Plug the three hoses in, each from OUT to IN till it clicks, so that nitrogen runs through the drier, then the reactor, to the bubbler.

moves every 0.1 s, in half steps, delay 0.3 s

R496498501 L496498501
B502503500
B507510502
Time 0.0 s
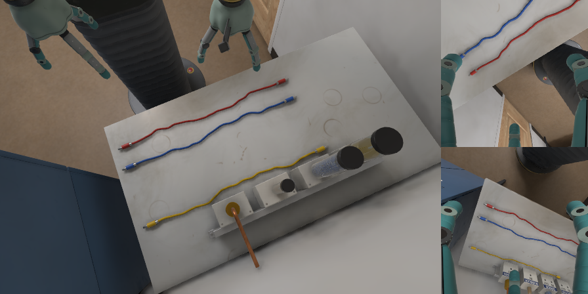C575 R420610331500600500594500533142t500418647i571541647m429541647e352568334 L506626345500600500406500467142t500582647i571459647m429459647e527576412

R501498502 L501498502 B515520504
B522530505
B528539506
B533546508
B536550509
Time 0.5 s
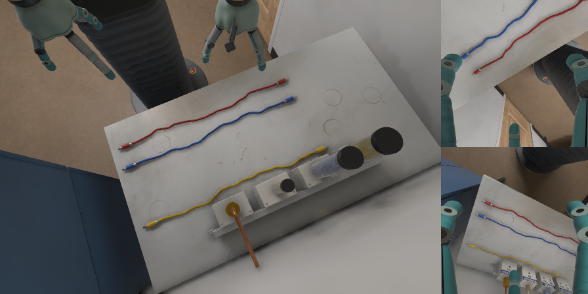C575 R428610329500600500594499534142t500418647i571541647m429541647e362568331 L513625343501600500406500466142t500582647i571459647m429459647e536577410

B538553509
B539554509
B538553509
B535549509
B531544508
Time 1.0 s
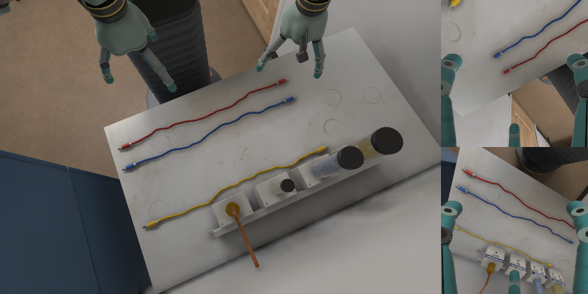C575 R461610322500600500593500536142t500418647i571541647m429541647e389568323 L546626338500600500407500464142t500582647i571459647m429459647e562577406

B527537506
B521528505
B513518503
B506508501
hold
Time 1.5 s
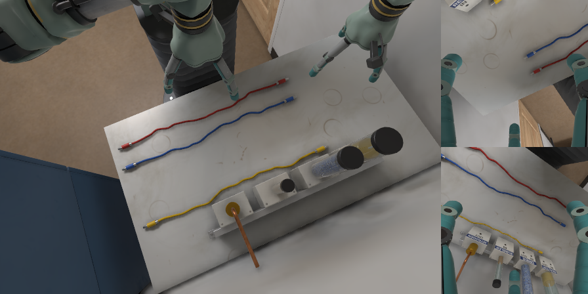C575 R492610316499600500592501539142t500418647i571541647m429541647e421568314 L577626335499600500408499461142t500582647i571459647m429459647e592576403

hold
hold
hold
hold
hold
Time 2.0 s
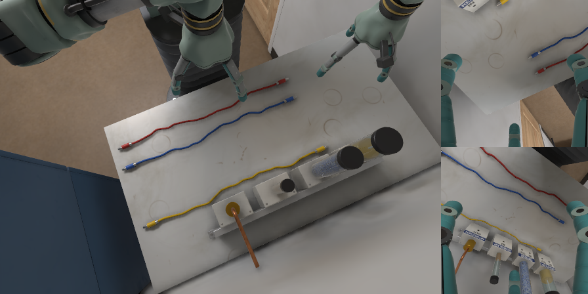C575 R494609315500600500592500539142t500418647i571541647m429541647e427568313 L579625334500600500408500461142t500582647i571459647m429459647e598576402

hold
hold
hold
hold
hold
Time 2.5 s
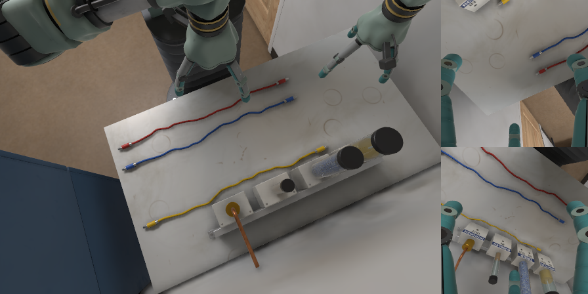C575 R496610315499600500592500539142t500418647i571541647m429541647e428568313 L581626334500600500408500461142t500582647i571459647m429459647e598577402

hold
hold
hold
hold
hold
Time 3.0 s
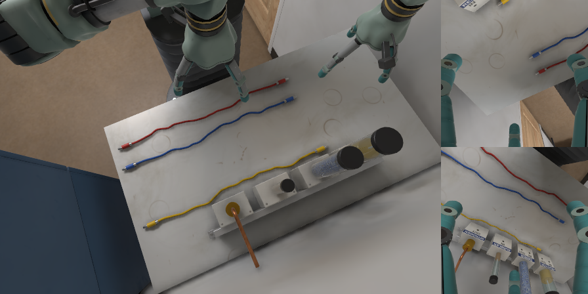C575 R496610315500600500592500539142t500418647i571541647m429541647e428568313 L581626334500600500408500461142t500582647i571459647m429459647e598577402

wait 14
R490508489499500503500t500507500i494496500m506496500 L492502507499488503500t500492500i493504500m507504500
R480518473498500505500t500512500i490494500m510494500 L488510509497474503500t500488500i489506500m511506500
R468534452496500508500t500511500i490494500m510494500 L485524505494458506500t500489500i490506500m510506500
R461544438495500510500t500509499i491495499m509495499 L486534497492446507500t500497501i496502501m504502501
R452556426494500513500t500506500i491495500m509495500 L486544486491434510500t500485503i479512503m521512503
R447562419493500515500t500505500i490495500m510495500 L486548479486424509500t500501500i498501500m502501500
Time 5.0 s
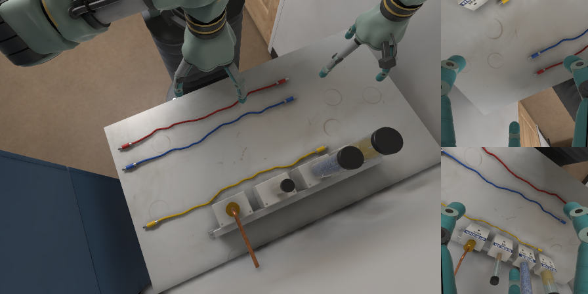C575 R495611313499600500592501539135t500425647i565537647m435537647e427569312 L580627335499600500410499456134t500575647i565463647m435463647e598577403

R445566413492500518500t500506500i490494500m510494500 L487552475484418510500t500501498
R445566413492500518500t500507500i490494500m510494500 L488552472484414508500t500503498i502499498m498499498
R445566413492500518500t500508500i490494500m510494500 L490552472483414506500t500483501i480512499m520512499
R445568413492500518500t500508500i490494499m510494499 L490552472482414504500t500499500i503498499m497498499
R444570414492498518500t500508500i490494496m510494496 L489550470481414500500
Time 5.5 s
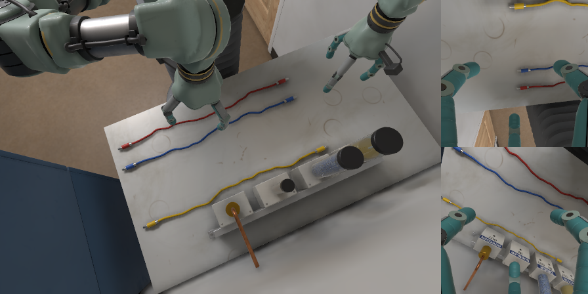C575 R486622298490599496591511539105t500436647i551529647m449529647e423573310 L578636332495599491439490422112t500568648i554469648m446469648e602586404

R445570413492498518500t500508500i490494491m510494491 L491550469480412499500
R445570413492500518500t500509500i488493487m512493487 L490550467482412498500t500504499
R446570415492500518500t500511497i490494490m510494490 L490550467482414496500
R446572415492500518500t500512492i490495494m510495494 L490552467483414493500
R447572417491498516500t500512489i491495498m509495498 L491552469484414491500
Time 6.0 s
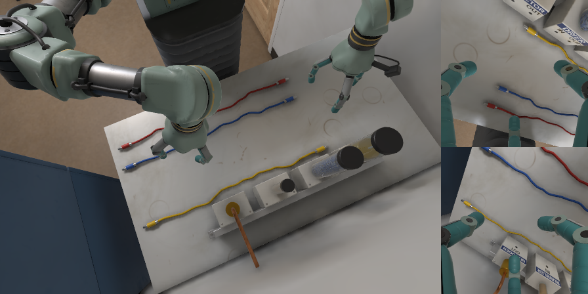C575 R475636280477597491589524539073t500448647i535520643m465520643e421578308 L576647325503598478493478403116t500567647i557467647m443467647e604596402

R447574417491498516500t500512489i495497499m505497499 L492552467485414488500
R449574416491500516500t500510493i495497500m505497500 L492550467484414486500
R449576418492500518500t500508497 L494552466486414486500
R450578420490500519500t500506499i498499500m502499500 L494552466488414485500e441520413
R451582424490498519500t500505500 L496552465492414484500e428502407
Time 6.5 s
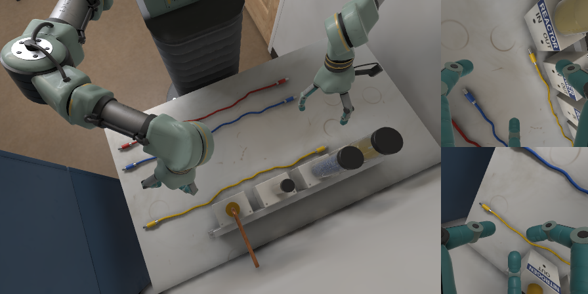C575 R465651263466593486585537538039t500466636i521512633m479512633e423587305 L576657318522594475547467418119t500568647i559466647m441466647e600602393

R452582426492498518500t500505500 L499552467494414483500e419498406
R457580435491498516500t500504499i498499499m502499499 L500546470496420482500e414494410
R464574447492500513500t500506497i494496496m506496496 L501542474496428484500e418508419
R474562465493500511500t500501500i499500500m501500500 L501532480497440486500e427512433
R484550478495500510500i501501501m499501501 L502524487498452490500e442518451
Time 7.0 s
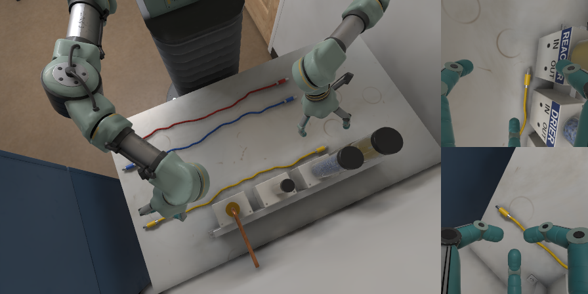C575 R455667246455587481580549535028t500477633i519511633m481511633e430599303 L576668311544589489581456461119t500568647i559466647m441466647e589604376

R492530490i503502502 L502514495500470494500e461516467
Le479514482
L501500502
hold
R498498507498500501500
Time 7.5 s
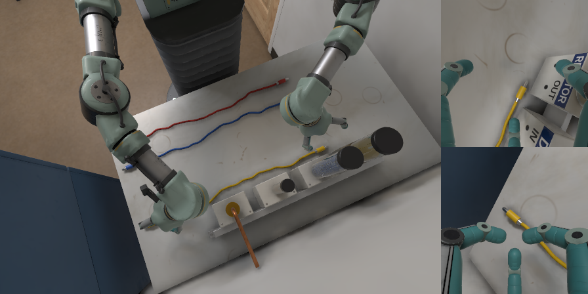C575 R450680237448583478575556534025t500479633i517510632m483510632e437611303 L577675307552585508585448496119t500568647i559466647m441466647e576605364

hold
hold
hold
hold
hold
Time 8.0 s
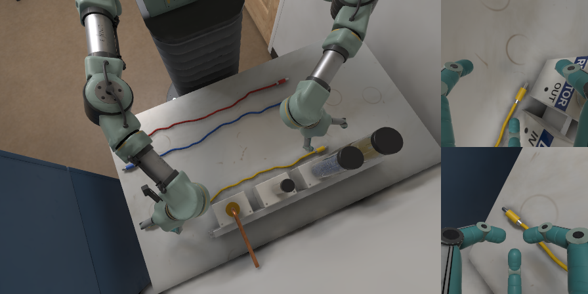C575 R450681237447582477575557533026t500479633i518511633m482511633e438612304 L577676307552585509585448498119t500568647i559466647m441466647e575606363

hold
R498494507 L499496504
R499492509 L500494506
hold
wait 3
L502510489
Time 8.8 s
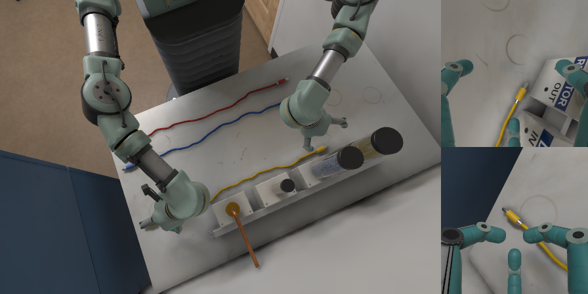C575 R450680237447582477575557533026t500479633i518511633m482511633e437611303 L577676307552585509585448498119t500568647i559466647m441466647e576606364

L505526477
L506544470499500498500
L504552471
L503548480e469538479
R498496505 L501538491e475524484
L496522508
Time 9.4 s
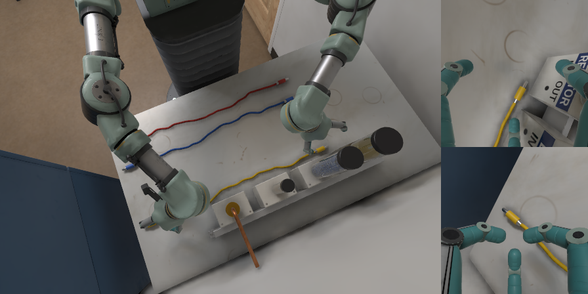C575 R450680237447582477575557533026t500479633i518511633m482511633e437611303 L578680304553585509585447498119t500568647i559466647m441466647e572610361

R498494505 L489508523
L479502548
L473500567
L467500586
L462500595
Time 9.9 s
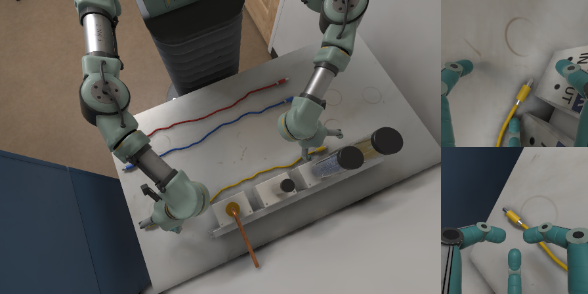C575 R450680237447582477575557533026t500479633i518511633m482511633e437611303 L577686303553584509585447498120t500568647i559466647m441466647e571612360

L462498590
L468498577m502497500
L480498552
hold
Lm502498500
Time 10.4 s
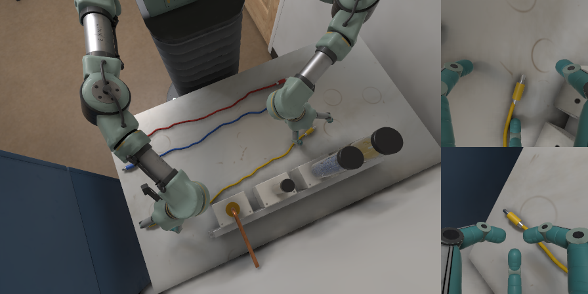C575 R450680238447582477575557533026t500479633i518511633m482511633e437611303 L571686317553584508585447498120t500568647i559466647m440467646e578610366

hold
hold
R499494504 L499490503500490500500t500496500i497502500m506501501
L498480501499478498500t500488500i490506500m512506501
R501492504 L496466495497464497500i490506500
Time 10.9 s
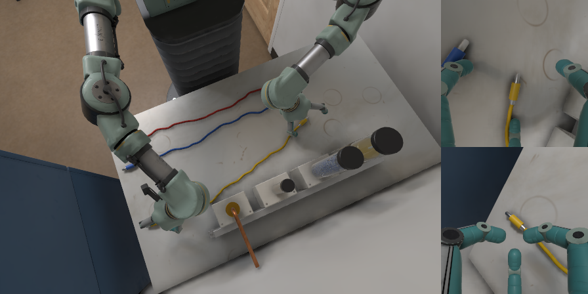C575 R450680237447582477575557533026t500479633i518511633m482511633e437611303 L568686323553584508585447498120t500568647i559466647m440466646e580609367

R502492506 L493456488496452495500t500492500i490506500m509506500
R504492505 L487454475494442494500t500496500i490506500m509506500
R506494506 L481462464493434492500t500497500i490506500m509506500
L477478459495436491500t500495500i490506497m510506498
R504500505500502500500 L477494459495440493500t500492500i490506493m510506493
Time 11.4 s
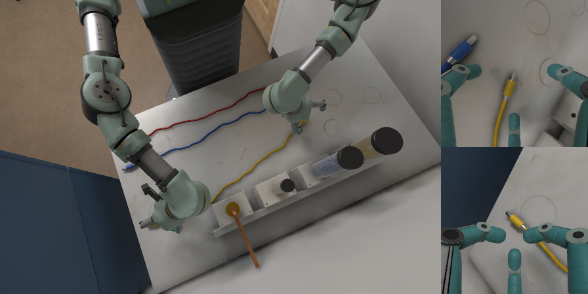C575 R450680238447582477575557533026t500479633i518511633m482511633e437611303 L568682323552584518582446516095t500556647i548472647m452472647e578607365

R499502504 L482506468495450493500t500491500i490506489m511506489
R499502504 L488510479496458495500t500489495i489506489m511506488
L495508491499474496500t500488491i490506492m510505491
L497504499499486498500t500488488i490506496m509505496
Lt500488490i492505498m508505498
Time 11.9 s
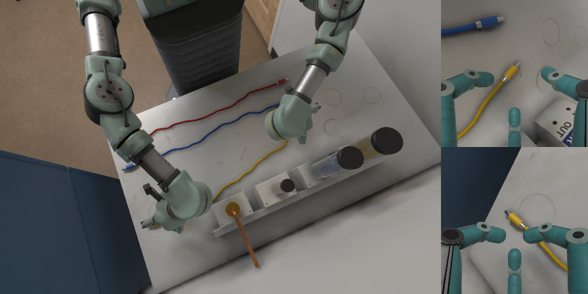C575 R451680238447582477575557533026t500479633i518511633m482511633e438611304 L564679315545582535566443549063t500547647i531482638m468482639e566608357

Lt500491494i495503500m505503500
Lt500493498i497502500m504502500
Lt500495499i498501500m502501500
Lt500495500
Lt500495500
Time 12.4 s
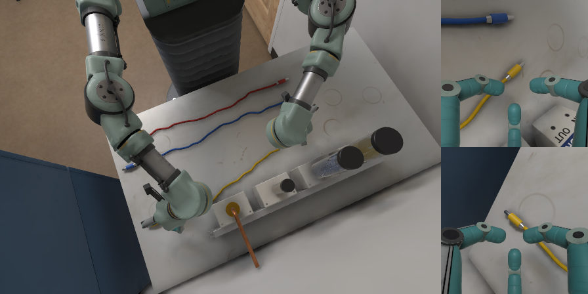C575 R451680238447582477575557532026t500479633i518511633m482511633e439611304 L563680314543582539560442555034t500529633i520489633m480488633e562610355

Lt500497499i499501499m501501499
R493502505 L505504509t500498500i499500500m500501500
R485514499 L512514517500498500500t500497498i495503497m505503497
R475532494 L521532524t500493496i490505494m510506494
R469548490 L527550528500496500500t500500501i501499501m500499501
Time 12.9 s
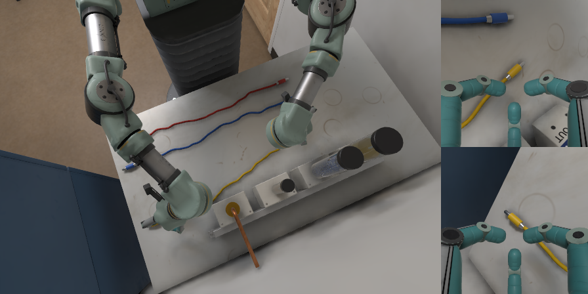C575 R451680238447582477575557532026t500479633i518511633m482511633e439611304 L563680314543582539560442555027t500522632i518490632m482489632e562610355

R472556493 L527558527t500502502
R479556495 L520556520498496501500
R487544500 L511544513498496501500
R492528503 L505530509
R496514506 L500518506m499500500
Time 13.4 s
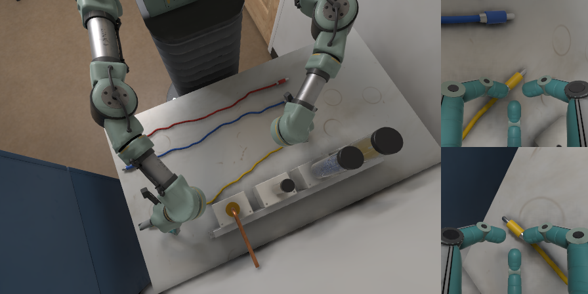C575 R447688235447582478575557532026t500479633i518511633m482511633e438617304 L567688318542582540559442556023t500520632i516490632m484490632e566615357

L499506504500498500500
hold
hold
hold
Rt500505500i497498500m504498500 Lt500495500i497502500m503502500
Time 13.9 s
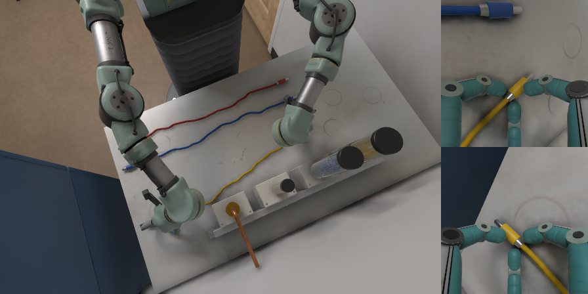C575 R446694235447582477575557532026t500479633i518510633m482510633e440622305 L568694319541582540558443558025t500521633i518490633m482490633e567620358

Rt500506500i496498500 Li496502500m504502500
Rm505498500 Lt500495500i496502500
Ri496498500m505498500 Lt500496500i495502500m504502500
Rt500499500i496498500m505498500 Lt500501500i496502500m504502500
Ri496498500m504497500 Li496502500m504502500
Ri496498500m502499500 Li496503500m504502500
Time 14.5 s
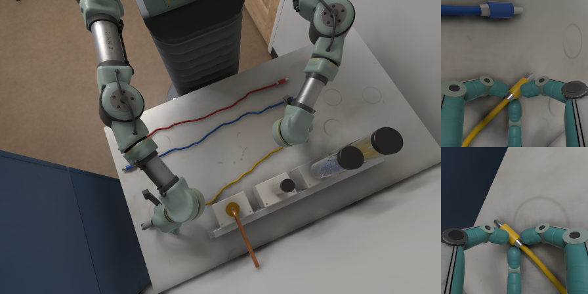C575 R446694235447582477575557532017t500484633i514508632m486508633e440622305 L568694319541582540558443558017t500517633i514492633m485492632e567620358

R498498505i496498500m500500499 Li498501500m500499500
Rt500503498i497499498m504498497 L499498504t500497498i497501497m503501497
Rt500505497i495498496m506497496 Lt500495497i494503495m506503495
R496496506499498498500t500505498 Lt500496498i495502496m506503496
R498490505499496498500i495497496m507497496 L499494503500506500500t500497499i494503496m507503496
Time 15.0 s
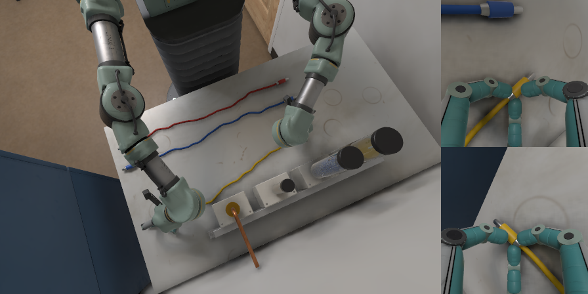C575 R446694235447582477575557532013t500482633i511506633m489506633e440622305 L568694319541582540558443558013t500518633i511494633m488494633e567620358

R498482507500492500500t500502500i496498497m506497497 L499488503500514500500t500499501i495502497m505502497
R499468509500482500500t500502500i495498497 L499482504498530501500
R502456512500472500500t500502499i494498496m507497496 L498474505498546501500m505502497
R509442518498462501500t500503499i493497495m508497495 L496466506498560501500t500497498i493503496m507503496
R516436528498458501500i492497495 L494458506498568501500
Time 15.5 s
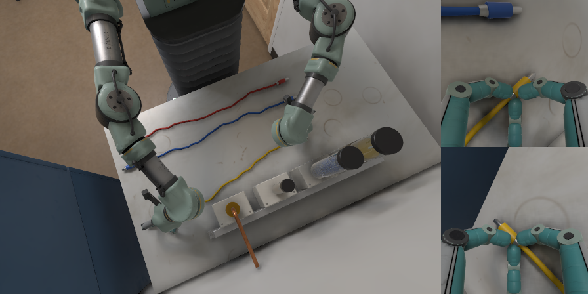C575 R446693235448582476575557534010t500486631i511505633m489505633e438621304 L568694319542582539560443556010t500514631i511495632m489494632e567620358

R526436537500456500500 L491454503501572502500
R535440543500456500500m508497495 L491452503501574502500
R542448546500456500500 L488454502501574502500t500498500
R548456551500456500500m508497495 L486454503501572502500i492503495m508503495e534464528
R551464554500456500500 L482456502501572502500
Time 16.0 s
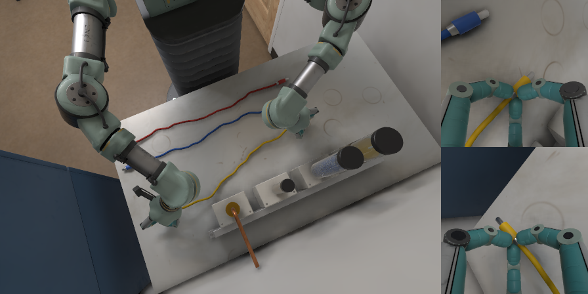C575 R448683238455582464564558550008t500488630i511505633m490505633e424608302 L568687319553582520577443529008t500513630i511496633m489495632e574612362

R554470555500456500500 L478458499501572502500t500498500m509503495
R554476555500456500500 L476458498499572503500m508503495
R556480556498456501500 L473462497499572503500t500497499i491503494m509504494
R558486556498456501500 L470466498501572502500t500496499i489504493m510504493
R559490553498456501500 L467470497501574502500t500497499i490504494m509504494
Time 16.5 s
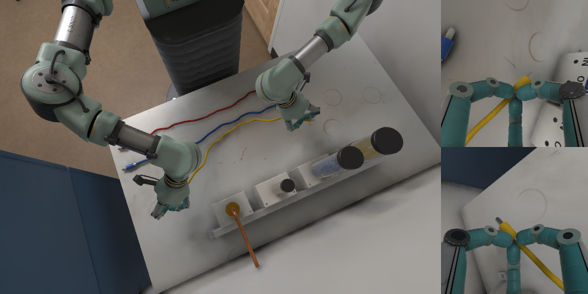C575 R458675247468581452546558567008t500488630i511505633m490505633e417599303 L565679318555583492582444487008t500512630i511496633m489495633e580603368

R559496553500456500500 L464474496501574502500t500497499i489504493m511505493
R559500553500456500500 L464476496501574502500t500497499i489505492m511505492
R561502552500456500500 L462480495501572502500
R561506550500456500500 L459484493500572500500t500497499m512505492
R562510548500456500500 L459490493500572500500
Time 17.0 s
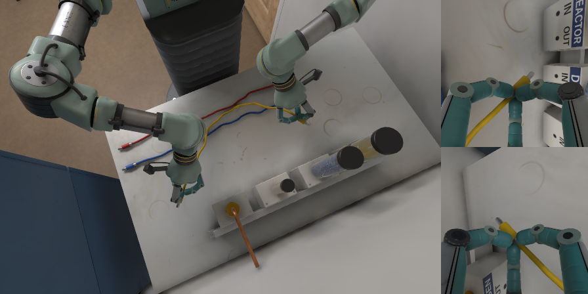C575 R470673257484581443523559577008t500488630i511505633m490505633e416596303 L559673316543584466566445448007t500511630i510496634m489495633e587598375

R562516543500456500500 L459494493501574502500t500498500i490504493m510504493e527506533
R562522537499456498500 L459498493501574502500i491503494m509504494
R562528531499454498500 L459500493501572502500
R554532519499456498500 L461502493501570502500
R546534509500458500500 L468504493500568500500i490503494m509503494
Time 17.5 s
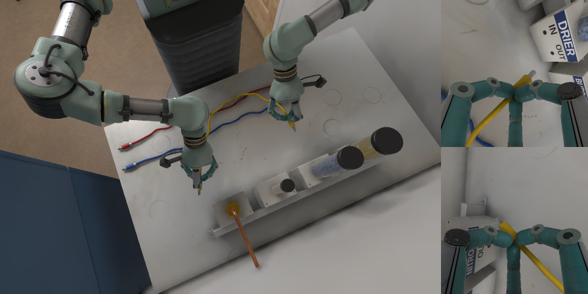C575 R483675267501581441498559581008t500488630i511505633m490505633e418597303 L550670314521584450533446422004t500508629i510497633m490496633e592598382

R531530497500464500500 L475506494500560500500
R520524491499470498500 L484506497500550500500
R509514490499480498500 L489504500500534500500
hold
hold
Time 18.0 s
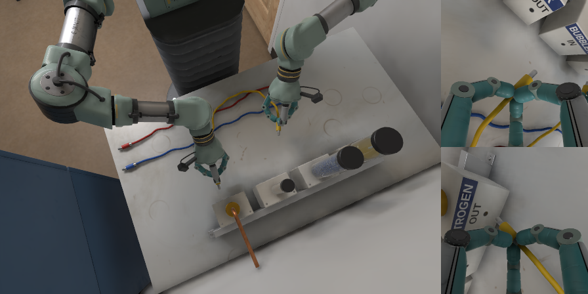C575 R495682270520581444473559576008t500488630i511505633m490505633e419604302 L542671312494585447490447416004t500508629i510497634m489497634e597601387

hold
hold
R499496503498500501500
hold
hold
L497498503
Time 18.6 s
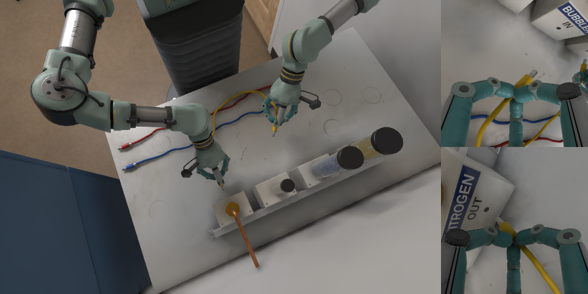C575 R496684269524580446468560574008t500488630i511505633m490505633e418605302 L541672311488585448480447418004t500508629i510497634m489497634e597601388

R499498503
hold
hold
R502500493495498498500
R507502485492496496500e508512499
R510502480488496496500e508512499
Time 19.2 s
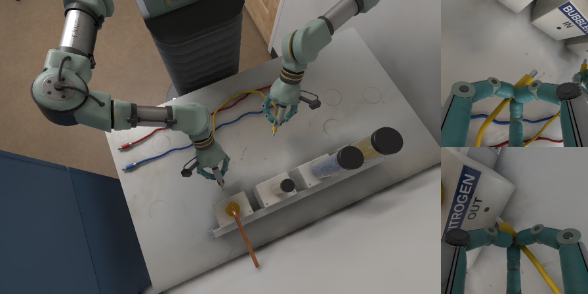C575 R496684269524580445468560573008t500488630i511505633m490505633e418605302 L541672312488585448481447417004t500508629i510497634m489497634e597601388

R509502478487496494500
R508500482490496495500
R507500483
R507498483
R507498483t500502499i492497495
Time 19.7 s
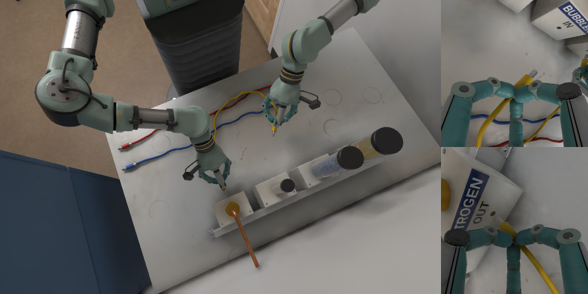C575 R498684265527576441468565569008t500488630i511505633m490505633e419606302 L541672312488585448480447417004t500508629i510497634m489497634e597601388

R504496488
hold
Ri491496495m509496494
Rt500502499i490496494m510496493
Rt500503499i490495493m511495493
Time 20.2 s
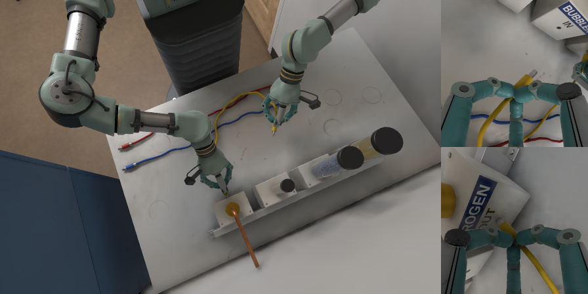C575 R499685262528575440468566568008t500489630i511505633m490505633e419608302 L541672312488585448480447417004t500508629i510497634m489497634e597601388

Ri489495493m511495492
R502496493t500506497i485492489m516492488
R505494483t500509495i481490485m519490484
R510494475i481490484m519490483
R512492468t500506497i480491484m520491483
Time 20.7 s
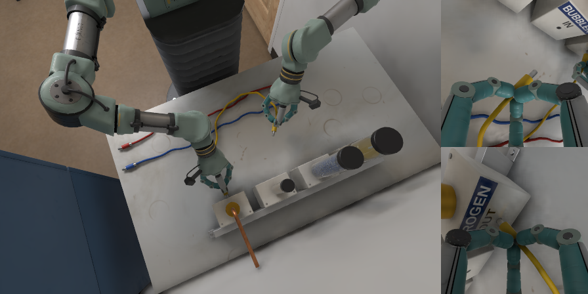C575 R499684262528575440468567568007t500490629i511505633m490505633e419608302 L541672312488585448480447417004t500508629i510497634m489497634e597601388

R512490468
R512490468
R507494483
R497496503t500504498m521489483
R494496513e494496500
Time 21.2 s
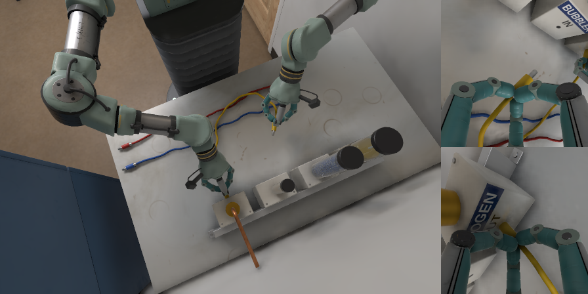C575 R500684259528575441468566568003t500495627i511505633m489505633e421609302 L541672312488585448480447418004t500508629i510497634m489497634e597601388

R495496515e500494500
Rt500505497i480490483
Rt500504498i481491485m520491484 L498496505
Rt500503499i484493488m517493487
Rt500504498i482493486m519493485
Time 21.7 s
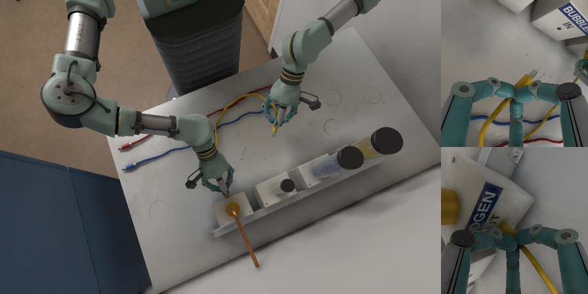C575 R500684260528575440468566568002t500494628i510504634m490503634e420608302 L541672311488585449481447417004t500508629i510497634m489497634e597601388

R496496508t500505498i482493485m519492484
Rt500501499i487496489m513496488 L508500504500494500500
R495496510t500492503i499503495m501503495 L517504505498488501500
R493496517t500486505i507507498m493507498 L528510507498480501500e504510505
R490492525t500486505i509509499m491509499 L536512506496476501500e505512507
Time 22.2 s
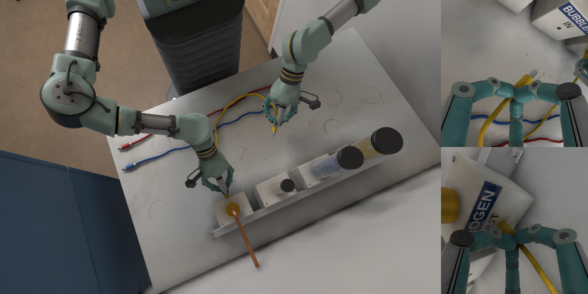C575 R500684260528574440468567567002t500494629i510502635m490502635e420608302 L541672311488585448481447417004t500508629i510497634m489497634e597601388

R486486531t500491502i509509501m491508501 L543516502496472499500
R484478533500498500500t500497500i504504501m496504501 L550520497496468499500
R484470538503490501500i501501500m499501500 L552522490496468499500
R486460543505480502500 L552522485496466499500
R488450555508468505500 L548520481496468499500
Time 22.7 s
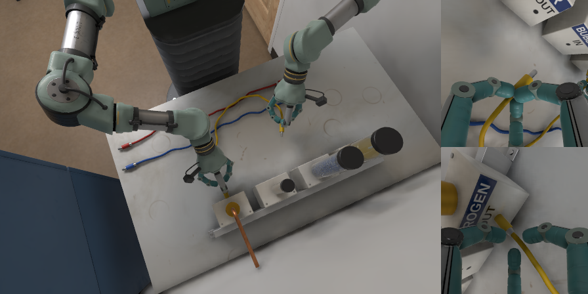C575 R498683264529574440468567567026t500479633i518511632m482511633e419607302 L548675312495584446493445416004t500508629i510497634m489497634e599603390

R493442568511458507500 L546520475495468498500
R506444587512450509500e470446511 L542520470495468498500
R519454600512448509500e489446510 L538520465495466498500
R530470600510448511500e506458506 L531518463496468499500
R533484592510448511500e518470504 L526514465496468499500
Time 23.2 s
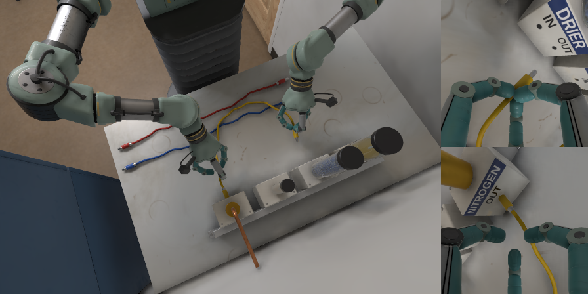C575 R496675274536578449454563563027t500479633i519511633m482511633e411600303 L559680308508582444512443419004t500508629i510497634m489497634e599607390

R531498574510454509500e522484501 L519508470496474499500
R526508554507462508500 L511506477497478499500
R516510533504474505500 L505502485497486499500
L502498493497492499500
R501500508
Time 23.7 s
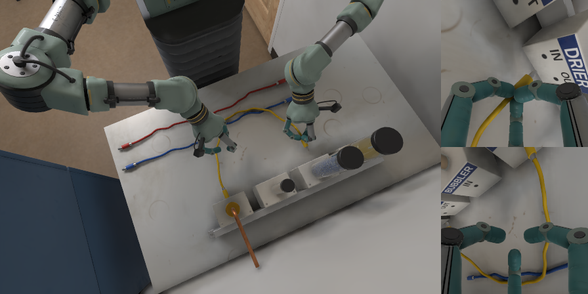C575 R502671293545584469431555547027t500479633i519511633m482511633e411592304 L565683301520581445528441424004t500508629i510497634m489497634e596611385

hold
hold
hold
hold
R498498501
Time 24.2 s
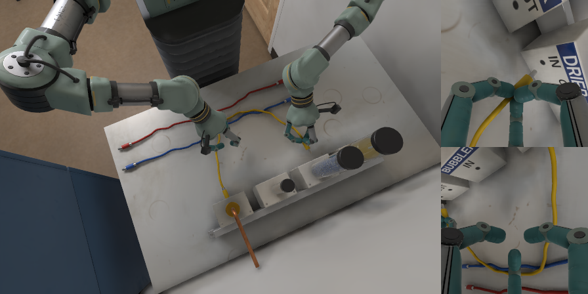C575 R504672296546585474426553542027t500479633i519511633m482511633e413591304 L566684299524580445532440427004t500508629i510497634m489497634e594612383

R497500499
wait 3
L502500495
L505500485503502501500
L508502480
L509500478504504501500
L508500482503502501500
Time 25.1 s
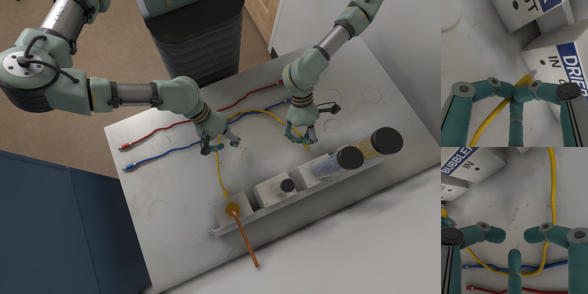C575 R503672295546585474426553542027t500479633i519511633m482511633e413591304 L566684299524580445532440427004t500508629i510497634m489497634e594612383

L507498485
L505498485
L507498483
hold
hold
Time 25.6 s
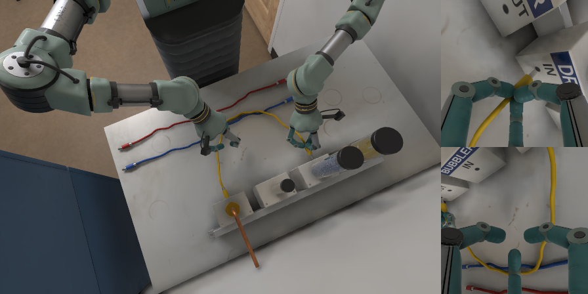C575 R503672295546585474426553542027t500479633i519511633m482511633e413591304 L568685295522581446531442425004t500508629i510497634m489497634e593613381

hold
Lt500499501i489504493m511504493
Li488504492m512504492
Lt500498500i488504491
L504494492t500495498i483507487m517507487
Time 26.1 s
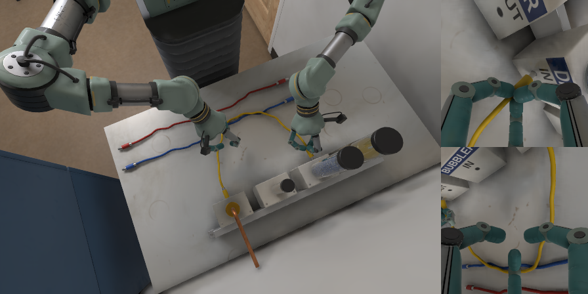C575 R503672295546585474426553542027t500479633i519511633m482511633e413591304 L569685293522581446531442425004t500508629i510497634m489497634e592613380

L507494485t500493496i480509483m520509483
L510492475t500493496e488496485
L514490469i479510482m521510482
R500498500 L513490470
L514490469t500495497
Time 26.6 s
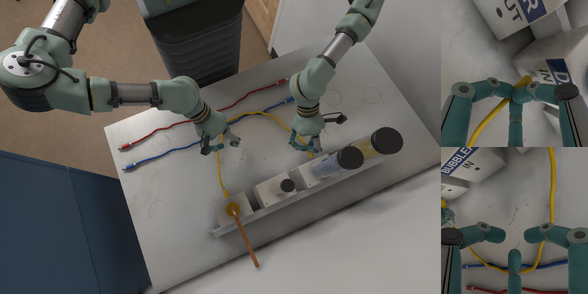C575 R503672295546585474426553542027t500479633i519511633m482511633e413591304 L569685292522582446532442425002t500506628i510496634m489496634e592613380

L508492480t500495497
L498496507
L493498517
hold
L493498515
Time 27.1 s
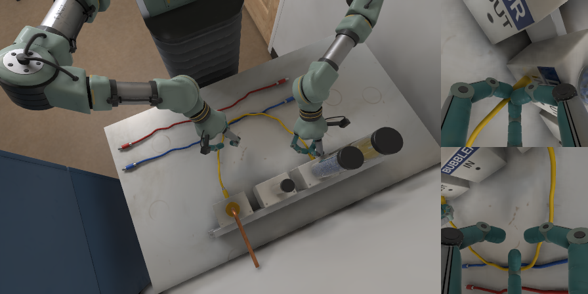C575 R503672296546585474426553541027t500479633i519511633m482511633e413592304 L570684290522582447532443424002t500504627i510495634m490494634e591613378

hold
R496494506500500500500
R498496505
hold
R497498503500502500500 Lt500493496i479509482
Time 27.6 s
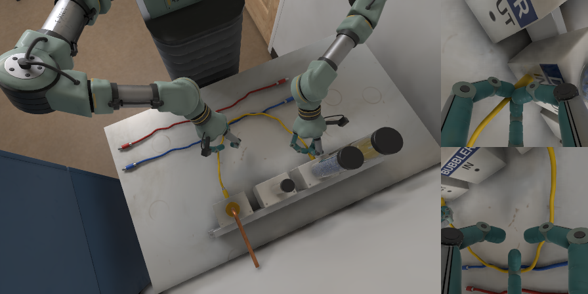C575 R504673295546585474426553542027t500479633i519511633m482511633e413592304 L570684291522581446531442425001t500505628i510498634m490497634e592612379

R485492501500512500500 Lt500498499i485505487m514505487
R470488498500526500500 L496496508t500508503i498498495m502498495
R448486497499542498500 L493496515t500515504i507492498m493492498
R430488495499554498500e472496504 L491494522t500514505i509491499m491491499
R415492494497566499500e474496503 L488486532t500510502i510490500m490491501
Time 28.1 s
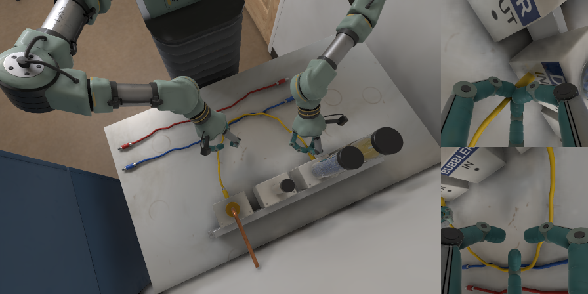C575 R503672295546585474427553543027t500479633i519511633m482511633e413591304 L569684291522581446531442425001t500505628i510499634m490498634e592612380

R406494491497574499500e478494504 L485478535499498498500i505496501m495496501
R401498491497580499500e484496504 L484468533499488498500t500501500m499499501
R399500490497584499500e488498502 L484464533500474500500
R399504490498586501500e494498500 L480456539500456500500
R399504490498586501500e500500500 L476450547500444500500
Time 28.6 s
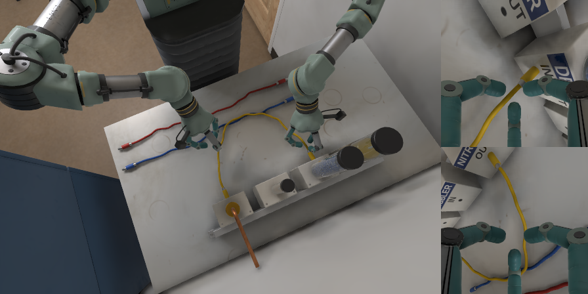C575 R489670293533584458448554566027t500479633i519511633m482511633e407590305 L568683296522581446531442425027t500521632i519489632m481489632e593611381

R398506488498586501500e500502500 L469450560500430500500
R398506488498584501500e494506500 L467454574502420499500
R398508488498584501500e491508499 L464466583503412501500e435450445
R398510488498584501500 L463478588503410501500e433452443
R400510487499586503500 L464490589502408499500
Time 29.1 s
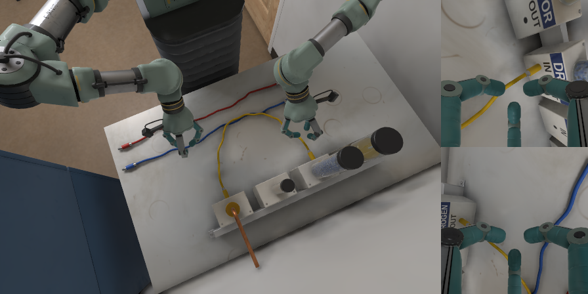C575 R468671290505584446493555584027t500479633i519511633m482511633e405590306 L564675304537581454551441437026t500521633i519489633m482489633e590604378

R400512487499586503500 L465500591502408499500
R402514487499586503500 L467512591502408499500
R402518487499584503500 L468522588501408502500
R411518488497576503500 L473532578501416502500
R422520490499568503500 L477536566500424500500
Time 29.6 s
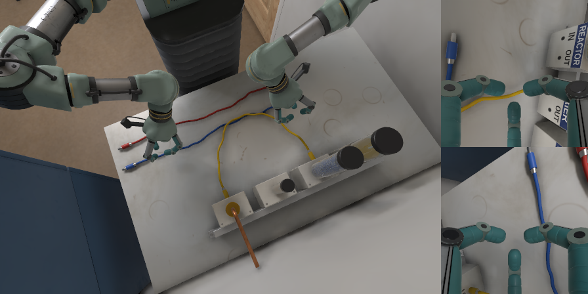C575 R447674287473583451541555573027t500479633i519511633m482511633e401592306 L557671321555582484579442478026t500521633i519489633m482489633e579596367

R440522494499558503500 L485536546502436499500e489538487
R458522496499548503500 L490534531502450499500e490534489
R476516498499530503500 L495522517500468500500e494518494
R489506500498516501500 L499512509
hold
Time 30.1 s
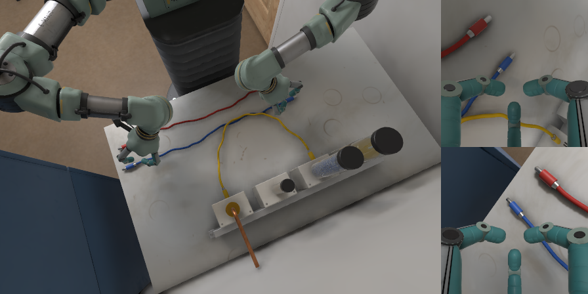C575 R429678284451582471571557542027t500479633i519511633m482511633e395597306 L552677337555582516578443524026t500521633i519489633m482489633e575604363

L501498504500498500500
R501496504500500500500
hold
R496504499 L506504504
R485516495 L518516508
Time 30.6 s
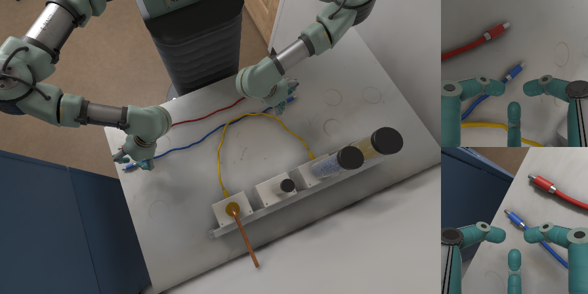C575 R426680284447582477576557532027t500479633i519511633m482511633e394600306 L551680339552582524574442534026t500521633i519489633m482489633e574606362

R476532492 L529532515
R469548492 L536548517
R472556493 L534556518
R479554495500498500500 L526556514501498502500
R489542498 L516546509
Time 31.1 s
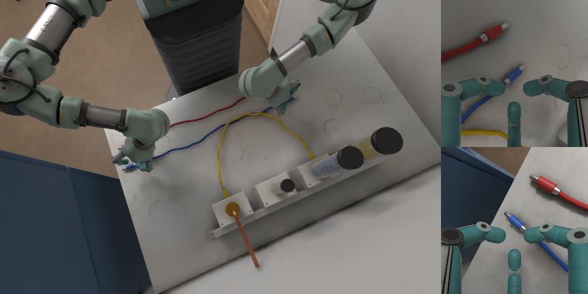C575 R423684283447582478576557532027t500479633i519511633m482511633e393601306 L554683340552582525574442535026t500521633i519489633m482489633e575607363

R494528500 L508532505
R499516503 L503518503
hold
hold
Li499500500
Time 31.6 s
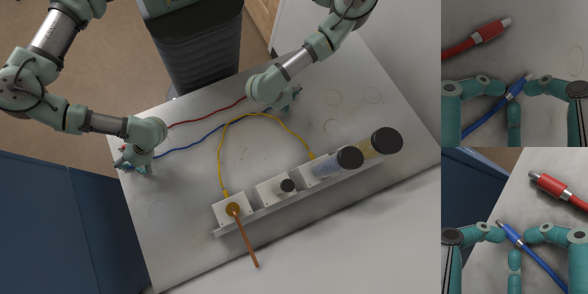C575 R420694282448582477575557533027t500479633i519511632m482511633e391608307 L558693341551582525574443535026t500521633i519489633m482490633e578615366

Ri500500501
hold
Rt500505500i497499501m504499500 L501500504t500495500i496501500m504501500
Ri496498500m504498500 Li496502500m504502500
Rt500505500i495498500m504498500 Lt500495500i496502500m504502500
Rt500504500i495498500m504498500 Lt500496500i496502500m504502500
Rt500499500i495498500m504498500 Lt500501500i496502500m504502500
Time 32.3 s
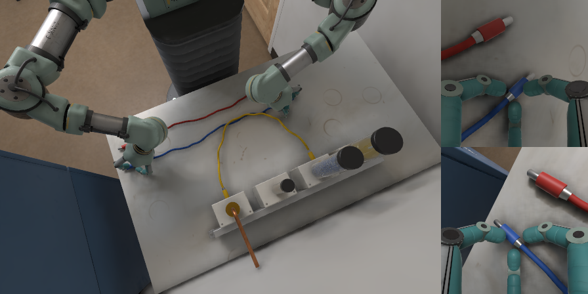C575 R420694282448582477575557533025t500480633i518510633m482510632e391609306 L558694341551582525574443535024t500520633i518490632m482490632e578615366

Ri495498500m504498500 Li496502500m504502500
Ri495498500m504498500 Li496502500m501500500
Ri499500500m504498500 Li496502500m500499500
R499498503t500503499i497499497m503499498 Lt500497499i497501498m504501498
Rt500505498i495498496m505498496 Lt500495498i496502496m506503496
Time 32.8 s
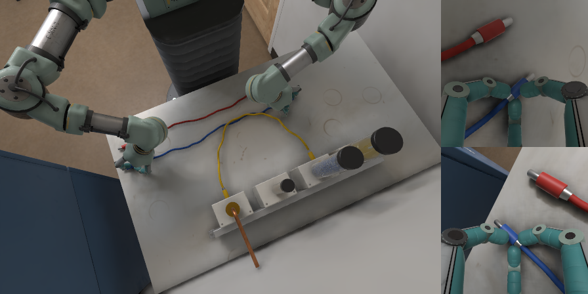C575 R420694282448582477575557533014t500483632i512506633m488507633e392609306 L558694342551582525574443535014t500517632i512493633m488493633e578615366

R500496500i494497495m505498495 Li495502495m507503495
R504486494500496500500t500503499i495497497m504498497 L502496499500504500500t500498499i496502497m506503497
R512474487500492500500t500501500 L502492499500512500500i496502497m506503496
R529456479500480500500i495498496 L503484497498526501500
R549442476498468501500i494498496m505498497 L504478494498542501500i495502497
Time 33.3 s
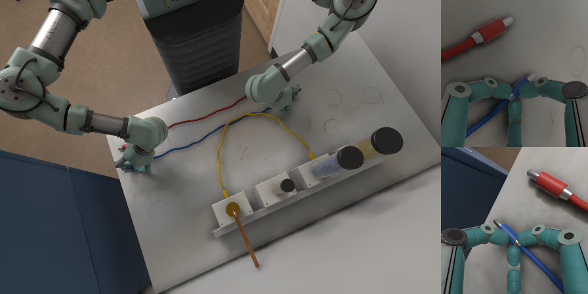C575 R420694282448582477575557533011t500485631i511506633m489506632e392608306 L558694342551582525574443535012t500515631i511494632m488494633e578615366

R582432479498460501500t500501500m506498496 L507470491498554501500t500498499
R612428485499454503500t500502499i493498496m507498496e577448485 L510464488501560502500i494502496m506502496
R637434495499452503500t500503498i493497496e600452483 L512460487501562502500
R651442505499452503500 L514458484501564502500
R657456516500452500500t500503499m507498496 L515460484499564503500
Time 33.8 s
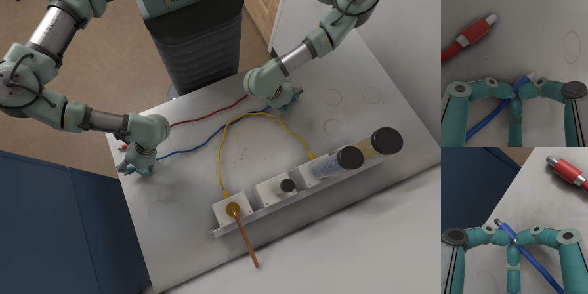C575 R427686277451582470570557543010t500485631i511505632m489505632e395603306 L559691340555582514580443520010t500515631i511495632m489495632e579611366

R659464523500452500500 L515460484499564503500i493502495m507502495
R659472530500452500500 L518460485499564503500t500498499i492503495m508503495
R659478534498452501500i492497495m508497495 L520460484500564500500t500497499i491503494m509503494
R660484536497452499500 L522460486500562500500
R658490539497450499500 L524462483500562500500t500496499i490504494m509504494
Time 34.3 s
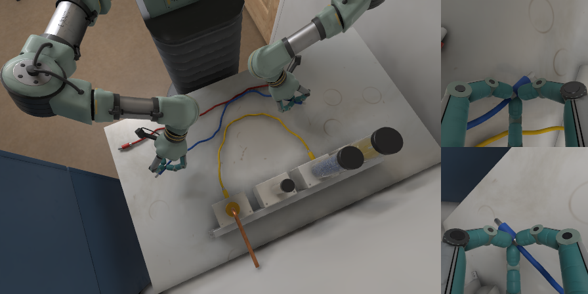C575 R456676278463581455551558563008t500488630i510504633m489505633e415595303 L562684336555583490582444484009t500514630i511495632m489495632e584602371

R658494539499450498500t500502500 L526462484501564502500
R657496539500452500500 L529464485501564502500m510504494
R657500539500452500500 L531466487501564502500
R657504539499452498500 L533470486500564500500t500497499i490505493
R657508539497452499500 L536474489500564500500i489505493m511505493
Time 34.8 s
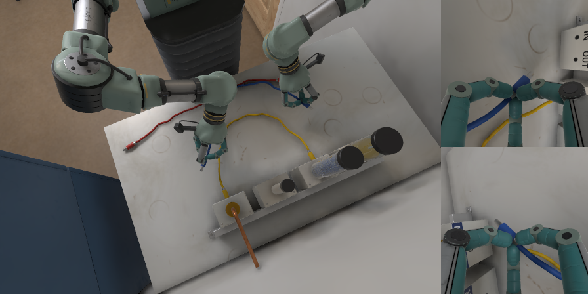C575 R489673284480581445527559576008t500488630i511504633m489505633e438594305 L566677331544584468567445450007t500512629i511495633m489495632e593595383

R656512537497452499500t500503499i490496494m510496494 L539478490500564500500e542500593
R655518534497450499500t500504498i489496493m510495493 L543482495501564502500
R653522530499450498500i489495492m511495493 L544490499501564502500
R640528522499452498500t500504498 L539498507501562502500t500499501e527524582
R621530512499454498500i488495492 L530504513500560500500t500499501i489503492e524530572
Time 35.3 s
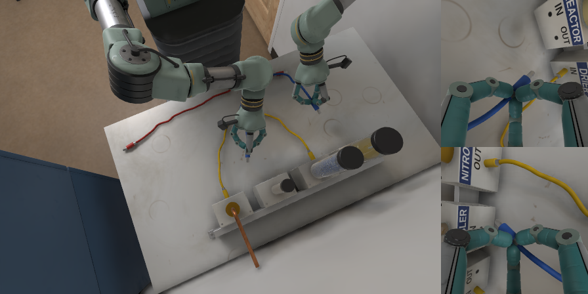C575 R521675292499580441500559580008t500488631i511504633m489505633e459598312 L573671328526584453539446425005t500510628i511496633m490496633e603594402

R591534499499460498500 L518506515500552500500e518528557
R562532488499466498500 L507504514499544498500t500499501i488503492m511503492e512524540
R532522488m512496492 L500504511500530500500i490503493m510503493
R512512491499488498500 Lt500501502i491502495m509502495
Rt500501501i489497493m511497493 L497498503500506500500
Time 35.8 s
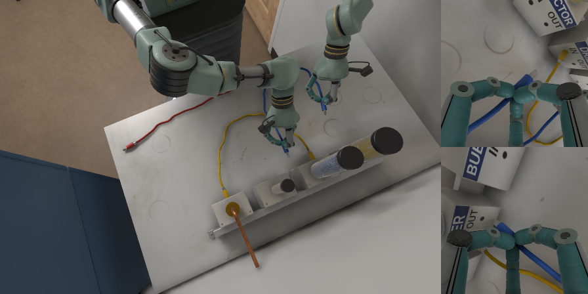C575 R550680296518580443475560576004t500492628i510503633m489503633e474608319 L580671329503585447506447415004t500508628i511497633m490497633e609597419

Rt500500501i491498494m509498494
R498496501499500498500 Lt500500501
Rt500500501
R496496501
hold
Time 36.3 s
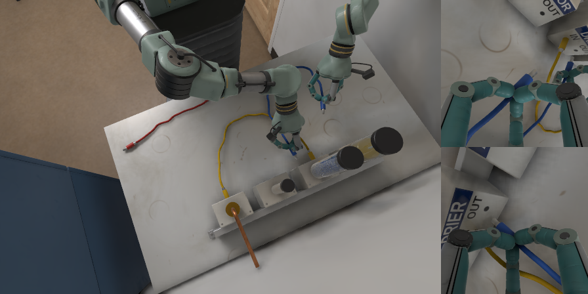C575 R554684294524580445468560573004t500492629i510503634m489503633e474612320 L580672330496585447494447415004t500508629i511497634m490497634e610599422

hold
hold
R496496499 L494496502t500500501i490502494
hold
hold
R496496501 Lm510503494
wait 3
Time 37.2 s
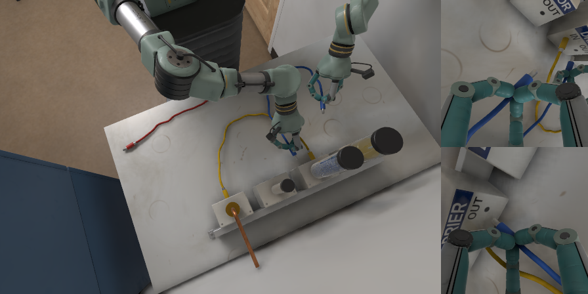C575 R554684294524580445468560573004t500492629i510503634m489503633e474611319 L580672330497585447494447415003t500508629i510497634m490497634e610599422

R500498494498502501500
R502502487497504499500
R504502482496506499500
R505502479495508498500
R506500481
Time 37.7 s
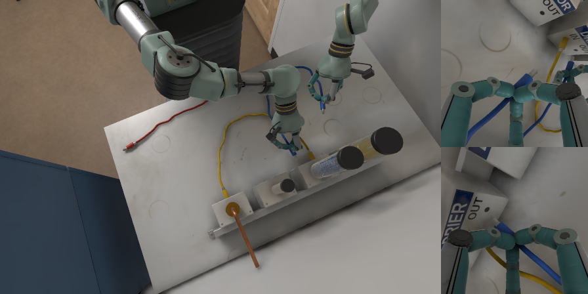C575 R554684294524580445468560573004t500492629i510503634m489503633e474611319 L580672330497585447494447415003t500508629i510497634m490497634e610599422

R505500483
R505498483
R505496483
R502496487
hold
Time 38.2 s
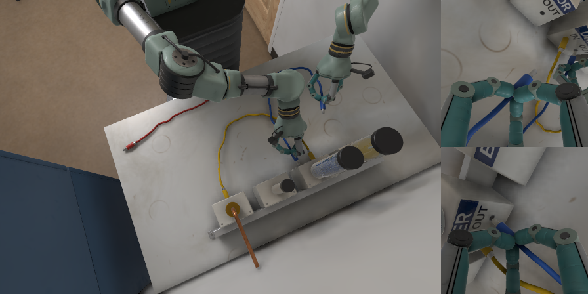C575 R556685289522578442472562573004t500492629i510503634m489503633e476614321 L580672330497585447494447415003t500508629i510497634m490497634e610599422

hold
Rt500500501i489496493m511496493
Rt500501500i488496492m512496492
hold
R499496492t500505498i483493487m517493487
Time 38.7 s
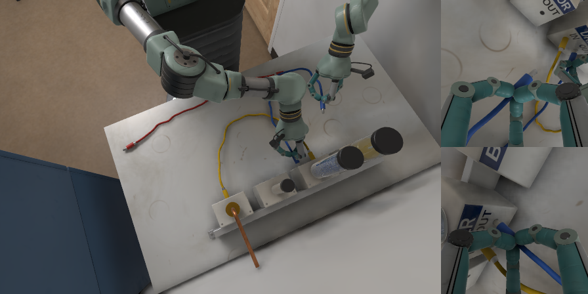C575 R557685288522578442472562573004t500492628i510503634m489504633e477614321 L580672330497585447494447415003t500508629i510497634m490497634e610599422

R502494482t500507496i480491483m520491484
R505492473m520491483
R507490466i479490482
R505492466t500506497m521490483
R505490466
R501494478
R492498503
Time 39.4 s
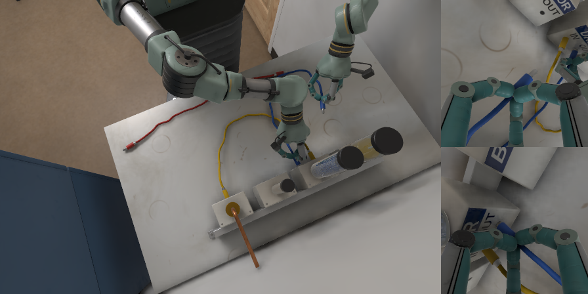C575 R558685286522579443472562574002t500495627i510504634m489505633e478615322 L580672331497585447494447415003t500508629i510497634m490497634e609599422

R488498513
R488498515i478489481
hold
Rt500503499i482493486m517493487
Rt500505498i481492485m518492485
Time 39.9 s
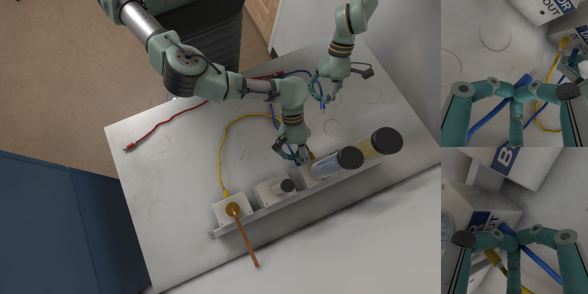C575 R558684285522578442472562573002t500495628i510504634m490504634e477615322 L580672330496585447494447415003t500508629i510497634m490497634e609599422

Rt500506497i480492483m520492483
Rt500508495i478491480m522491481
Rt500508495i478491480m521491481 L498498501
R495498508t500503498i485495486m515495487 L504502499500496500500
R493496511t500493502i498502494m502502494 L512506498498490501500
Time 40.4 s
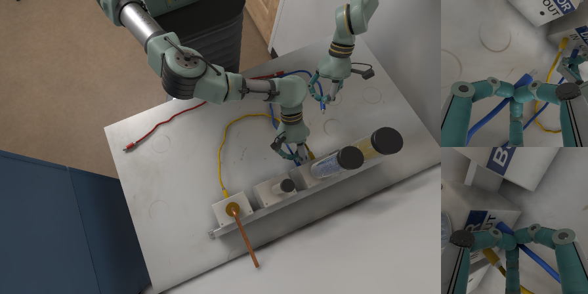C575 R557684286522578441472563573002t500494629i510502635m490502635e477615321 L580672330497585447494447415003t500508629i510497634m490497634e610599422

R492496518t500486504i507508497m493507497 L523512494497484499500
R488492526t500486504i509509498m491509498 L532518488496478499500
R484486531i510510501m490509501 L537522480496474499500
R483478536500498500500i505504501m495504501 L541526472496472499500
R481464541503488501500t500499500m499501501 L541526466495472498500
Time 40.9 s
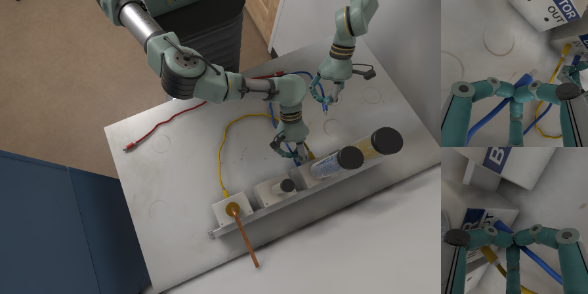C575 R557684287522578442472562573011t500485631i512505631m488505631e477614321 L583674329499584446499446416003t500508629i510497634m490497634e610600422

R480452550505476502500 L539524460495472498500
R480438569508464504500i499499500e462438477 L536522457495472498500
R482434592510454505500e463440479 L531520455493472498500
R490442608511448507500e469450486 L527516456493472498500
R498460611512446509500e480468492 L522514460495474498500
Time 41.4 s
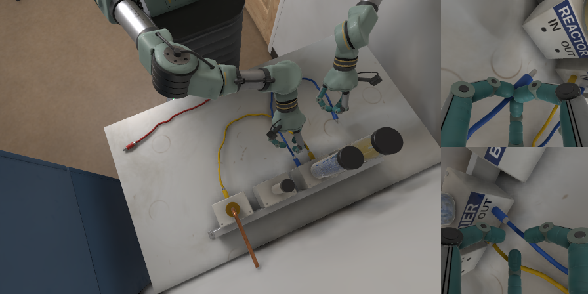C575 R554679295526579445466561571027t500479633i519511632m481511633e473609319 L592679323510583445515444419003t500508629i510497634m490497634e609604418

R503484597509450507500e492490496 L516510467495476498500
R507502574506456506500e497500499 L509508473497480499500
R504506545e499510498 L505502483497486499500
R500506523503484503500e502510499
hold
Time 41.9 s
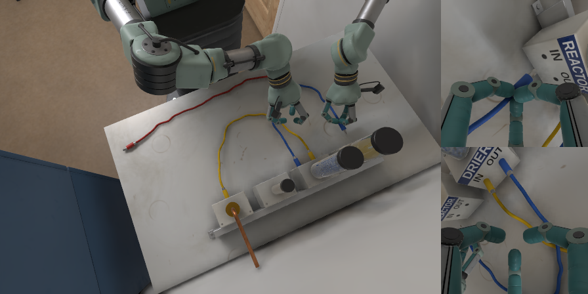C575 R553671315539584461441555559026t500479633i518510632m482511633e467599316 L597683315521581445529441425003t500508629i510497634m490497634e607608409

hold
hold
hold
L501498491500502500500
L505500483503502501500
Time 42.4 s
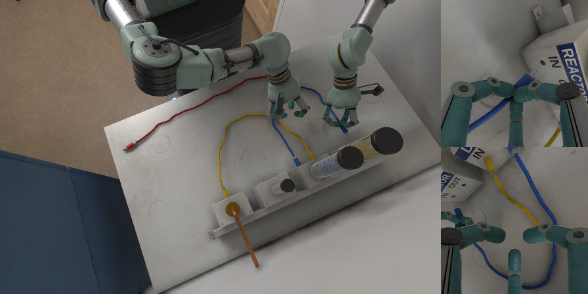C575 R554672319541585466434553553026t500479633i518510632m482511633e467599316 L598684313524580445532440427003t500508629i510497634m490497634e606608406

L507500478503504501500
L505500479504504501500
L504498482
L505496483e489494476
L505496483
L507496483
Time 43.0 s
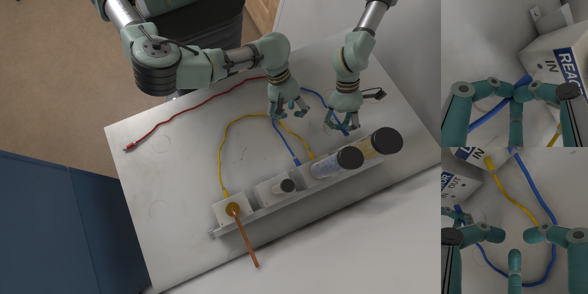C575 R554672319541585467434553554026t500479633i518510632m482511633e467600316 L599684310522581446531441425003t500508629i510497634m490497634e606608404

L503494486
hold
Lt500499501i489504493m511504493
R498498501 Lt500499500i488504492m512504492
Lt500498500i487505491m513505491
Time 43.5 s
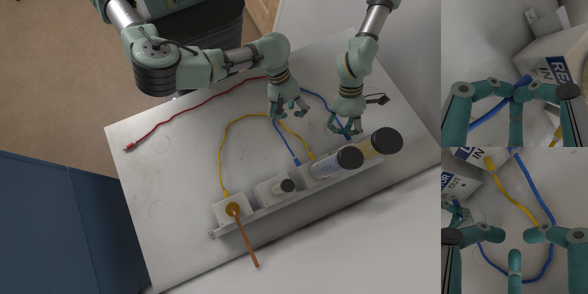C575 R554672319541585467434553554026t500479633i518510632m482511633e467600316 L601685307522582447531442424003t500508629i510497634m490497634e604608401

hold
L500496494t500495497i483508486m517508486
L505494483497500499500t500492495i479510482m520510482e494500483
L508494474m521510482e491498480
L512490468
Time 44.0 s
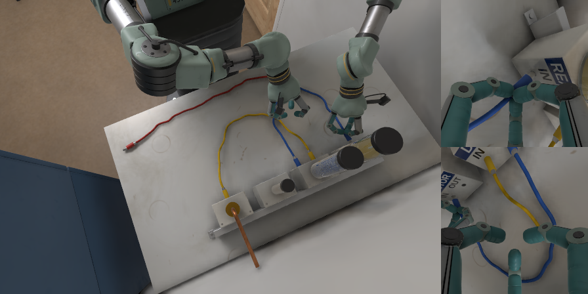C575 R554672319541585467434553554026t500479633i518510632m482511633e467600316 L601684307522582447531442424003t500507629i510496634m490496634e604608401

L510492469
L512490468
L506492481i478511481m522511481
L496496506
L491498516t500495497
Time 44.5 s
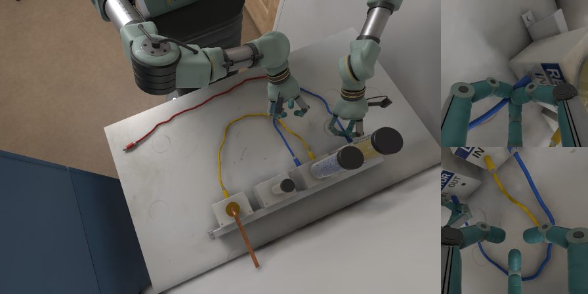C575 R554672320541585466434553553026t500479633i518510632m482511633e467600316 L602684304522582447531442425002t500504628i510495634m490495634e603607397

hold
Lm522511481
Lt500495497i480509483m520509483
Lt500495498i481508485m519508485
Lt500494497i480509483m521509483
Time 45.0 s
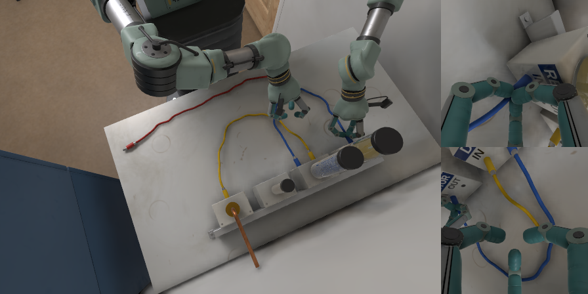C575 R554672319540585467434552554026t500479633i518510632m482511633e467600316 L602684304523581446530441425001t500505628i510496635m490497635e604607399

R492496503499502498500 Lt500493496i479509482m521509482
R472492499499510498500 L495498508t500498498i485505487m515505487
R446486496499522498500 L493498511t500508502i498498494m502498494
R408484493500534500500 L492496518t500514503i507493497m493492497
R380486490500544500500 L487492524t500514504i509491498m491491498
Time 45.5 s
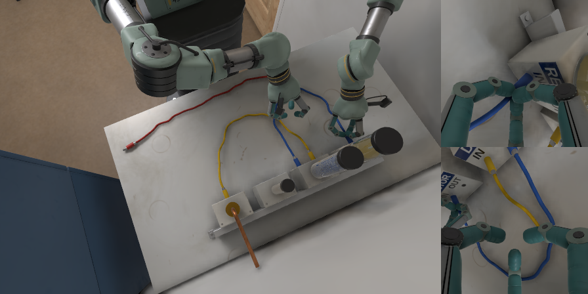C575 R554672319541585466434553554026t500479633i518510632m482511633e467600316 L602684305523581446530441425001t500506629i510498635m490498635e604607400

R354492489500556500500 L486484531i510491501m490491501
R340498487497564499500 L481478537500498500500i505496501m495496501
R331500486497568499500e439472479 L478466540500490500500m499499500
R329502485498570501500 L472454546500478500500i499501500
R326502484498572501500 L454444561500464500500
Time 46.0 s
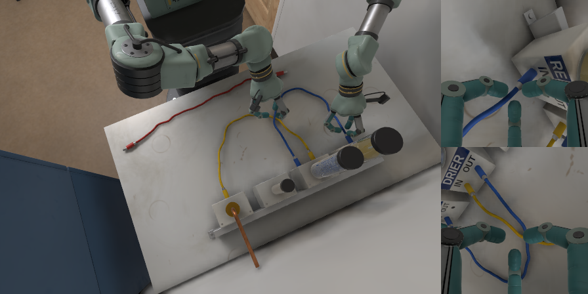C575 R537670317533585458448553567026t500479633i518510632m482511633e459595312 L600684308523581446530441425024t500520632i517490632m483490632e605607402

R324504485498572501500 L434444577500452500500
R324506485498572501500 L413450595500440500500e484458472
R324508485498572501500 L398460607500430500500e469450443
R326510482498572501500 L386474613503424501500
R326510482499572503500 L382486615502420499500
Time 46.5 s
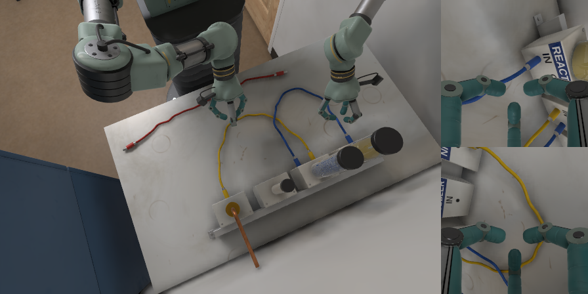C575 R502671313510584446486555582026t500479633i518510632m482511633e445591308 L594676318531581450542441431026t500521633i518490632m482489632e606601406

R326510482499572503500 L380496615502420499500
R326512482499572503500 L380504615502420499500
R326516484499572503500e375516500 L379514614503420501500e409520378
R331518484499572503500 L381520611503422501500e407532383
R344520486499566503500 L390528601502428499500e414552397
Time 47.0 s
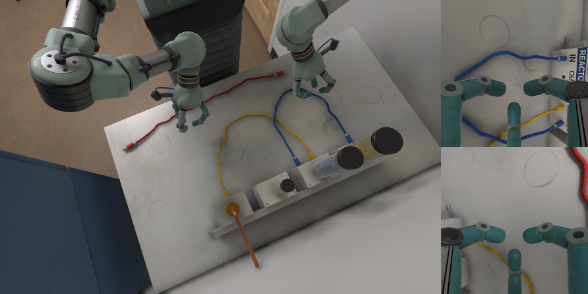C575 R467673309483583447526555579026t500479633i518510632m482511633e426592304 L573671340550581471571442460026t500521633i518490632m482489632e597594390

R361520486499560503500 L405532590502434499500e428568419
R392522490497550503500 L425536569502444499500e450576444
R421524492499540503500 L448536551503456501500
R454518497499524503500 L470526530501472502500
L487514517
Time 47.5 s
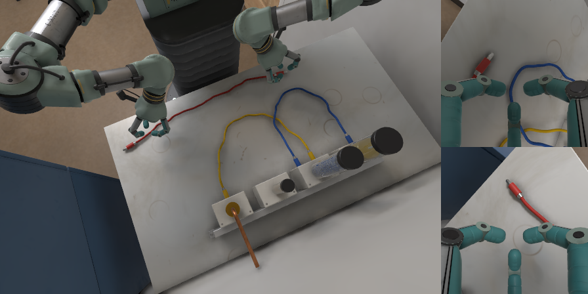C575 R434677306460583460559556558026t500479633i518510632m482511633e400596305 L550675361558582500582442500026t500521633i518490632m482489632e581600368

R494500502498504501500 L495504508500494500500
hold
hold
L501498502
R501498502500500500500
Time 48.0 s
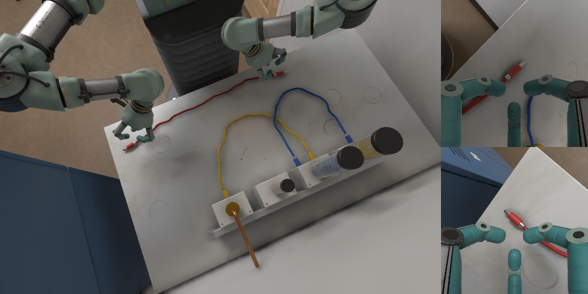C575 R423680305453582468568557546026t500479633i518510632m482511633e392599307 L543680368556582512580442516026t500521633i518490632m482489632e576610364

hold
L505498502
hold
L505498502
hold
hold
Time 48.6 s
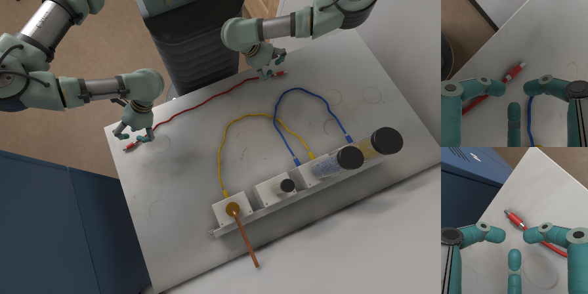C575 R423680305452582468568557546026t500479633i518510632m482511633e391599307 L543680368557582512580442516026t500521633i518490632m482489632e576610364

hold
R490508497 L512510504
R481522490 L524524506
R473542484 L533544509500498500500
R473554484 L538556510
R478556487 L531558508498498501500
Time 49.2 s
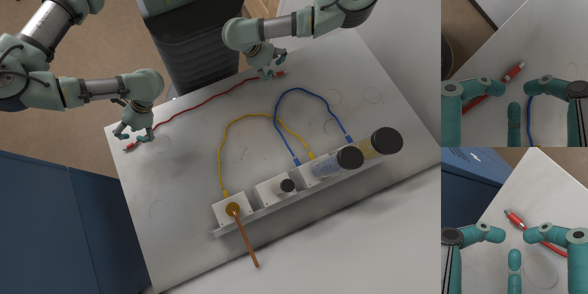C575 R422681304453582468568557546026t500479633i518510632m482511633e390600307 L545681368556582512580442516026t500521633i518490632m482489632e578610365

R485550493 L521552505498498501500
R492536496 L510538505
R496522501 L503524503
R499510503 L501512502
L501504502
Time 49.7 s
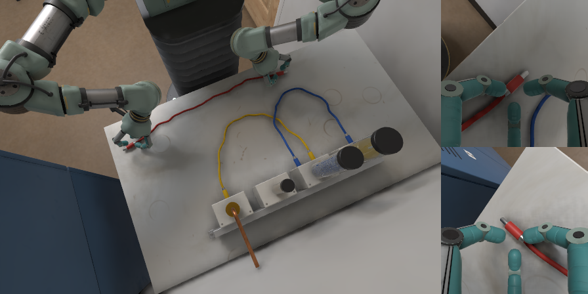C575 R418691301452582468568558546026t500479633i518510632m482511633e388607308 L551691369556582513580442518026t500521633i518490632m482489632e582617369

hold
Lm500500501
hold
L501500504500498500500i500499501
Rt500505500i496498500m504498500 Lt500495499i496501500m504502500
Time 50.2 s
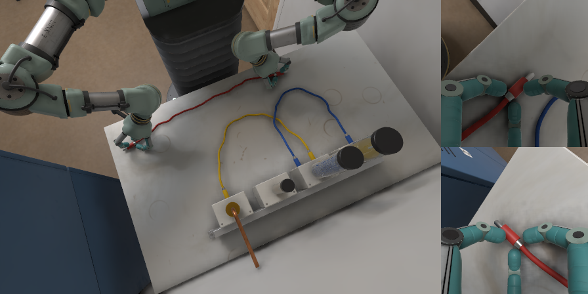C575 R418694301453582468568557546026t500479633i518510632m482510633e388608308 L551694369556582512580443518026t500521633i518490632m482490632e582618369

Lt500495500i496502500
Rm504498500 Lt500495500i495502500m505502500
Rt500504500i496498500m505498500 Lt500496500i496502500m504502500
Rt500504500i496498500m504498500 Lt500501500i496502500m504502500
Rt500499500i496498500m504497500 Li496502500m504502500
Ri496498500m505497500 Li496502500m504502500
Ri498499500m500500499 Lt500498499i498501498m502501498
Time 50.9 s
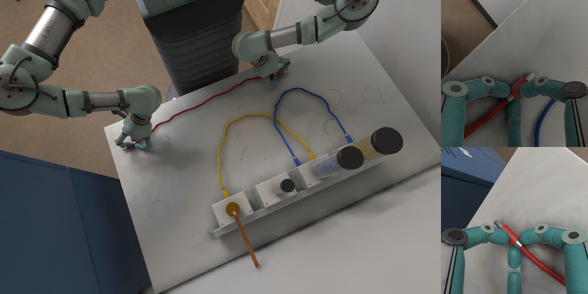C575 R418694301453582468568557546017t500484633i514508632m486508633e388608308 L551694369556582513580443519016t500516633i514492633m486492633e582619369

Rt500503499i497499498m504499497 Lt500495498i495502496m505502496
Rt500506498i494497496m506497495 Li494502495m506502495
Rt500506497i494497495m507497495 Li495502497m505502497
Rt500503499i496498497m505497497 Lt500498500
R503492497500496500500 L504496499500502500500m505502497
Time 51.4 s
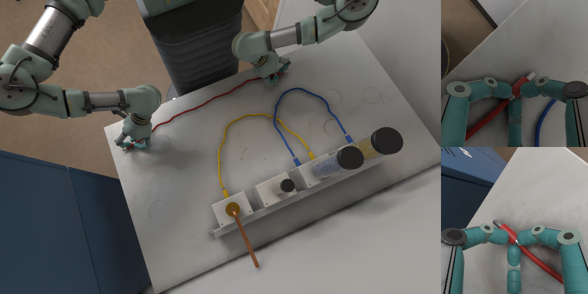C575 R418694301452582468568557546013t500483632i511506633m488506633e388608308 L551694369556582513580443519013t500517632i512494633m488494633e582619369

R508484487500492500500i495498497 L505492492500506500500i495502497
R520468474500478500500i495498496m506498496 L510484481500516500500
R535452462502462499500i494498496 L516474469500528500500i494502496m506502496
R560436453502444499500t500501499i493498495m507498495 L522462454500538500500t500499499m507502496
R590426449501434497500t500503499i493497496m507497496 L530452440500546500500t500498499i493503496m508502495
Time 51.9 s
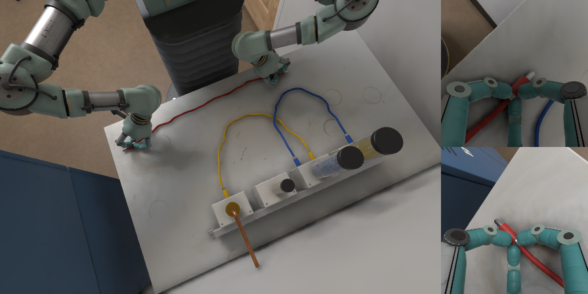C575 R418693300453582467567557547009t500487631i511505633m489505633e388607308 L551693369556582512580443518010t500514631i511494632m489494632e582618369

R619424453499428498500 L534446430499550498500t500496498i492504495m508504495
R642430464499428498500 L541446424499552498500t500496498m509504494
R655440476500426500500t500503499i493497495m508497495e582458485 L544446421499552498500t500496498i491504494m510504494
R664450490502426499500e586466486 L547448419499552498500t500496498i490505493m510504493
R666460502502426499500e591474488 L549450418499552498500
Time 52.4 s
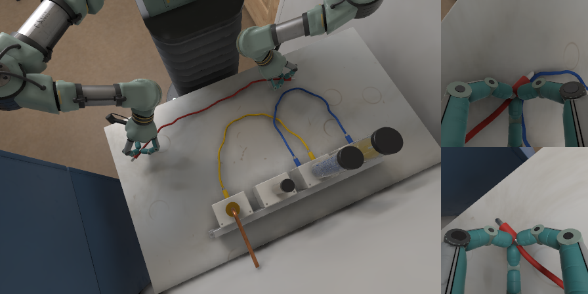C575 R431682291468583454547556568008t500488631i511505633m489505633e390598308 L555687359557582498582443497009t500513631i511495632m489495632e583607370

R667466510502426499500e592482490 L549454418497552499500m510504493
R668474518502428499500 L552460415497552499500
R668480524502426499500 L556468414497550499500
R668486529502426499500t500503499i491496494m509496494 L559478415497550499500
R667490533502426499500i490495493m510495493e586510497 L561490414497552499500
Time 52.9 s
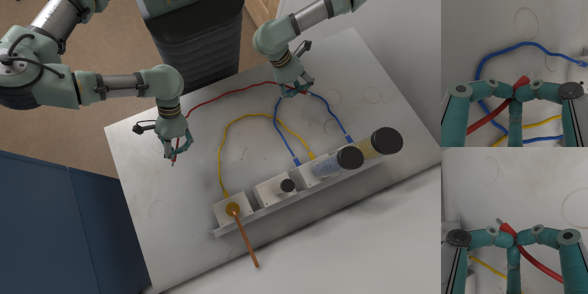C575 R465672288495583445507555583008t500489630i511505633m489505633e407590305 L565677341554581478575442468007t500510629i511495633m489495633e589595379

R665492538502426499500t500504499e587512500 L562506418497552499500
R663496545502426499500m511495492e591516504 L561522421497552499500
R654500551502428499500i489495492e582520504 L556534427497550499500
R638502552502430499500e574526505 L547540436497550499500
R608506552501436497500e557526505 L534542447497546499500
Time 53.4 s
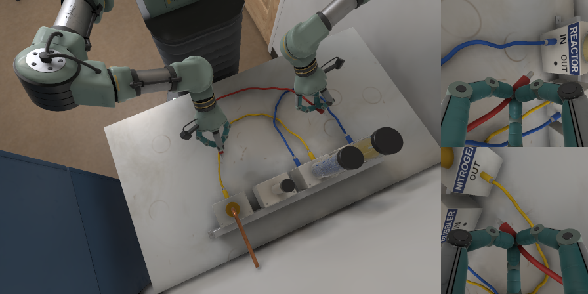C575 R499670293521584450465554577007t500490630i511505633m489505633e426590304 L576674323543581460559441445007t500510629i511495633m489495633e597594390

R576508551501444497500 L524538461497540499500
R545506541501458497500 L512526474498530501500
R520502527t500502499i490495493m510495493 L504514488
R507500512500488500500t500501500i492496494m509496494 L501504496500508500500
L497500499
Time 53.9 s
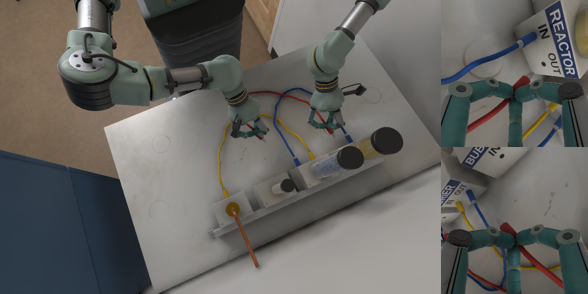C575 R527671304541585466434553553007t500491630i511505633m489505634e440594306 L586682310528580447537440429007t500510629i511495633m489495633e601602395

R497498503500498500500
hold
hold
hold
L494496502
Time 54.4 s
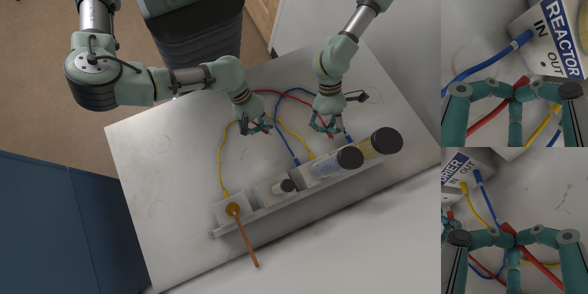C575 R530672307545585471428553545007t500490630i511505633m489505634e441595306 L587684308524580445532440426007t500510629i511495633m489495633e602604396

L492496503
hold
hold
L496496501
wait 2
L501498491497500499500
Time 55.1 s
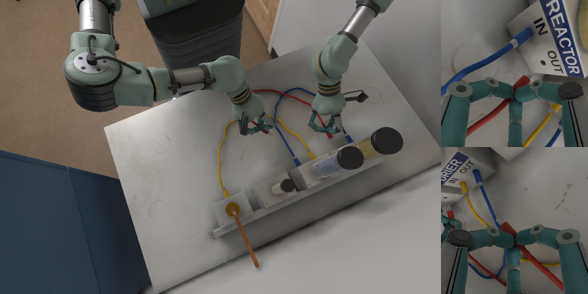C575 R529672307545585472429553546007t500490630i511505633m489505634e441595306 L586684308524580445532440426007t500510629i511495633m489495633e602604396

L505498483492500496500
L508500476490500495500
L508500476490500495500e492510484
L507498478e492510484
L504498482495500498500e493504486
L505496483
L505496483
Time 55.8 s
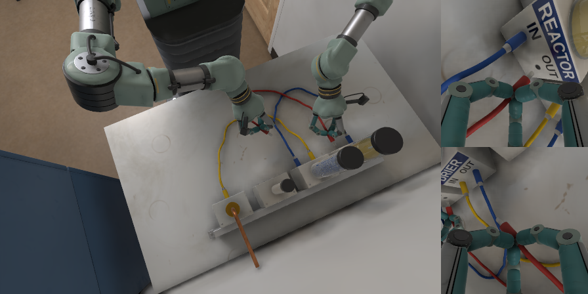C575 R529672307545585472429553546007t500490630i511505633m489505634e441595306 L588684305525577442531437429007t500510629i511495633m489495633e601606395

L504496488
R498498501
hold
hold
L503494486t500497499i488506491m512506491
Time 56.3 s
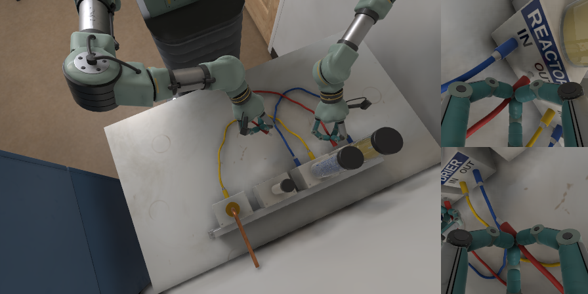C575 R529672307545585471429553546007t500490630i511505633m489505634e441595306 L589684301526576440530435430006t500510629i511495633m489495633e600606393

L509492478t500493497i483509486m518509486
L511492471t500492496i482509485m518509485
L512492468i481509485m519508485
L514490467t500495498m519509485
hold
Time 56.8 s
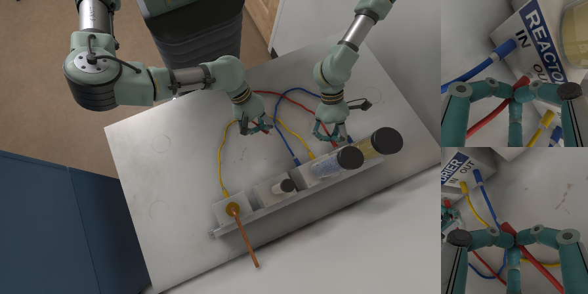C575 R530672307545585471429553546007t500490630i511505633m489505634e441595306 L590684300526576440530435430004t500507627i511496632m489496632e600606392

L502492493m520510485
L493494511i480511484
L492496513t500497498m520511484
Lt500496498
L493494509m521509483
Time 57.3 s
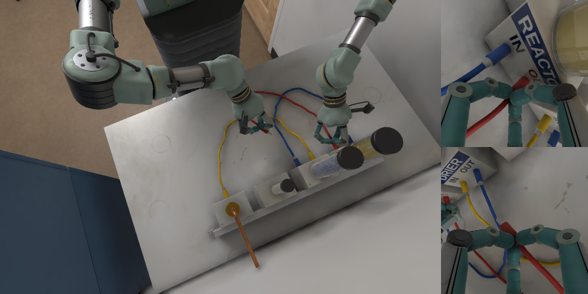C575 R529672308545585471429553545007t500490630i511505633m489505634e441595306 L590684298526576441531436430003t500503626i511494633m489495633e599607390

Li479509483
Lt500494497
hold
R493498498500504500500 Lt500495498i481507484m519507484
R489504493499510498500 L496496508t500503501i491502491m509502491
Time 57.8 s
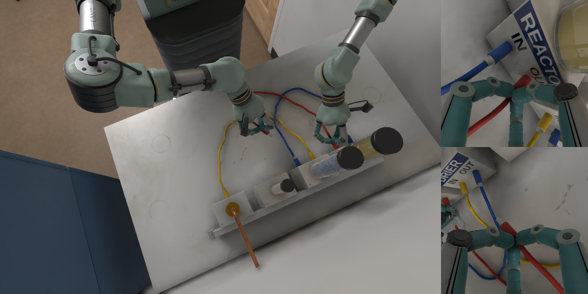C575 R530672307545585472428553546007t500490630i511505633m489505634e441595305 L590684299526576440530435430002t500505628i511497634m490497634e600607392

R483510483499518498500 L494494513t500512505i503495497m497495497
R480518473497524497500 L490494520t500516505i508492498m492492498
R479522465497528497500 L486488526t500514504i509491499m491491499
R480526456497532497500 L484482533t500507501i507495501m493494501e507488514
R484526450497534497500 L482472538503506501500t500502500m497498501e511476524
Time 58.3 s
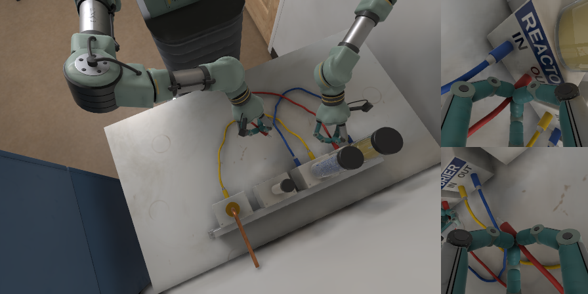C575 R529673306544585470431553549007t500490630i511505633m489505634e440595305 L590684300526576440530435430004t500508629i511497633m489497633e600607392

R491526446496536495500 L480458544505520502500i500500501e512462534
R497526446494536496500 L468446554510536503500
R502524446494536496500 L452436566512550504500
R506518447495534498500 L433436575514558503500e520458567
R508516450495534498500 L419450576516562503500e516470556
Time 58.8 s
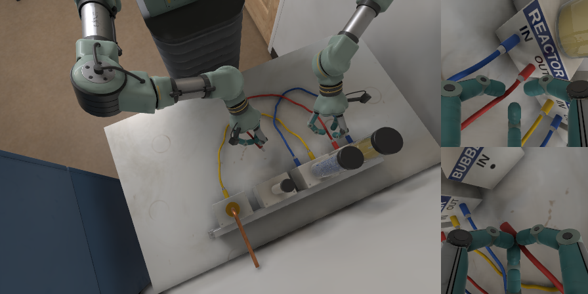C575 R525678297538583459444556561007t500490630i511505633m489505634e441600305 L587681306524576440528435429027t500522633i519489632m481489633e602603397

R509512461497532497500 L418474568515562501500e508484535
R507510468497528497500 L428494549515556499500e506500517
R507506478497520499500 L448506533510542498500e505512507
R502502489497512499500 L468506518506524500500
hold
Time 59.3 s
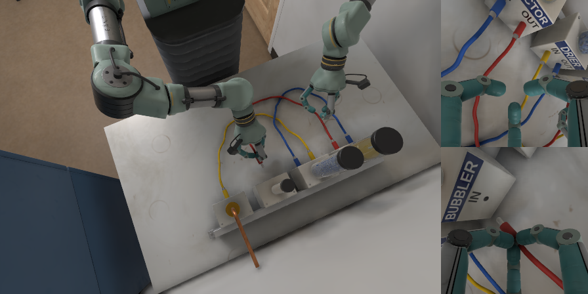C575 R527682286528581448461559571007t500490630i511505633m489505634e447605306 L574671320500582443500443418027t500522633i518489633m481489633e606595410

R498496501
hold
hold
hold
L498498501
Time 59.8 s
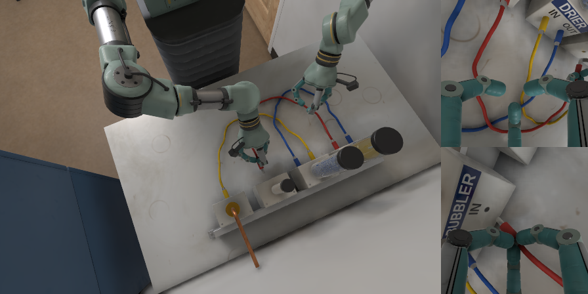C575 R528683283524580445468560573007t500490630i511505633m489505634e450607307 L567672324490585448484447417027t500522633i518489633m481489633e607596411

R498498501
L498498501
R498498501 L498498501
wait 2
R502498493496498499500
R505500485492498496500
R507502478487496494500
R507500478487496494500
R505500479490498495500
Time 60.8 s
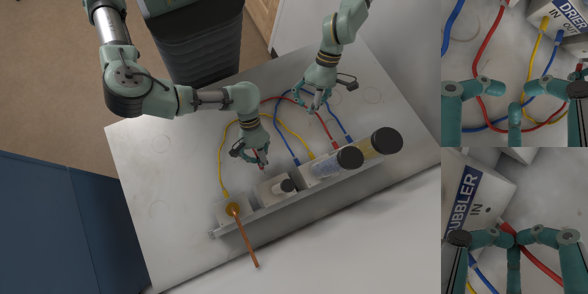C575 R528684282524579444468561572007t500490630i511505633m489505634e450607307 L568672324490585448485447417027t500522633i518489633m481489633e607597411

R504498482
R505498483
R507496483
hold
R502496493
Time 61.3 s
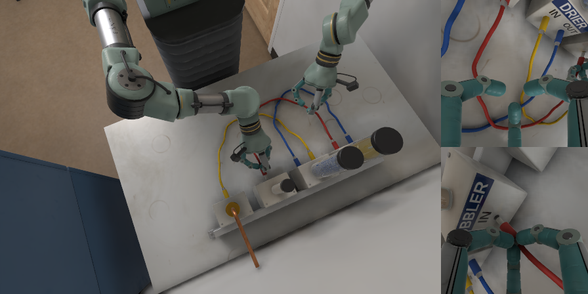C575 R530684277528575439469567568007t500490630i511505633m489505634e451609307 L568672323490585448485447417027t500522633i518489633m481489633e607597411

Rt500502499i491496493
Rt500503499i490495493m510495493
Ri489495492m511495492
hold
R501496491t500507496i484492488m516492487
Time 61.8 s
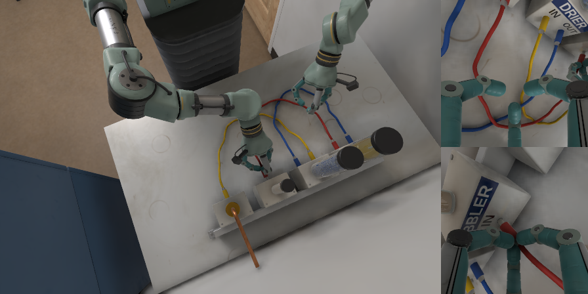C575 R531684276528575439469567568007t500491630i511505633m489505634e451610307 L568672324490585448485447417027t500522633i518489633m481489633e607597411

R504494482t500509494i481490484m519490483
R507492472e508500504
R509492467t500506497i481491484m520491483
R509490467
R509490465
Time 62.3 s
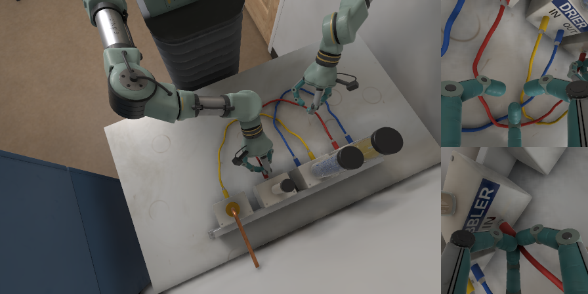C575 R532684275528575439469566568003t500495627i511504633m489504633e451610307 L568672324490585448485447417027t500522633i518489633m481489633e607597411

R504494482i480489484 L499500498
R494494502
R492496513
R492496513t500504498m520489483
hold
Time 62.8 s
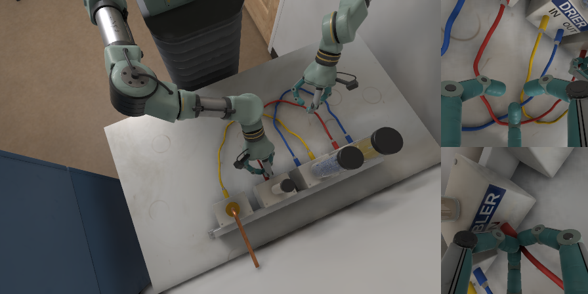C575 R532684273527575440469566568002t500497627i511506633m489506633e452610308 L567672324490585448485447417027t500522633i518489633m481489633e607597411

Rt500504498i481491485m519491484
Rt500503499i484493488m516493487
Rt500504498i482492486m518492485
Rt500506497i481491484m520492484
Ri480491483m520492483 Lt500504500i504498500m497498500
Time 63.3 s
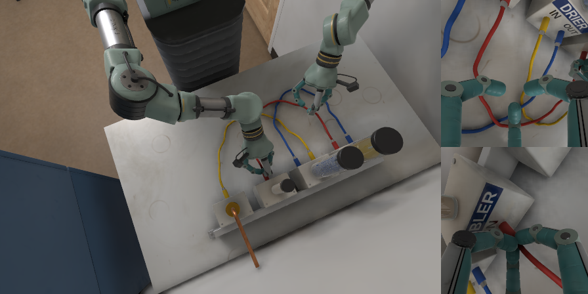C575 R532684274528574439469567568002t500495628i510503634m489503634e452609307 L568672323490585448485447417027t500522633i518489633m481489633e607597411

R496496508t500498504i489496493m512497493 L497492503t500511501i511494502m490494502
R495496510t500479514i509508506m492508506 L496484506t500514507i518490512m483490512
R493496515t500468516i525517510m476517510 L498476511t500516512i516491512m484491512
R488494521t500464513i529520510m471520510 L497470516
R486488526t500475506i522514506m478514506 L499468522m496498503
R482480534t500490502i509506502m490506502 L501466525
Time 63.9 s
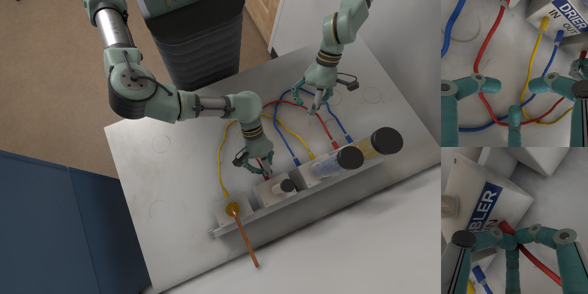C575 R532684274528574439469567568004t500492632i511503635m490503635e451609307 L568671324490585448485447417046t500531635i527485636m473485636e607596412

R479470542t500498500 L502466529
R473462548 L501464532t500502500
R465450557 L501466532
R457442569 L501466532
R446430581e475432502 L501468532
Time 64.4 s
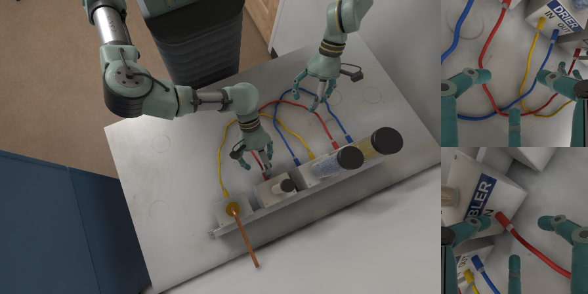C575 R529682280528574439469567568071t500457646i537522646m463522646e450606307 L568666328490585448485447417069t500541645i537479645m463479645e608594417

R436424589e475422507 L501468533
R431422593e474418509 L500468534
R429422593e475422513 L501470533
R433428586e478430514 L501472532
R438434575e480438516 L501476527
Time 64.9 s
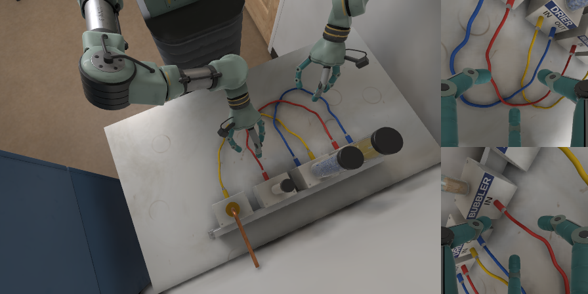C575 R521670294528574439469567567070t500457645i537522646m462522646e445594307 L569659334490585448485447417070t500543645i537479645m463479645e609592424

R450446561 L500480523
R459460547 L498484518
R475474530 L498490511
hold
hold
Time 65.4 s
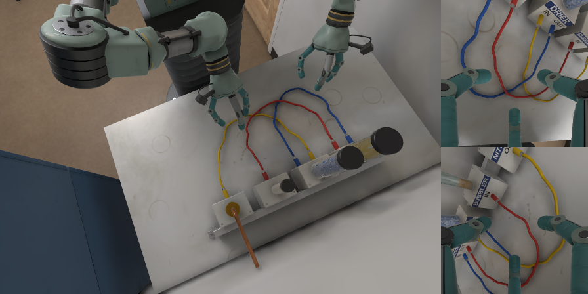C575 R508656310528574439469567567070t500457645i537522646m462522646e441580310 L570654340490585448485447417070t500543645i537479645m463479645e609592431

hold
hold
hold
L497496503
L497494503
hold
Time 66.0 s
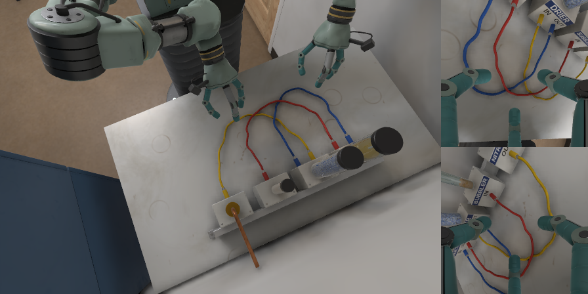C575 R505653313528574439469567568070t500457645i537522646m462522646e440577311 L570654341490585448485447417070t500543645i537479645m463479645e609592432

hold
hold
hold
hold
hold
hold
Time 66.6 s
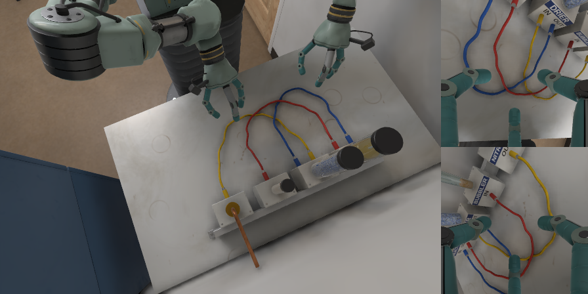C575 R505653313528574439469567568070t500457645i537522646m462522646e440577311 L570653341490585448485447417070t500543645i537479645m463479645e609591433

hold
hold
hold
hold
hold
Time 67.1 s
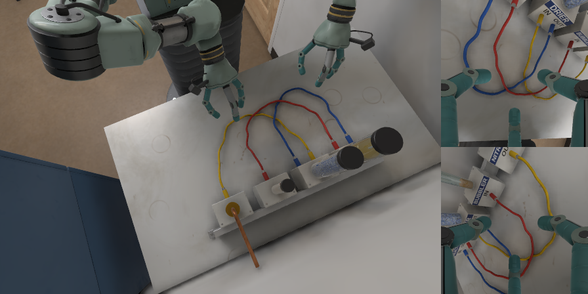C575 R505653313528574439469567568070t500457645i537522646m462522646e440577311 L570653341490585448485447417070t500543645i537479645m463479645e609591433

done
